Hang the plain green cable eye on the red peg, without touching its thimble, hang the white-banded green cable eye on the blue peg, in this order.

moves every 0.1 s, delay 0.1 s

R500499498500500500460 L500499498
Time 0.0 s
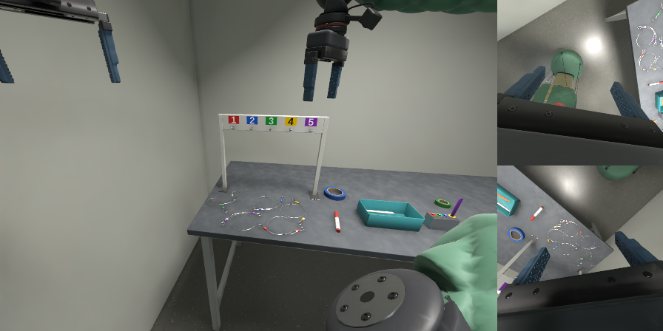C524 R545511372500600500428500431110e646482301 L433501328500600500572500570110e364468224

R499503500500500501460
R498512504501499503460
R496525511501499506460
R494538517501499510465
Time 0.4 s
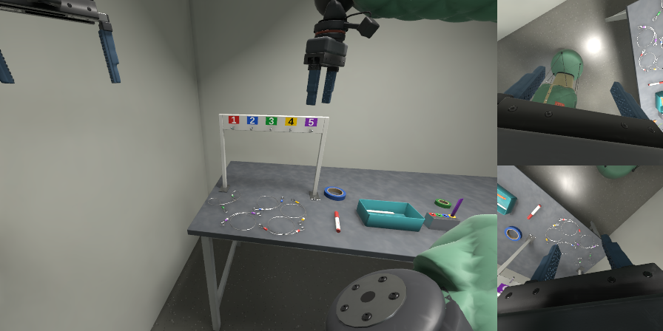C524 R544515374497600501429498430058e647484303 L433502328500600500572500570110e365468225

R492545521501498511500e513534526
R490546522501498511500e510532525
R488544521501499510500e508531525
R486545521501499510500e506530526
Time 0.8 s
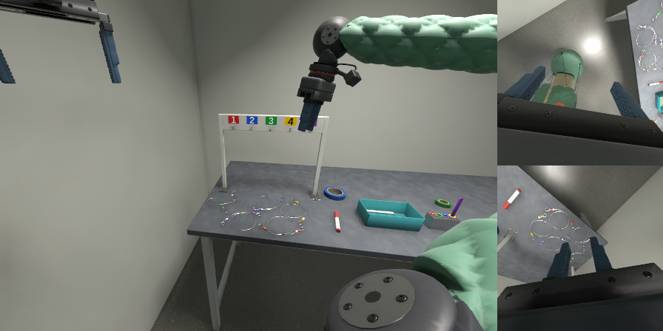C524 R540538385479598501432486428034e654501313 L433501328500600500572500570110e364468224

R485545522501499509500
R485544523501499508500
R485543523500500508500
R483543524500500507500
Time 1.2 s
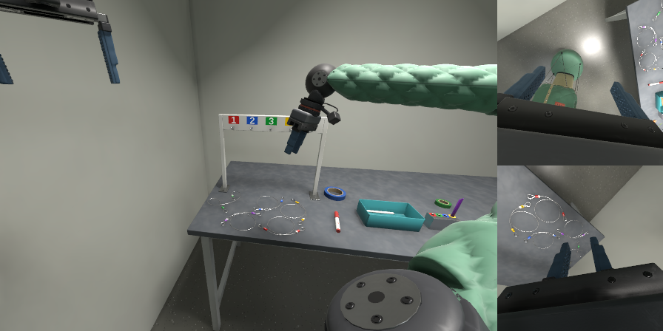C524 R534556394468595501435479427034e655510321 L433502328500600500572500570110e364468224

R481542524500500506500
R479542524500501506500
R477540524499501504500
R476538523499501503500
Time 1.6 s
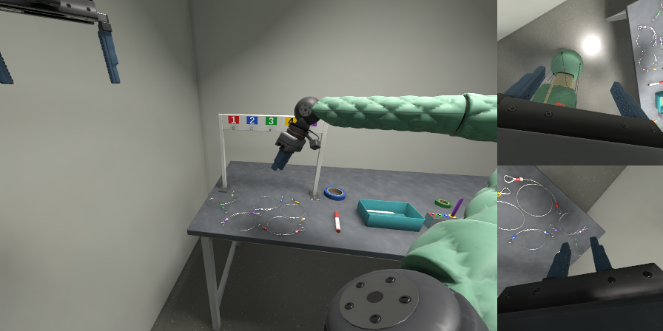C524 R525575405459591500437472428034e653520333 L433502328500600500572500570110e364468224

R474539524499502502500
R473537524499503501500
R472535524498503500500
R470534524498503498500
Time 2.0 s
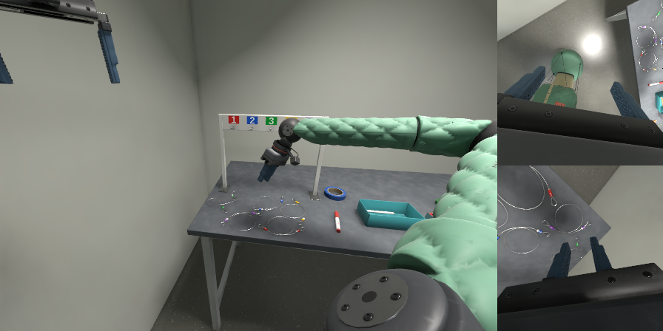C524 R514593417457590498436468430034e646532350 L433502328500600500572500570110e364468223

R468533523498503497500
R467531523498504496500
R468528522498504495500
R468526521499505493500 L500498497
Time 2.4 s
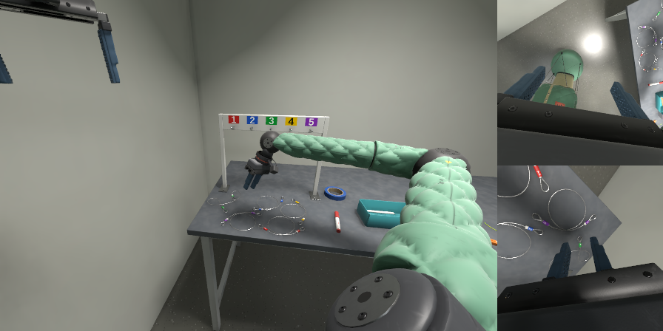C524 R500608427462592496431468435034e634556368 L434502328500600500572500570110e364468223

R468524520499505492500
R465525521499505491500
R464526523499506489500
R463527523499507487500
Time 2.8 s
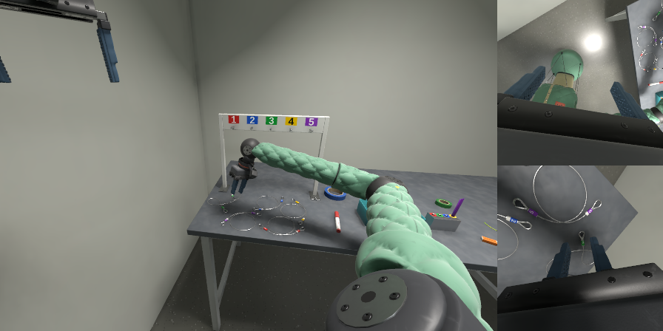C524 R486620437473596496423476441034e615585381 L434501327500600500572500570110e364468223

R466526522501507486500
R470528522502507485500
R477524519503507487500
R486517512503505490500
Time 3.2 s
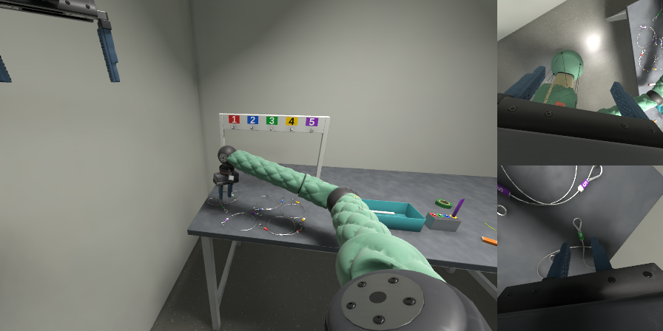C524 R472633447492600497414492450034e589601390 L434502327500600500572500570110e365467222

R494510507503503494500
R500502503
R501499500501500499500
hold
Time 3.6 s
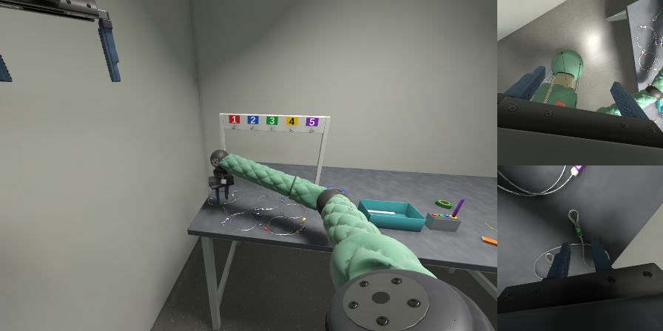C524 R469638450500600500412500453034e580604392 L434501327500600500572500570110e365467222

R499498499
hold
hold
R501497498
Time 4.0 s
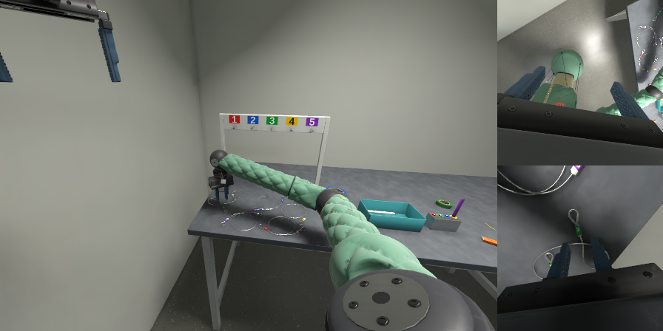C524 R469638451500600500412500453034e579604392 L434502327500600500572500570110e365467223

R501496497
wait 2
R500498499
hold
R501499498500500500487
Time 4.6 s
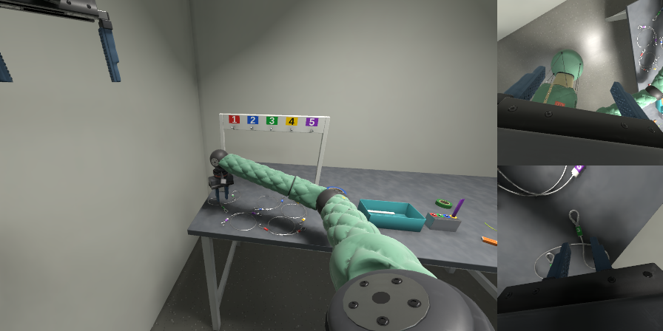C524 R469637450500600500412500453034e580604392 L434502327500600500572500570110e365467223

R502502496500499500500
R503507496500498501500
R502514497500497501500
R501518498501497501500
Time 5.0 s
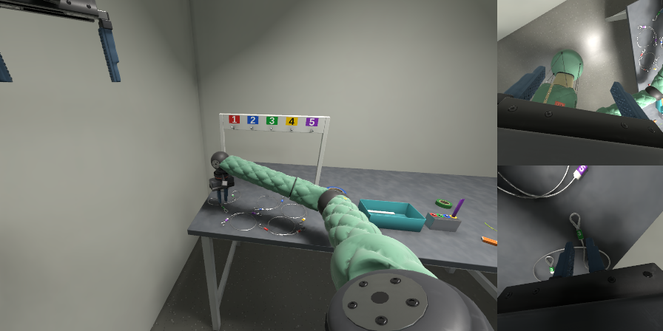C524 R470640449500600500413500451021e581604392 L434502327500600500572500570110e365467223

R500518499501498500500
R500513499500498500500
R500507498
R500503498
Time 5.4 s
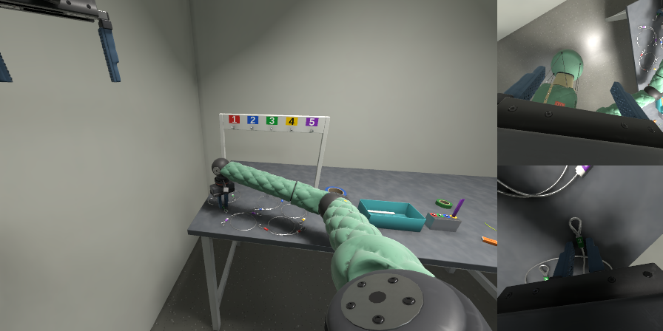C524 R470648449499600500415500448021e582606391 L434502327500600500572500570110e365467223

R500502499
R500502499
R500502499
hold
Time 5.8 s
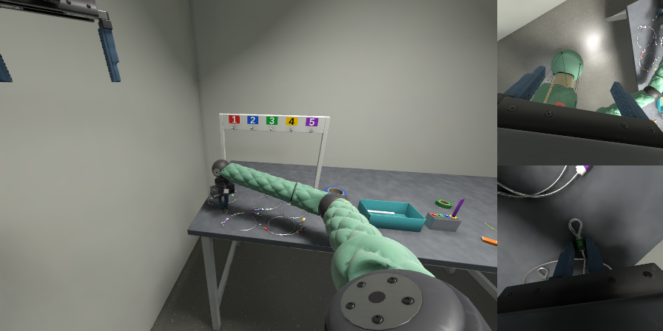C524 R470649450499600501415500448021e582607391 L434501327500600500572500570110e365467223

hold
hold
R500499498
R500497498501500500479
hold
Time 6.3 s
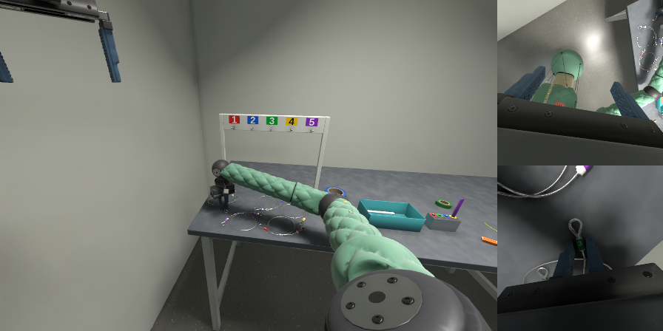C524 R470649450499600501415500448021e582607391 L434502327500600500572500570110e365467223

hold
R500497499
hold
hold
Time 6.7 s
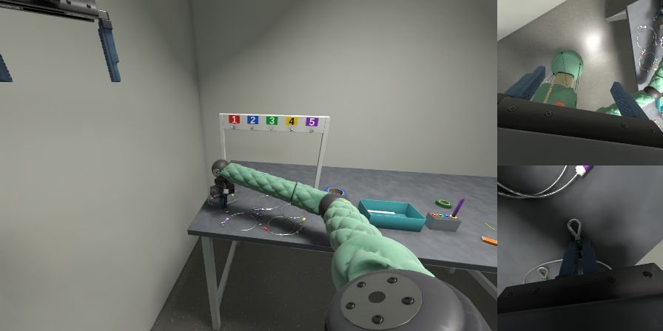C524 R470649449499600501415500448009e582607390 L434501327500600500572500570110e365467222

hold
R500494498e495499502
R500490499e495497503
R500483500502497500500
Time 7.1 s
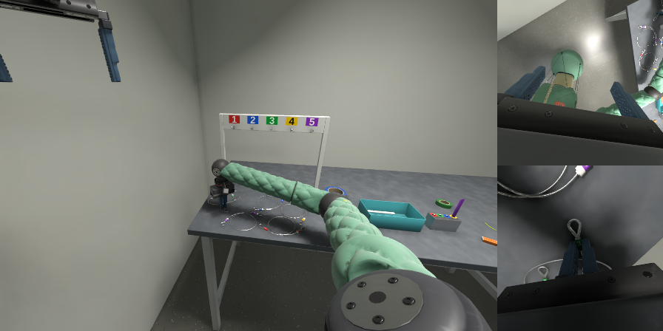C524 R470648449499600501415500448009e582606391 L434501327500600500572500570110e365467222

R501477501505493499500
R501474502508489498500
R501473503510486497500
R501472503510484496500
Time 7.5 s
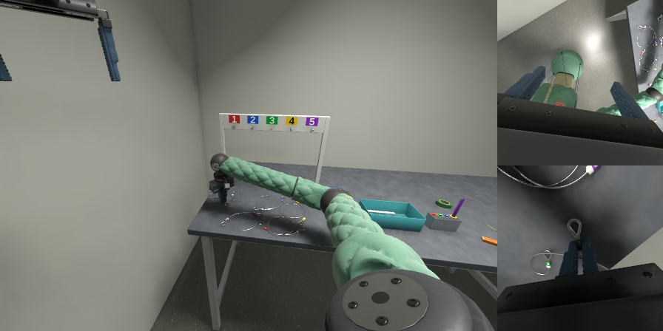C524 R470639451501599510422507438009e583602392 L434501327500600500572500570110e365467222

R501474503510484496500
R502473505511485496500
R502473505511486495500
R502473505510485494500
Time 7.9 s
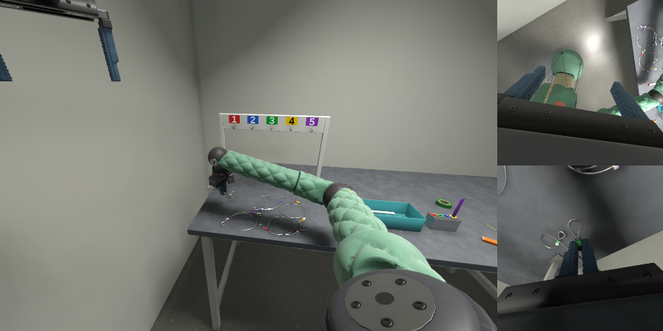C524 R471628453503596526439522424009e585597393 L434501327500600500572500570110e365467223

R501473504510485493500
R501472505510486493500
R502472505511486492500
R502473506511486491500
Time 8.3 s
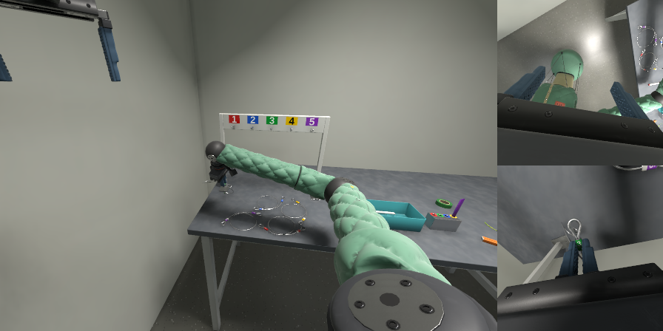C524 R472617456505591541460539417009e586592394 L434501327500600500572500570110e365467223

R502472506510486491500
R502472506510487490500
R502473506510487490500
R502473506510487489500
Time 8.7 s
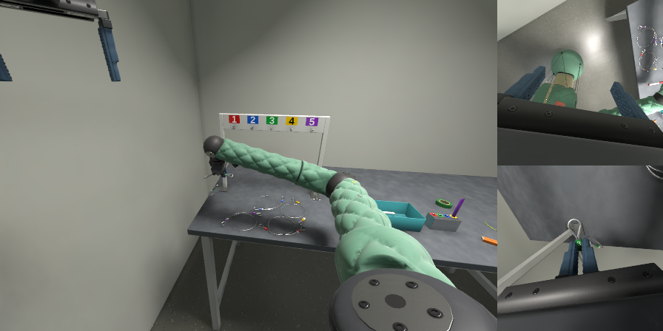C524 R472605459508583556485556419009e586587395 L434501327500600500572500570110e365467223

R503472506510488489500
R502472506510489489500e497488503
R502471506510488488500e496489503
R502471506509489487500e498493502
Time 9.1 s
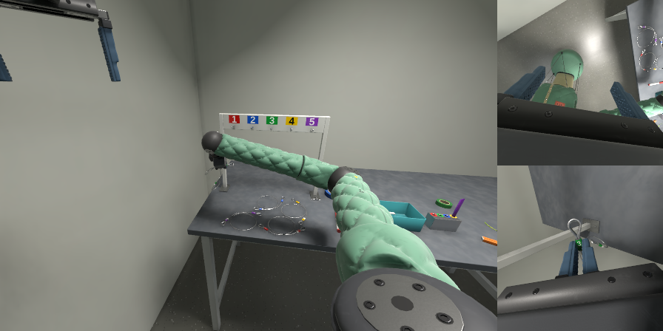C524 R473594462510572569510568427009e587582395 L434501327500600500572500570110e365467223

R502472507509490487500e497494502
R502472507510490487500e497492502
R502473507510490486500
R502472507509491485500
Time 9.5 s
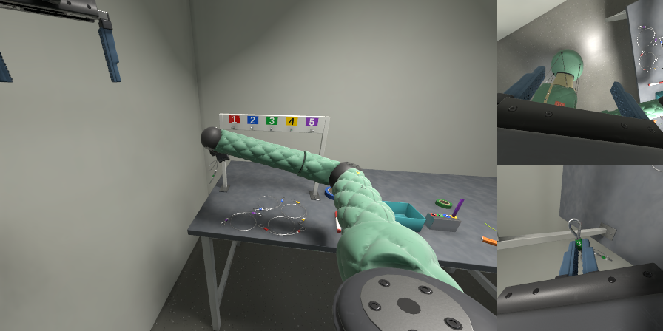C524 R474583466512560579535572440009e588578396 L434502327500600500572500570110e365467223

R503472507509492485500
R503471507510492485500
R502473507510493485500
R502474507509494485500
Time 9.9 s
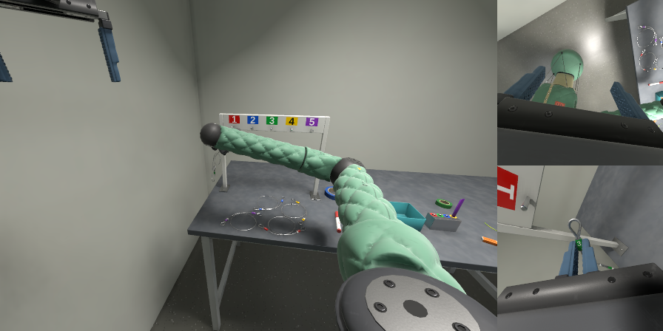C524 R476572470513546588558568456009e588574396 L434501327500600500572500570110e365467223

R502476507509494484500
R502479506509494484500
R501483505509495484500
R501487503507496487500
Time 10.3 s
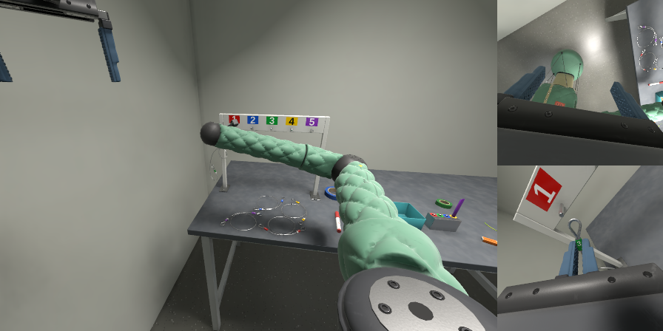C524 R476563473515530594577557470009e589571396 L434501327500600500572500570110e365467223

R500492501505498491500
R500495499503499495500
hold
hold
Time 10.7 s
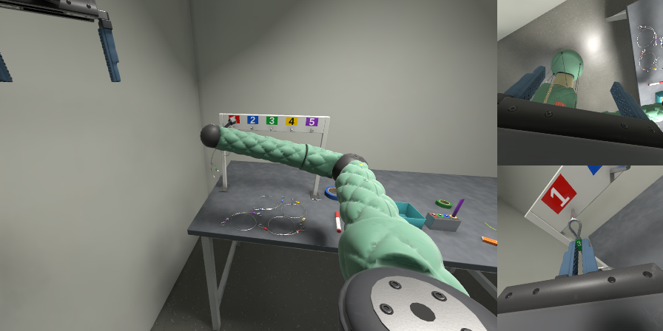C524 R476560475515523596584548476009e589570396 L434501327500600500572500570110e365467223

hold
hold
hold
hold
hold
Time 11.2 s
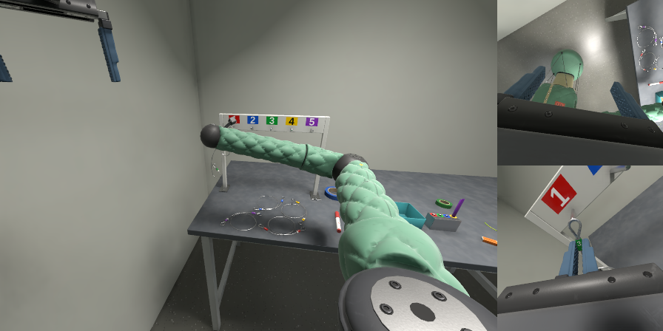C524 R476560475515523596584549476009e590570396 L434501327500600500572500570110e365467223

R500497500502500500500
R501497504504499499500
R501497507506499499500
R502497509506499499500
R502498509504500499500
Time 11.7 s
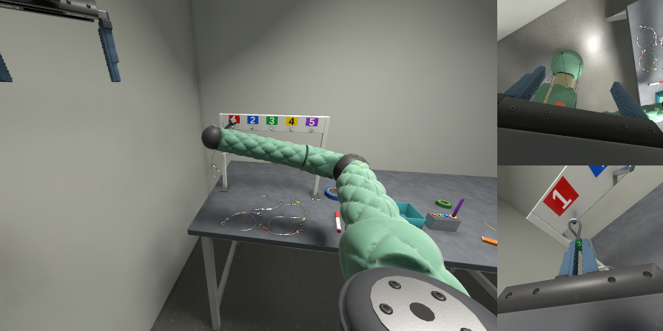C524 R477560477514518597584549479009e590571396 L434501327500600500572500570110e365467223

R502499509
R501500511
R502500513
R502500514e495499502
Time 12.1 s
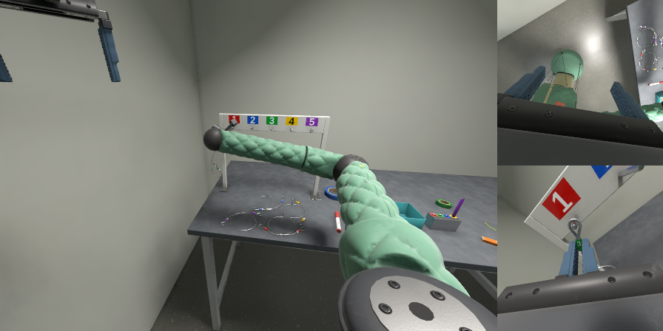C524 R477561482515514598585549480009e590571396 L434501327500600500572500570110e365467223

R502500514
R502500512
R502499508
R501498503
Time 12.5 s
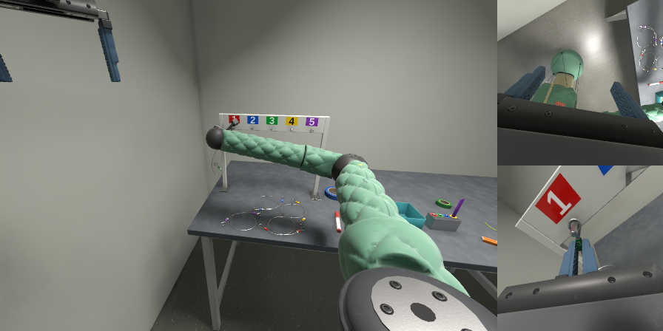C524 R478562489515514598585549480009e589570396 L434501327500600500572500570110e365467223

hold
hold
hold
hold
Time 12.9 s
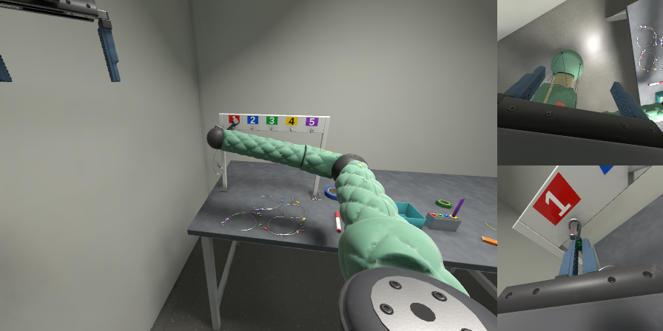C524 R479562490514514598585549480009e589571396 L434501327500600500572500570110e365467222

hold
hold
R500498498500500500517
hold
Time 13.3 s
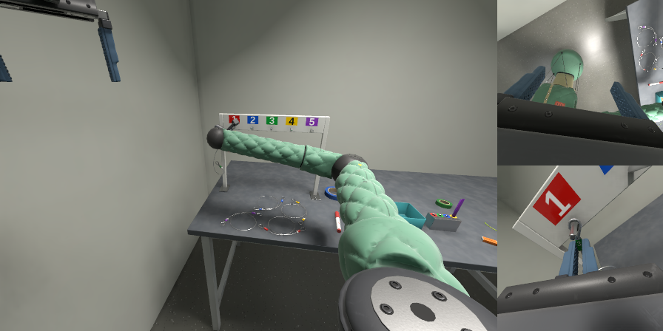C524 R479562490514514598585549480009e589571396 L434501327500600500572500570110e365467222

hold
hold
hold
R499497493
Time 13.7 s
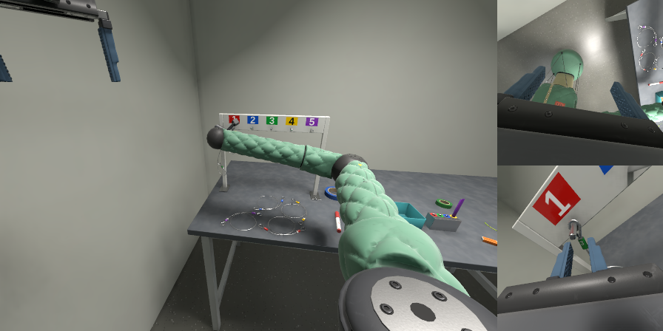C524 R479562490514514598585549480026e589571396 L434501327500600500572500570110e365467223

R498498487
R498501477498499497500
R498506469495498493540
R498513466492496489540
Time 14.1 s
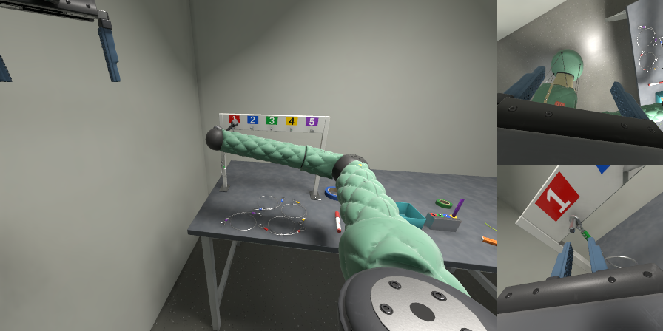C524 R478563484514515598586547480026e590571395 L434501327500600500572500570110e365467222

R499519467489496487540
R501523470488496486536
R501526472488496485500
R501528475488496485500
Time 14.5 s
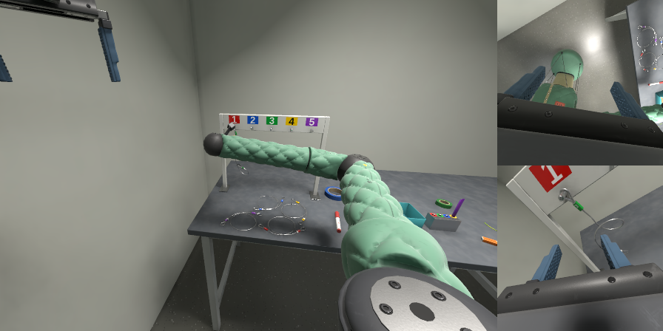C524 R477571471512527595594528480070e594570394 L434501327500600500572500570110e365467223

R502526479489495486500
R502519485491496488500
R502511490493498491500
R501503495496499496500
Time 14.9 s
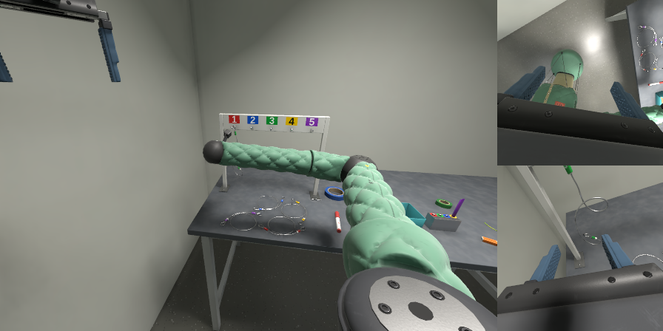C524 R478583462513540590599502484070e595571394 L434501327500600500572500570110e365467223

hold
hold
hold
hold
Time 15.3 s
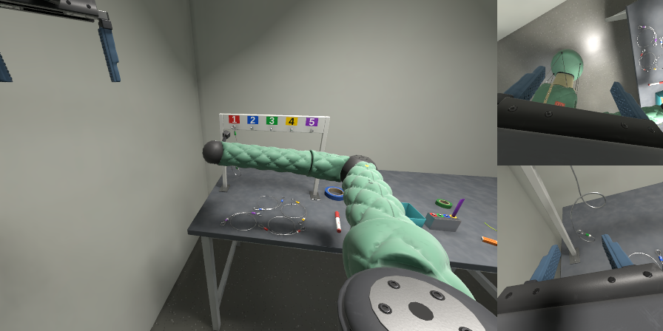C524 R478584462514542590599500485070e595571394 L434501327500600500572500570110e365467223

hold
hold
hold
hold
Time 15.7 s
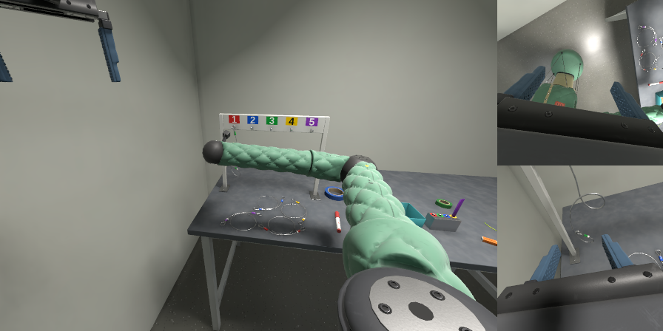C524 R478584462514542590599500485070e595571394 L434501327500600500572500570110e365467223

hold
hold
hold
hold
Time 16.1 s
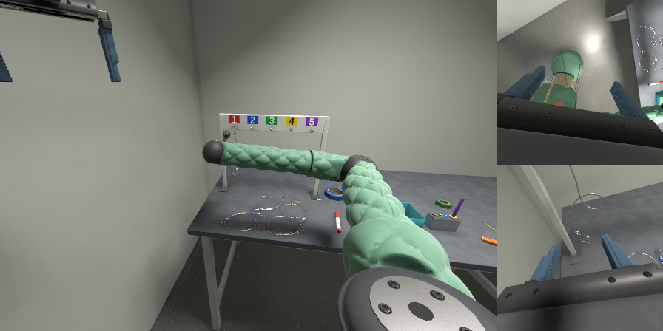C524 R478584462514542590599500485070e595571394 L434501327500600500572500570110e365467223

R500501501501500496464
R501504503502500492500
R501511506503499487500e490502504
R501517507504499484500e487502505
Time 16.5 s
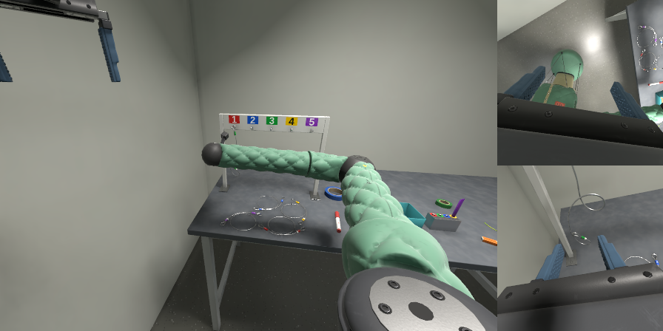C524 R479586463517540590599492485047e594571394 L434501327500600500572500570110e365467223

R501520508504499482500e486506505
R501520507504499483500
R501522507504499482500
R501521507504499482500
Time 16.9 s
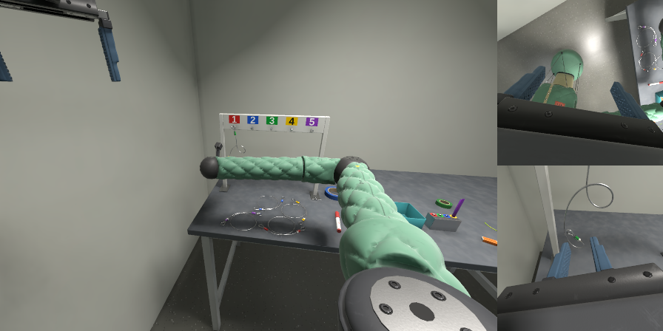C524 R479595467524529593593468485034e591572395 L434501327500600500572500570110e365467223

R500521507504498482500
R501521508504499483500
R502520509504499483500
R502519511504499482500
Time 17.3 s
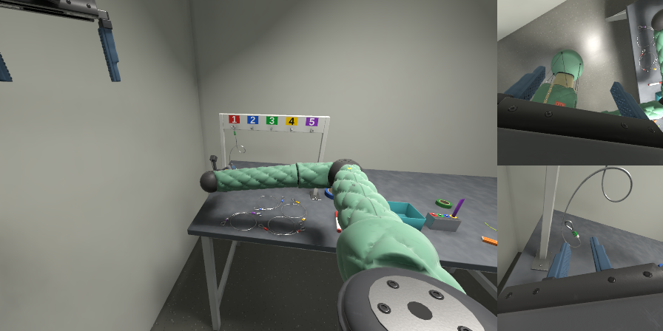C524 R480605471529516594582445484034e587575396 L434501327500600500572500570110e365467223

R503514514504499482500
R504509515504499483500
R504504511503499486500
R502500507502499490500
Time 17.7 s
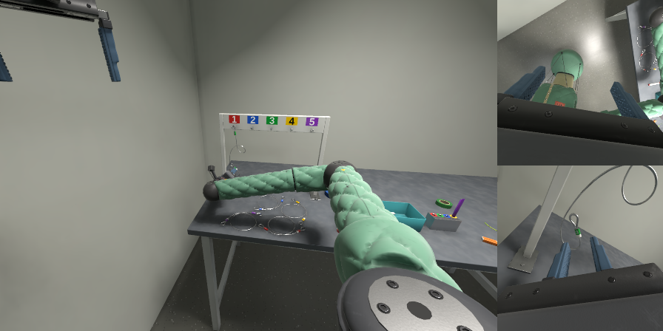C524 R481612478530503595565426482034e584577397 L434501327500600500572500570110e365467223

hold
R500497499501499499500
hold
R500498499500500500500
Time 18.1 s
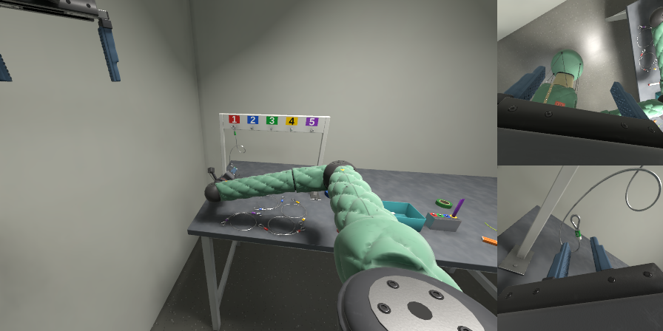C524 R481612479529500596560422481034e583577397 L434501327500600500572500570110e365467223

R500498499500500500487
R500500500502501500500
R499502503503501500500
R501502509505501500500e486503504
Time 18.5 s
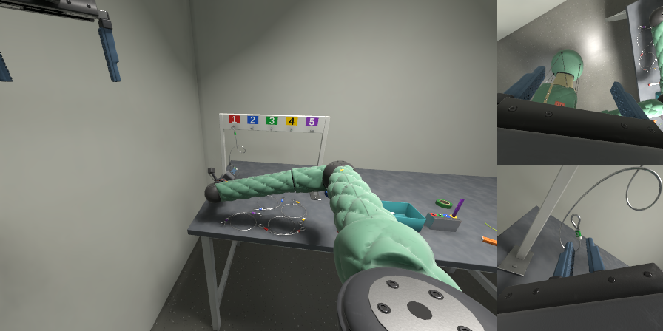C524 R481613480530498595560423480021e583578397 L434501327500600500572500570110e365467223

R504500514507502501500
R505496516507502501500
R506495516506502500500
R506495513504501500500
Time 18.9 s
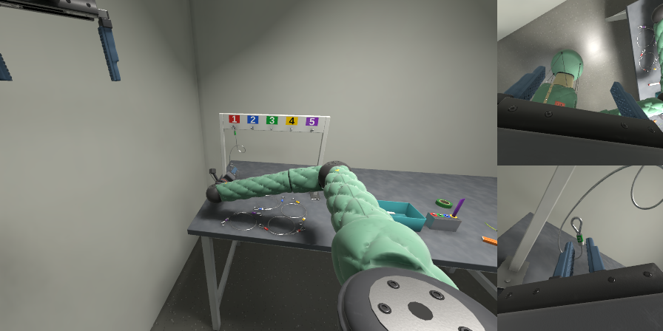C524 R483613487533490594560425471021e580578398 L434501327500600500572500570110e365467223

R504496509
R502496506
R501497503
hold
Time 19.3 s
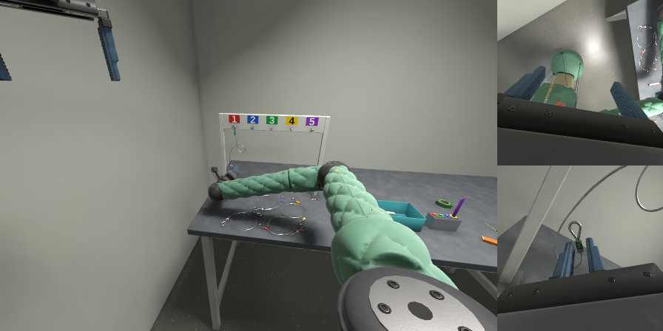C524 R484612491533487594560426469021e579578398 L434501327500600500572500570110e365467222

hold
R500498499500500500479
hold
hold
hold
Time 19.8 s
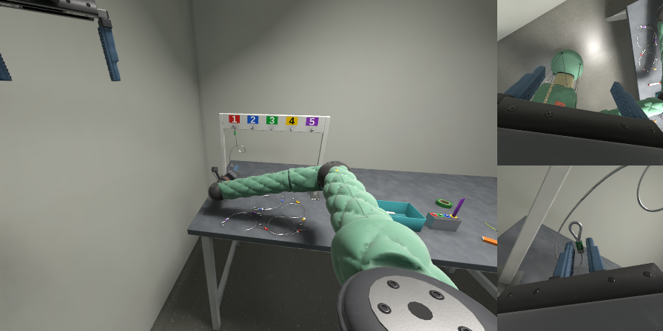C524 R485612491533488594560426469013e579578398 L434501327500600500572500570110e365467222

hold
hold
R500490496
R501481493
R503469488500499503500
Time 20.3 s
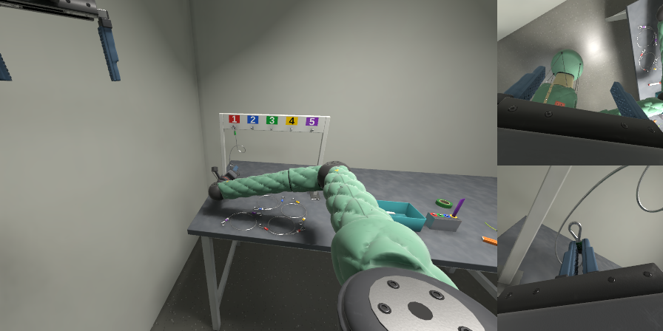C524 R485611491533488594560426469009e580578398 L434501327500600500572500570110e365467222

R506459484499498506500
R510454480498497510500
R514455478498497513500e523486493
R518456478498497514500e526485491
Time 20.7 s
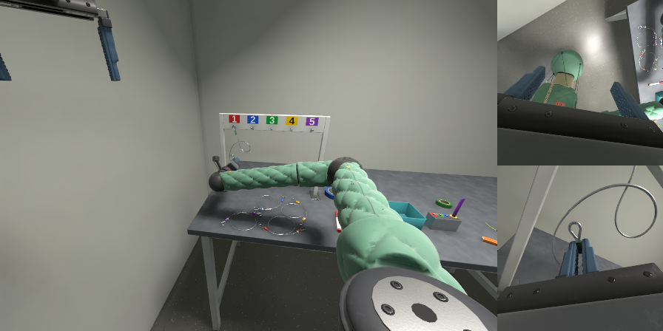C524 R487596485531492595567431472009e588573396 L434501327500600500572500570110e365467222

R521456478498496514500
R523458479498496514500
R525458480497496514500
R524461483497496514500
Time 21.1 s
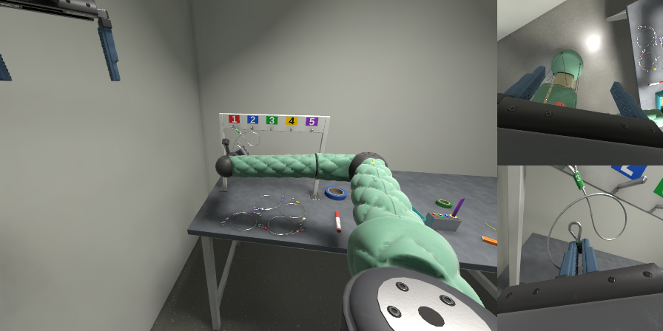C524 R496578476526502596582446479009e603567390 L434501327500600500572500570110e365467223

R522464487498496514500
R517469493498496514500
R511474499497496513500
R505482502498496510500
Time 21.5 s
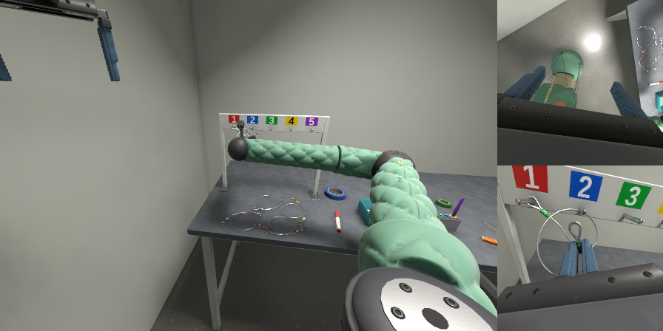C524 R505562471518512598593467487009e617562382 L434501327500600500572500570110e365467223

R502488502499497508500
hold
hold
R500498498
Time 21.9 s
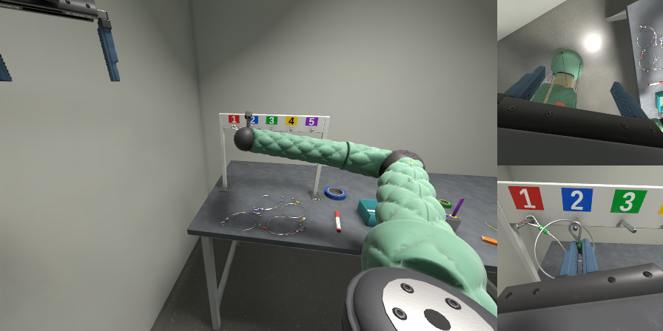C524 R506558472513515598596475491009e619562381 L434501327500600500572500570110e365467223

hold
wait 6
R500499500
R500501503
R500503506499500501500
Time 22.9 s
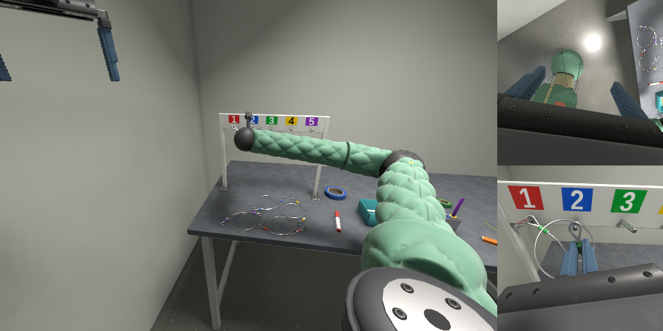C524 R506558473513515598596475491009e619562381 L434501327500600500572500570110e365467223

R500504507
R501502507
R502500508
R502499510
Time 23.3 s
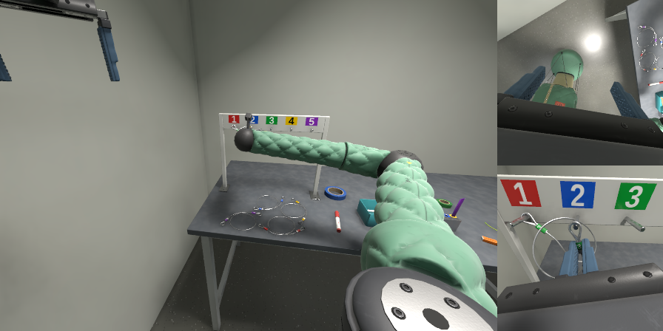C524 R506561476513516598597476491009e618562381 L434501327500600500572500570110e365467223

R502500512
R503500514
R503501515
R502500512
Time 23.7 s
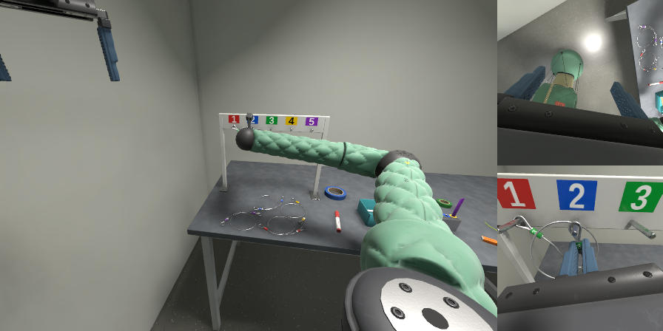C524 R507561482513516598597476491009e617562382 L434501327500600500572500570110e365467223

R502499508
R501498502
R501498499
hold
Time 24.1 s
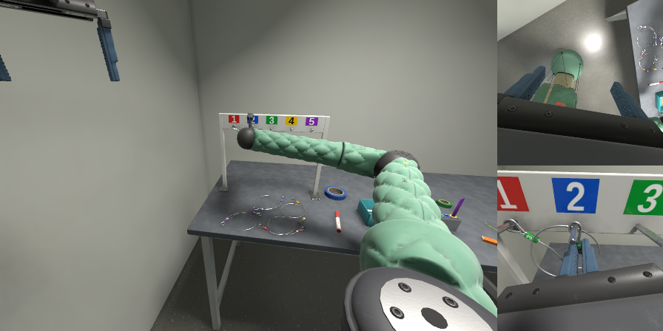C524 R508562486513516598597476491009e617563382 L434501327500600500572500570110e365467223

hold
R500498499500500500517
hold
hold
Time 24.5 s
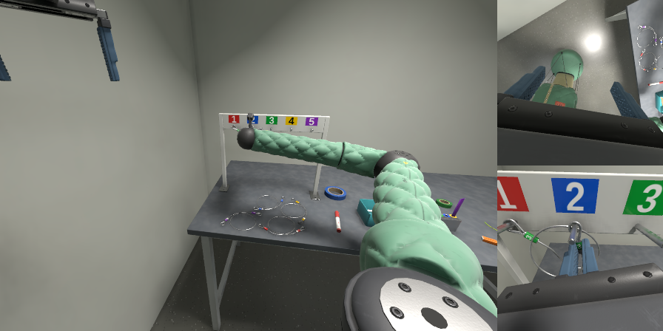C524 R508562486513516598597476491009e617563382 L434501327500600500572500570110e365467223

hold
R500498497
R499497491
R498496483
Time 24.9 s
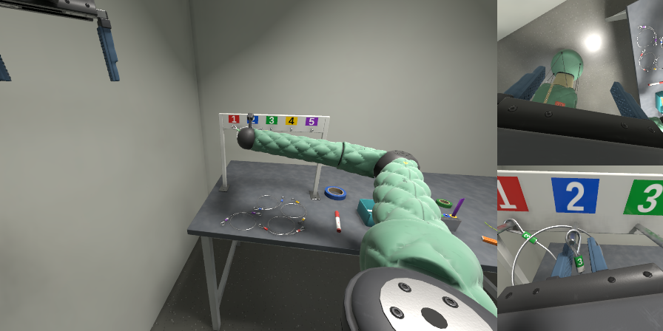C524 R508562486513516598597476491026e617563382 L434501327500600500572500570110e365467223

R496495471
R495494461500500500508
R493494454e502498500
R493496453e501498501
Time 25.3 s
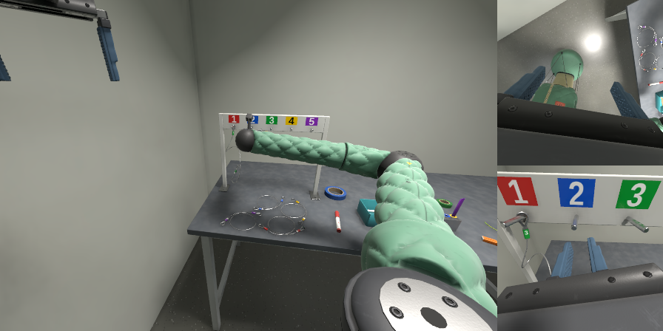C524 R507561475513516598597476491026e619562381 L434501327500600500572500570110e365467223

R493497455e499499501
R493498459e498500502
R495497470
R498497482
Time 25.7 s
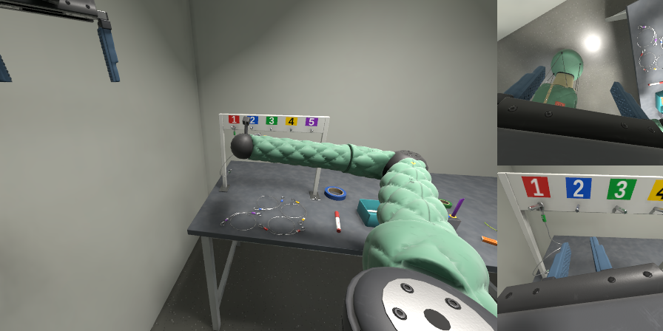C524 R504561457513516598597476492034e620562380 L434501327500600500572500570110e365468223

R499497491
hold
hold
R500498498
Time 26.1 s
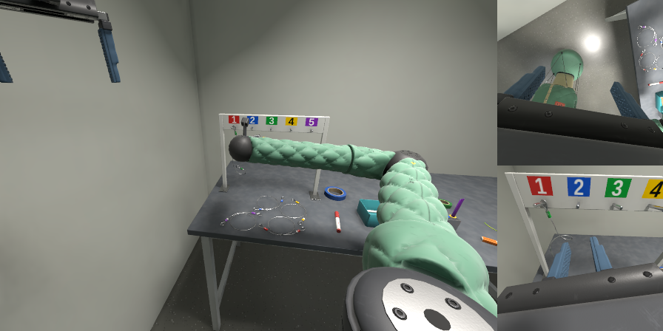C524 R503561452513516598597476491034e620562380 L434502327500600500572500570110e365468223

hold
hold
hold
hold
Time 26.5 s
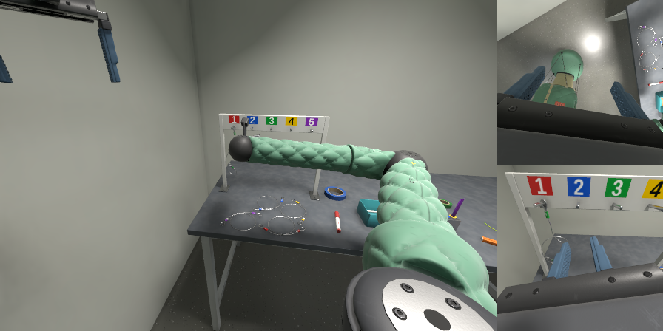C524 R503561452513516598597476491034e620562380 L434502327500600500572500570110e365468223

R500498498
hold
hold
hold
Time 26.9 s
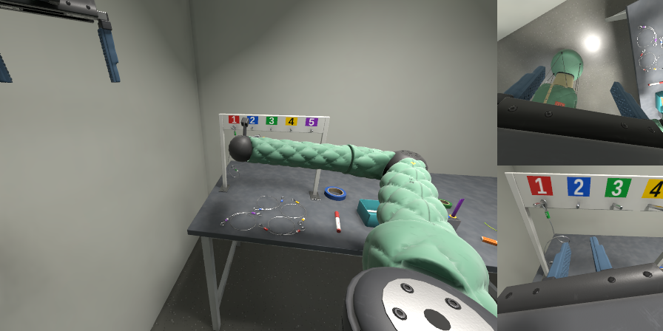C524 R503561452513516598597476491034e620562380 L434502327500600500572500570110e365468223

hold
hold
hold
hold
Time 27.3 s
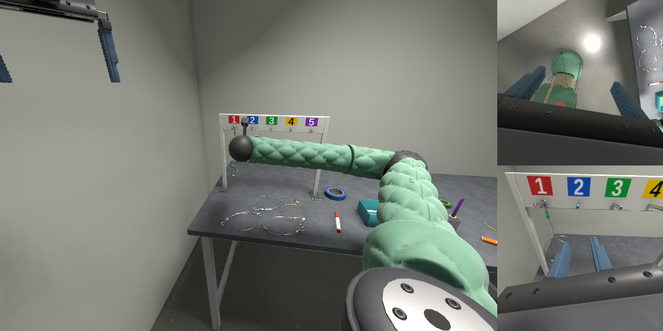C524 R503561452513516598597476491034e620562380 L434502327500600500572500570110e365468223

hold
hold
hold
hold
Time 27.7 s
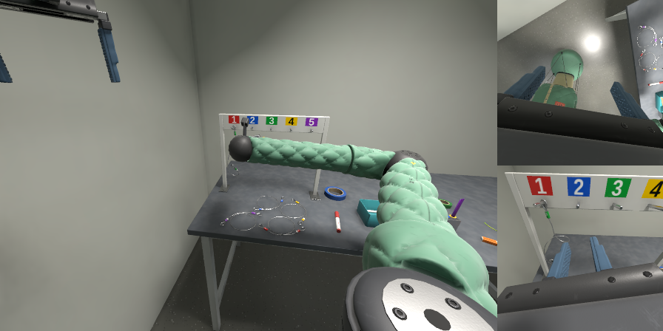C524 R503561452513516598597476491034e620562380 L434502327500600500572500570110e365468223

hold
hold
hold
hold
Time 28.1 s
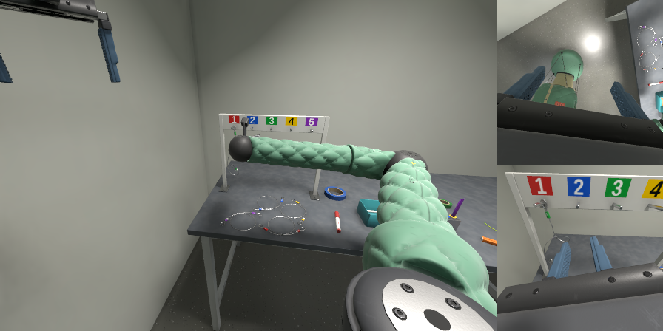C524 R503561452513516598597476491034e620562380 L434502327500600500572500570110e365468223

hold
hold
R497503502501500498500
R493509507502499495500
R488521511503499492500
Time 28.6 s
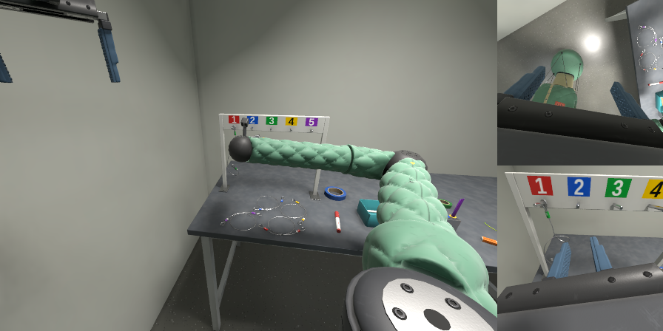C524 R502562453513515598596474491034e619562381 L434501327500600500572500570110e365468223

R485532513503499491500
R483539513503499490500
R483542512503499490500
R484542510503498490500
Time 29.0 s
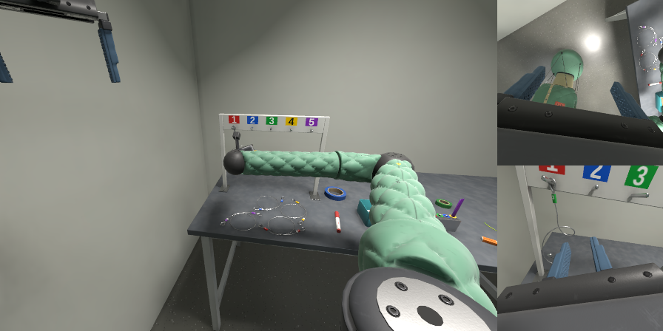C524 R497575459513510599592463491034e613565384 L434502327500600500572500570110e365468223

R484542511504498490500e478512512
R485542513504499490500e475511513
R485542514503499489500
R486542517503498489500
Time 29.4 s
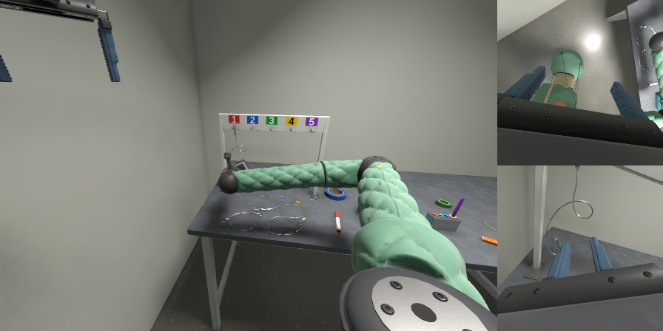C524 R490594465512503599586449491034e605570389 L434501327500600500572500570110e365467223

R487540521503498490500
R491531527503499490500
R494521529503499490500
R497510523503499492500
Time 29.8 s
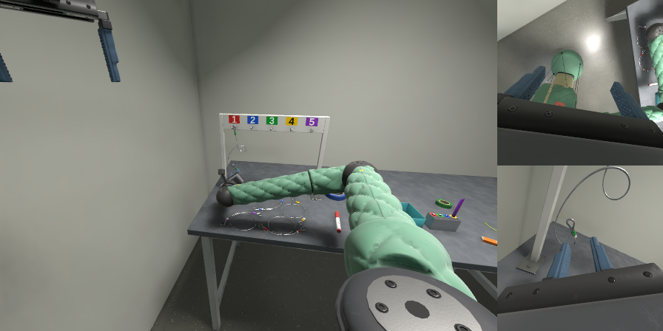C524 R485612475511497599577437490034e596576392 L434501327500600500572500570110e365467223

R500502515502499495500
R500497506501499497500
hold
hold
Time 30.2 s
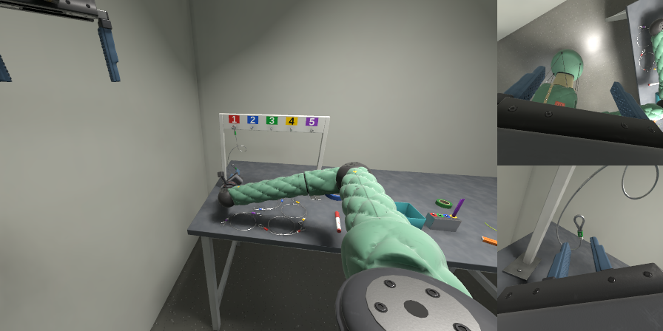C524 R484615482509493599571430488034e594577393 L434501327500600500572500570110e365467222

R500498499
hold
hold
R500497502501500503487
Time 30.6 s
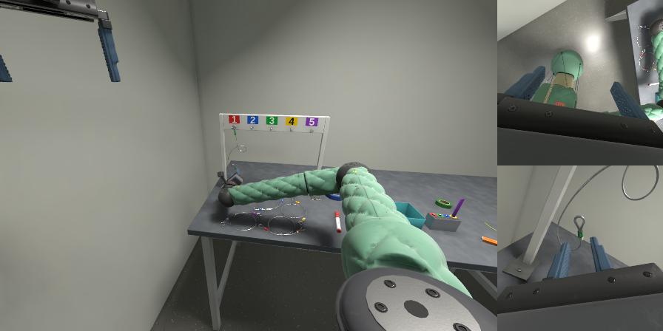C524 R484615483509493599571430489034e594577393 L434501327500600500572500570110e365467223

R500497506502500507500e490501504
R501496512503501510500
R502495517504501511500
R502496517503501508500
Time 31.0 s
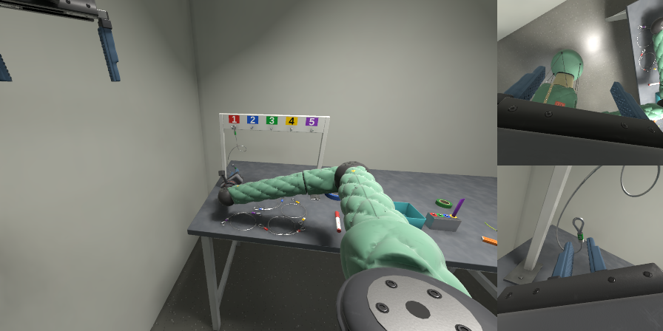C524 R484614486510491599577437486021e592577394 L434501327500600500572500570110e365467223

R502496513502500504500
R501495508
R501496504
hold
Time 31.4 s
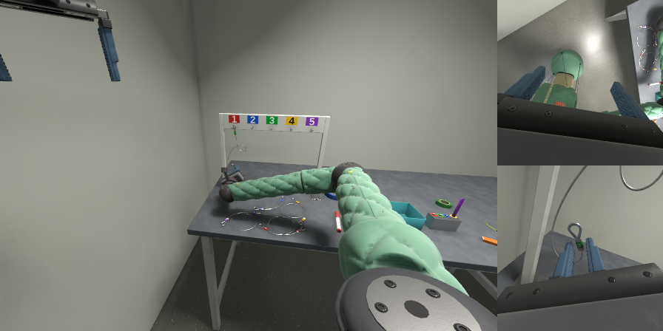C524 R485613492511489599581444484021e590578395 L434501327500600500572500570110e365467222

hold
R500498499500500500479
hold
hold
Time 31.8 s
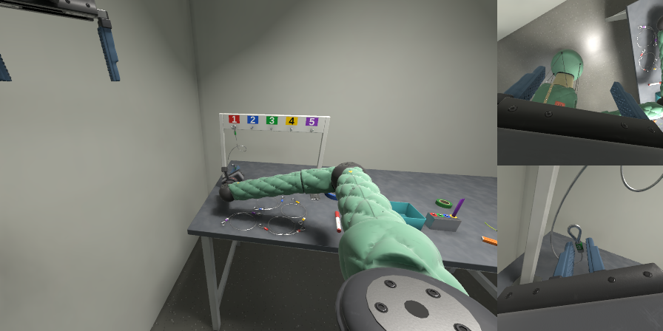C524 R485613493511489599581444484010e590578395 L434501327500600500572500570110e365467223

hold
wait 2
R499495495499498501500
R498492490498495502500
R497487484497490503500
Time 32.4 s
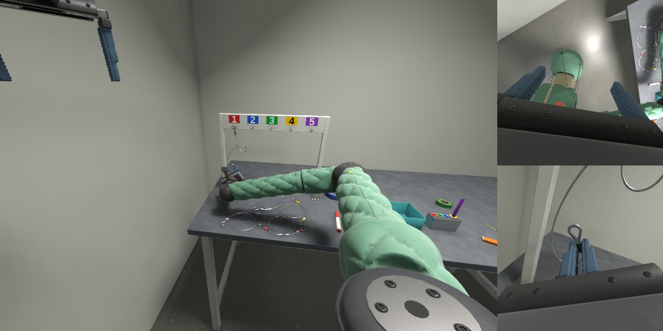C524 R485613492510489599582444486009e591578394 L434501327500600500572500570110e365467222

R497481478495486504500
R500475474492484505500
R503472473491485505500
R506469473491487505500
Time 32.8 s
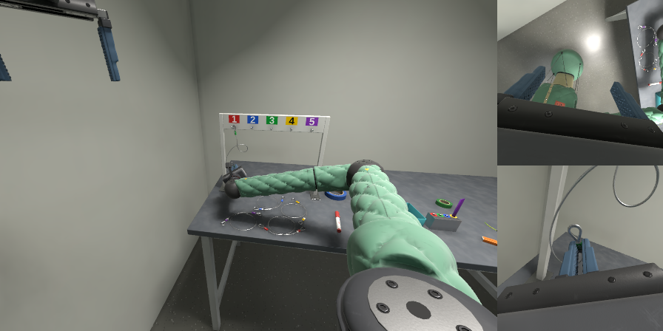C524 R484606484493498600586449505009e603573389 L434501327500600500572500570110e365467222

R509467475490489505500
R513466478490493504500
R515466481490496504500
R518464484489500504500
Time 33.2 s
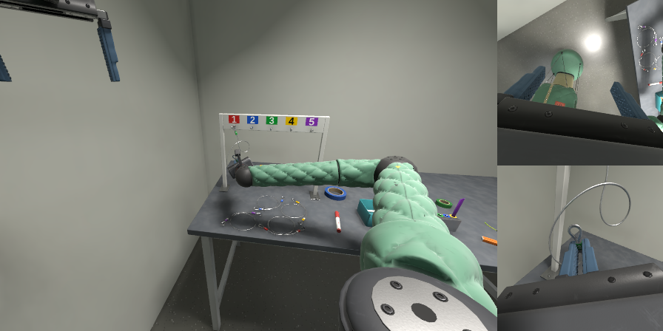C524 R487593474477511597587458526009e618567381 L434501327500600500572500570110e365468223

R519464488489503504500
R520463491489507505500
R521464494489511505500
R519466498489514505500
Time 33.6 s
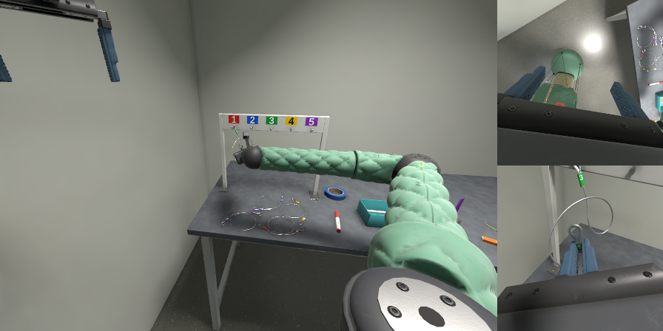C524 R495578469479525595591468528009e626563375 L434501327500600500572500570110e364468223

R516470501491516504500
R513474503492516504500
R510479503494515504500
R506484503496513503500e481495513
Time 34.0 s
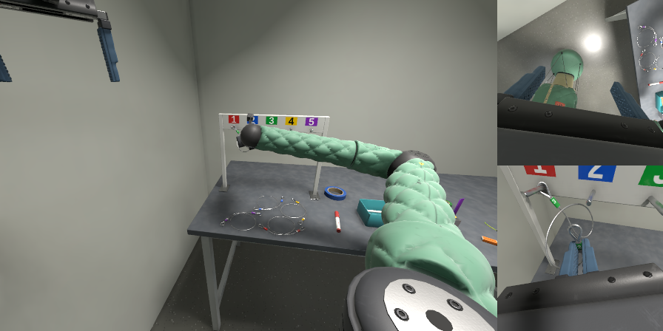C524 R503566470497538592597478512009e622561378 L434501327500600500572500570110e364468223

R504487503497510503500
R503491501498507502500
R502495500499504501500
R501496499500502500500
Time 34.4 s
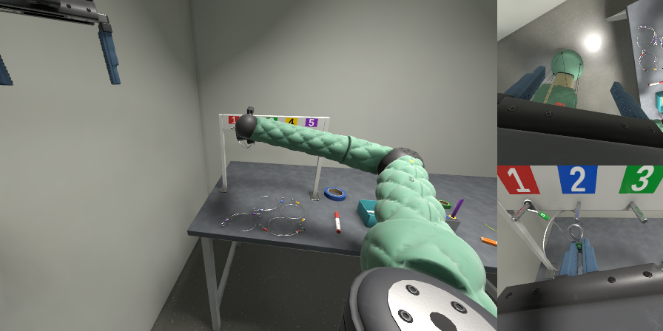C524 R505562471509543590599483498009e618560381 L434502327500600500572500570110e364468223

R500497499500501500500
hold
hold
hold
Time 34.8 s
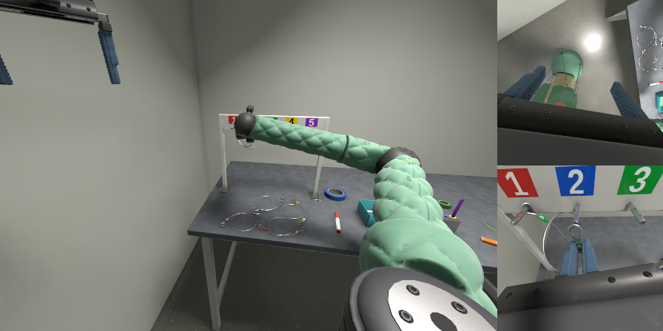C524 R505562472511544589599483496009e616560382 L434502327500600500572500570110e364468223

hold
hold
hold
hold
R501499501502502499500
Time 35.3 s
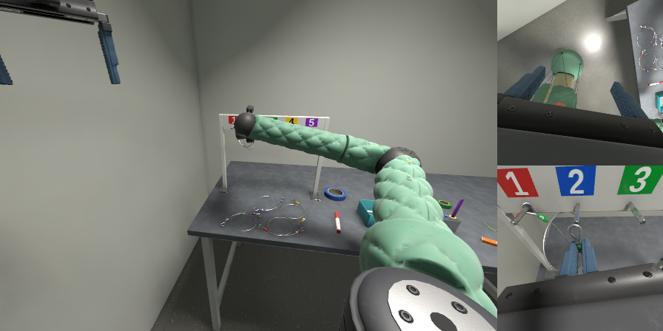C524 R505562472511543589599483496009e616560382 L434502327500600500572500570110e364468223

R502499504503504499500
R502499506503505499500
R502499508503505499500
R502500509
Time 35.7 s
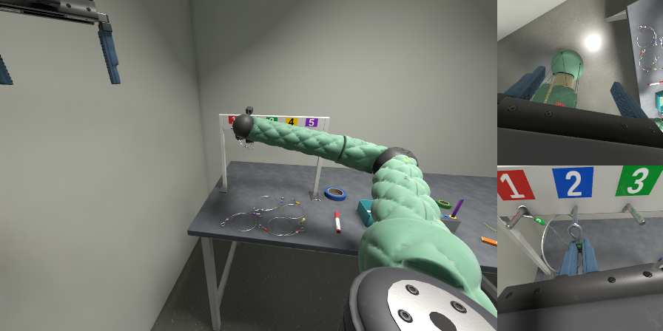C524 R506562474516540590598482490009e614560384 L434502327500600500572500570110e364468223

R502500509
R503499511501500500500
R503500514
R503501516
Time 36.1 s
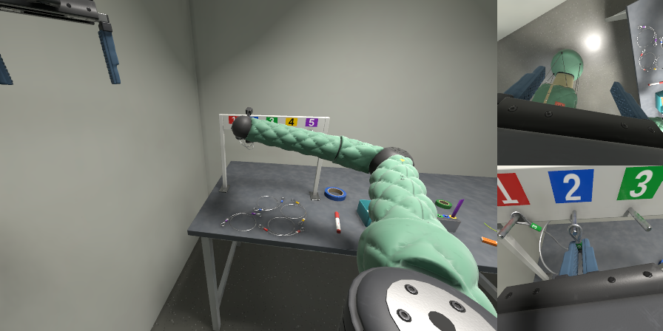C524 R507563479518539590598482488009e613561384 L434502327500600500572500570110e364468223

R502501515
R502501511
R502500508
R501500504
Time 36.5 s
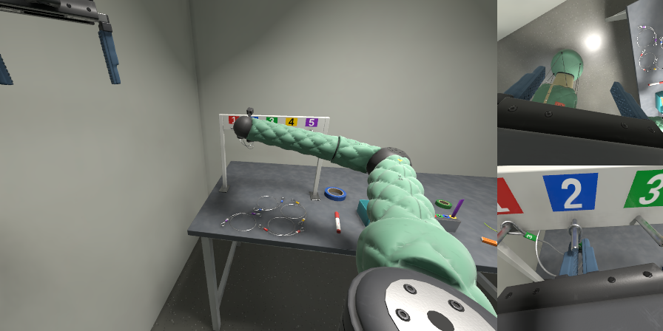C524 R508564485518538591598482488009e612561385 L434502327500600500572500570110e364468223

hold
hold
hold
R500498498500500500500
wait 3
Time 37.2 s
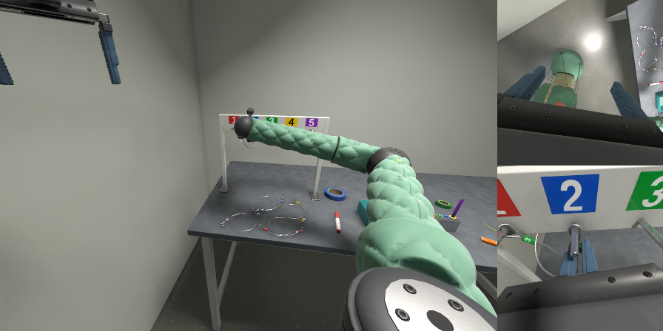C524 R508564487518538591598482488009e612561385 L434502327500600500572500570110e365468223

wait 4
R500498498501500500521
hold
R500498498500500500500
R500497498
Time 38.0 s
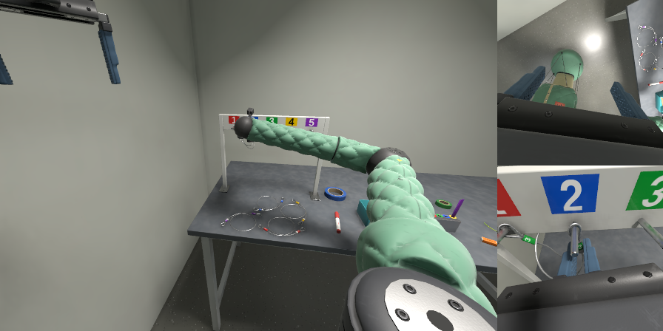C524 R508564487518538591598482488030e612561385 L434502327500600500572500570110e364468223

hold
hold
hold
hold
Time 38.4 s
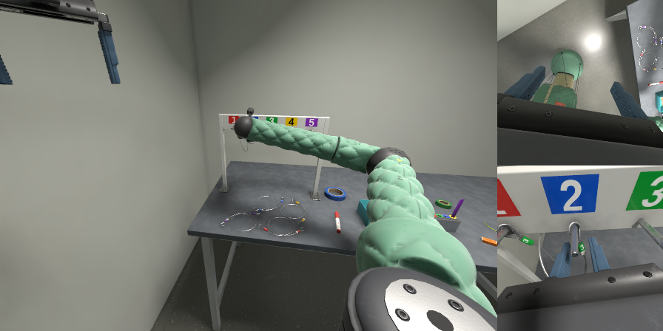C524 R508564487518538591598482488030e612561385 L434502327500600500572500570110e364468223

hold
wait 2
R499496493499500500500
R498494485
R495488474
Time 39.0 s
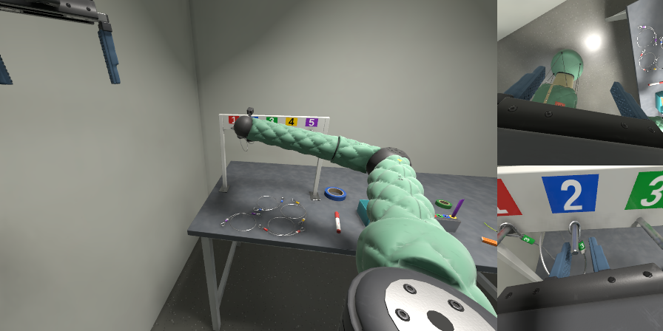C524 R508563484518539590598482489030e612561385 L434502327500600500572500570110e364468223

R493484465
R492481459
R493481458500501500500
R493482460
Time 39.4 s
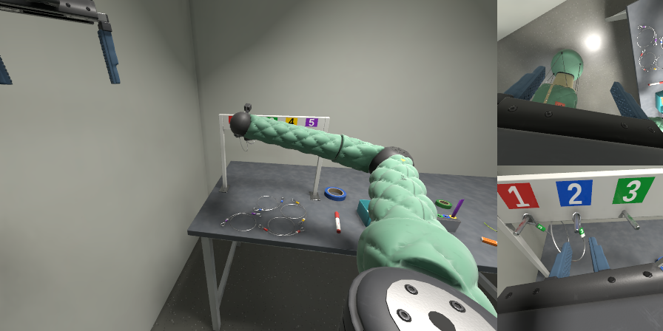C524 R505557470518538591598482489030e613560384 L434502327500600500572500570110e364468223

R493484464
R495488474
R497492483
R499495491
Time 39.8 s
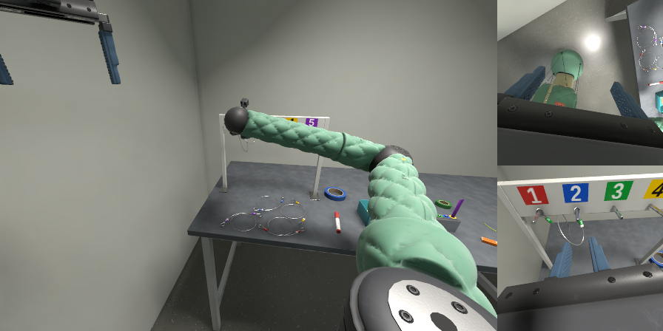C524 R502552457518538590598482488030e613559385 L434502327500600500572500570110e365468223

R500497496
hold
hold
hold
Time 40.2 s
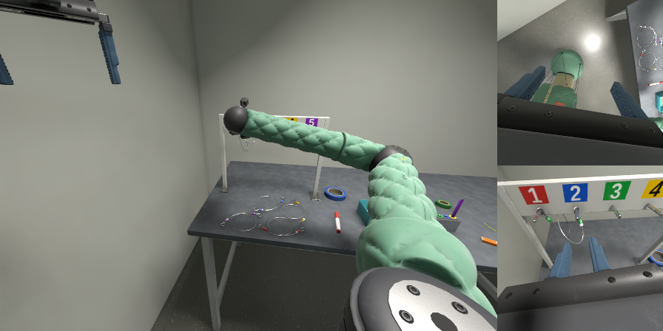C524 R502552456518539590598482488030e612559385 L434502327500600500572500570110e364468223

hold
hold
hold
hold
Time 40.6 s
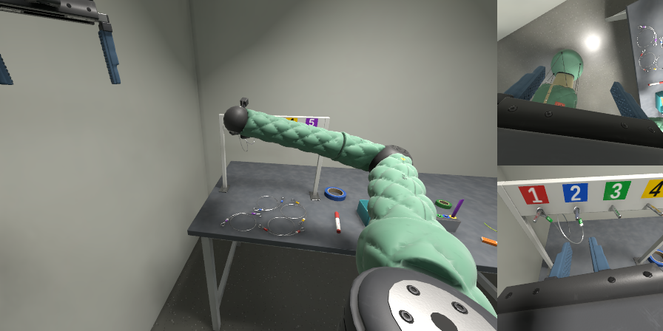C524 R502552456518539590598482488030e612559385 L434502327500600500572500570110e364468223

hold
hold
hold
hold
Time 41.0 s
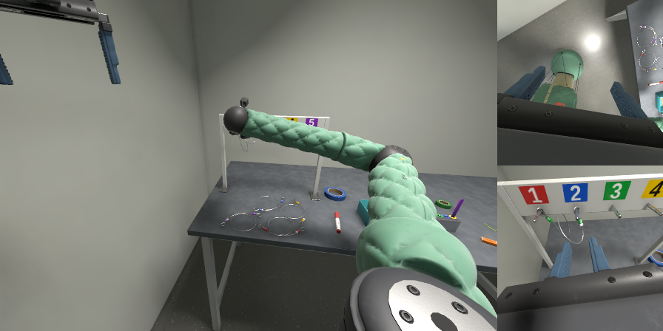C524 R502552456518539590598482488030e612559385 L434502327500600500572500570110e364468223

done
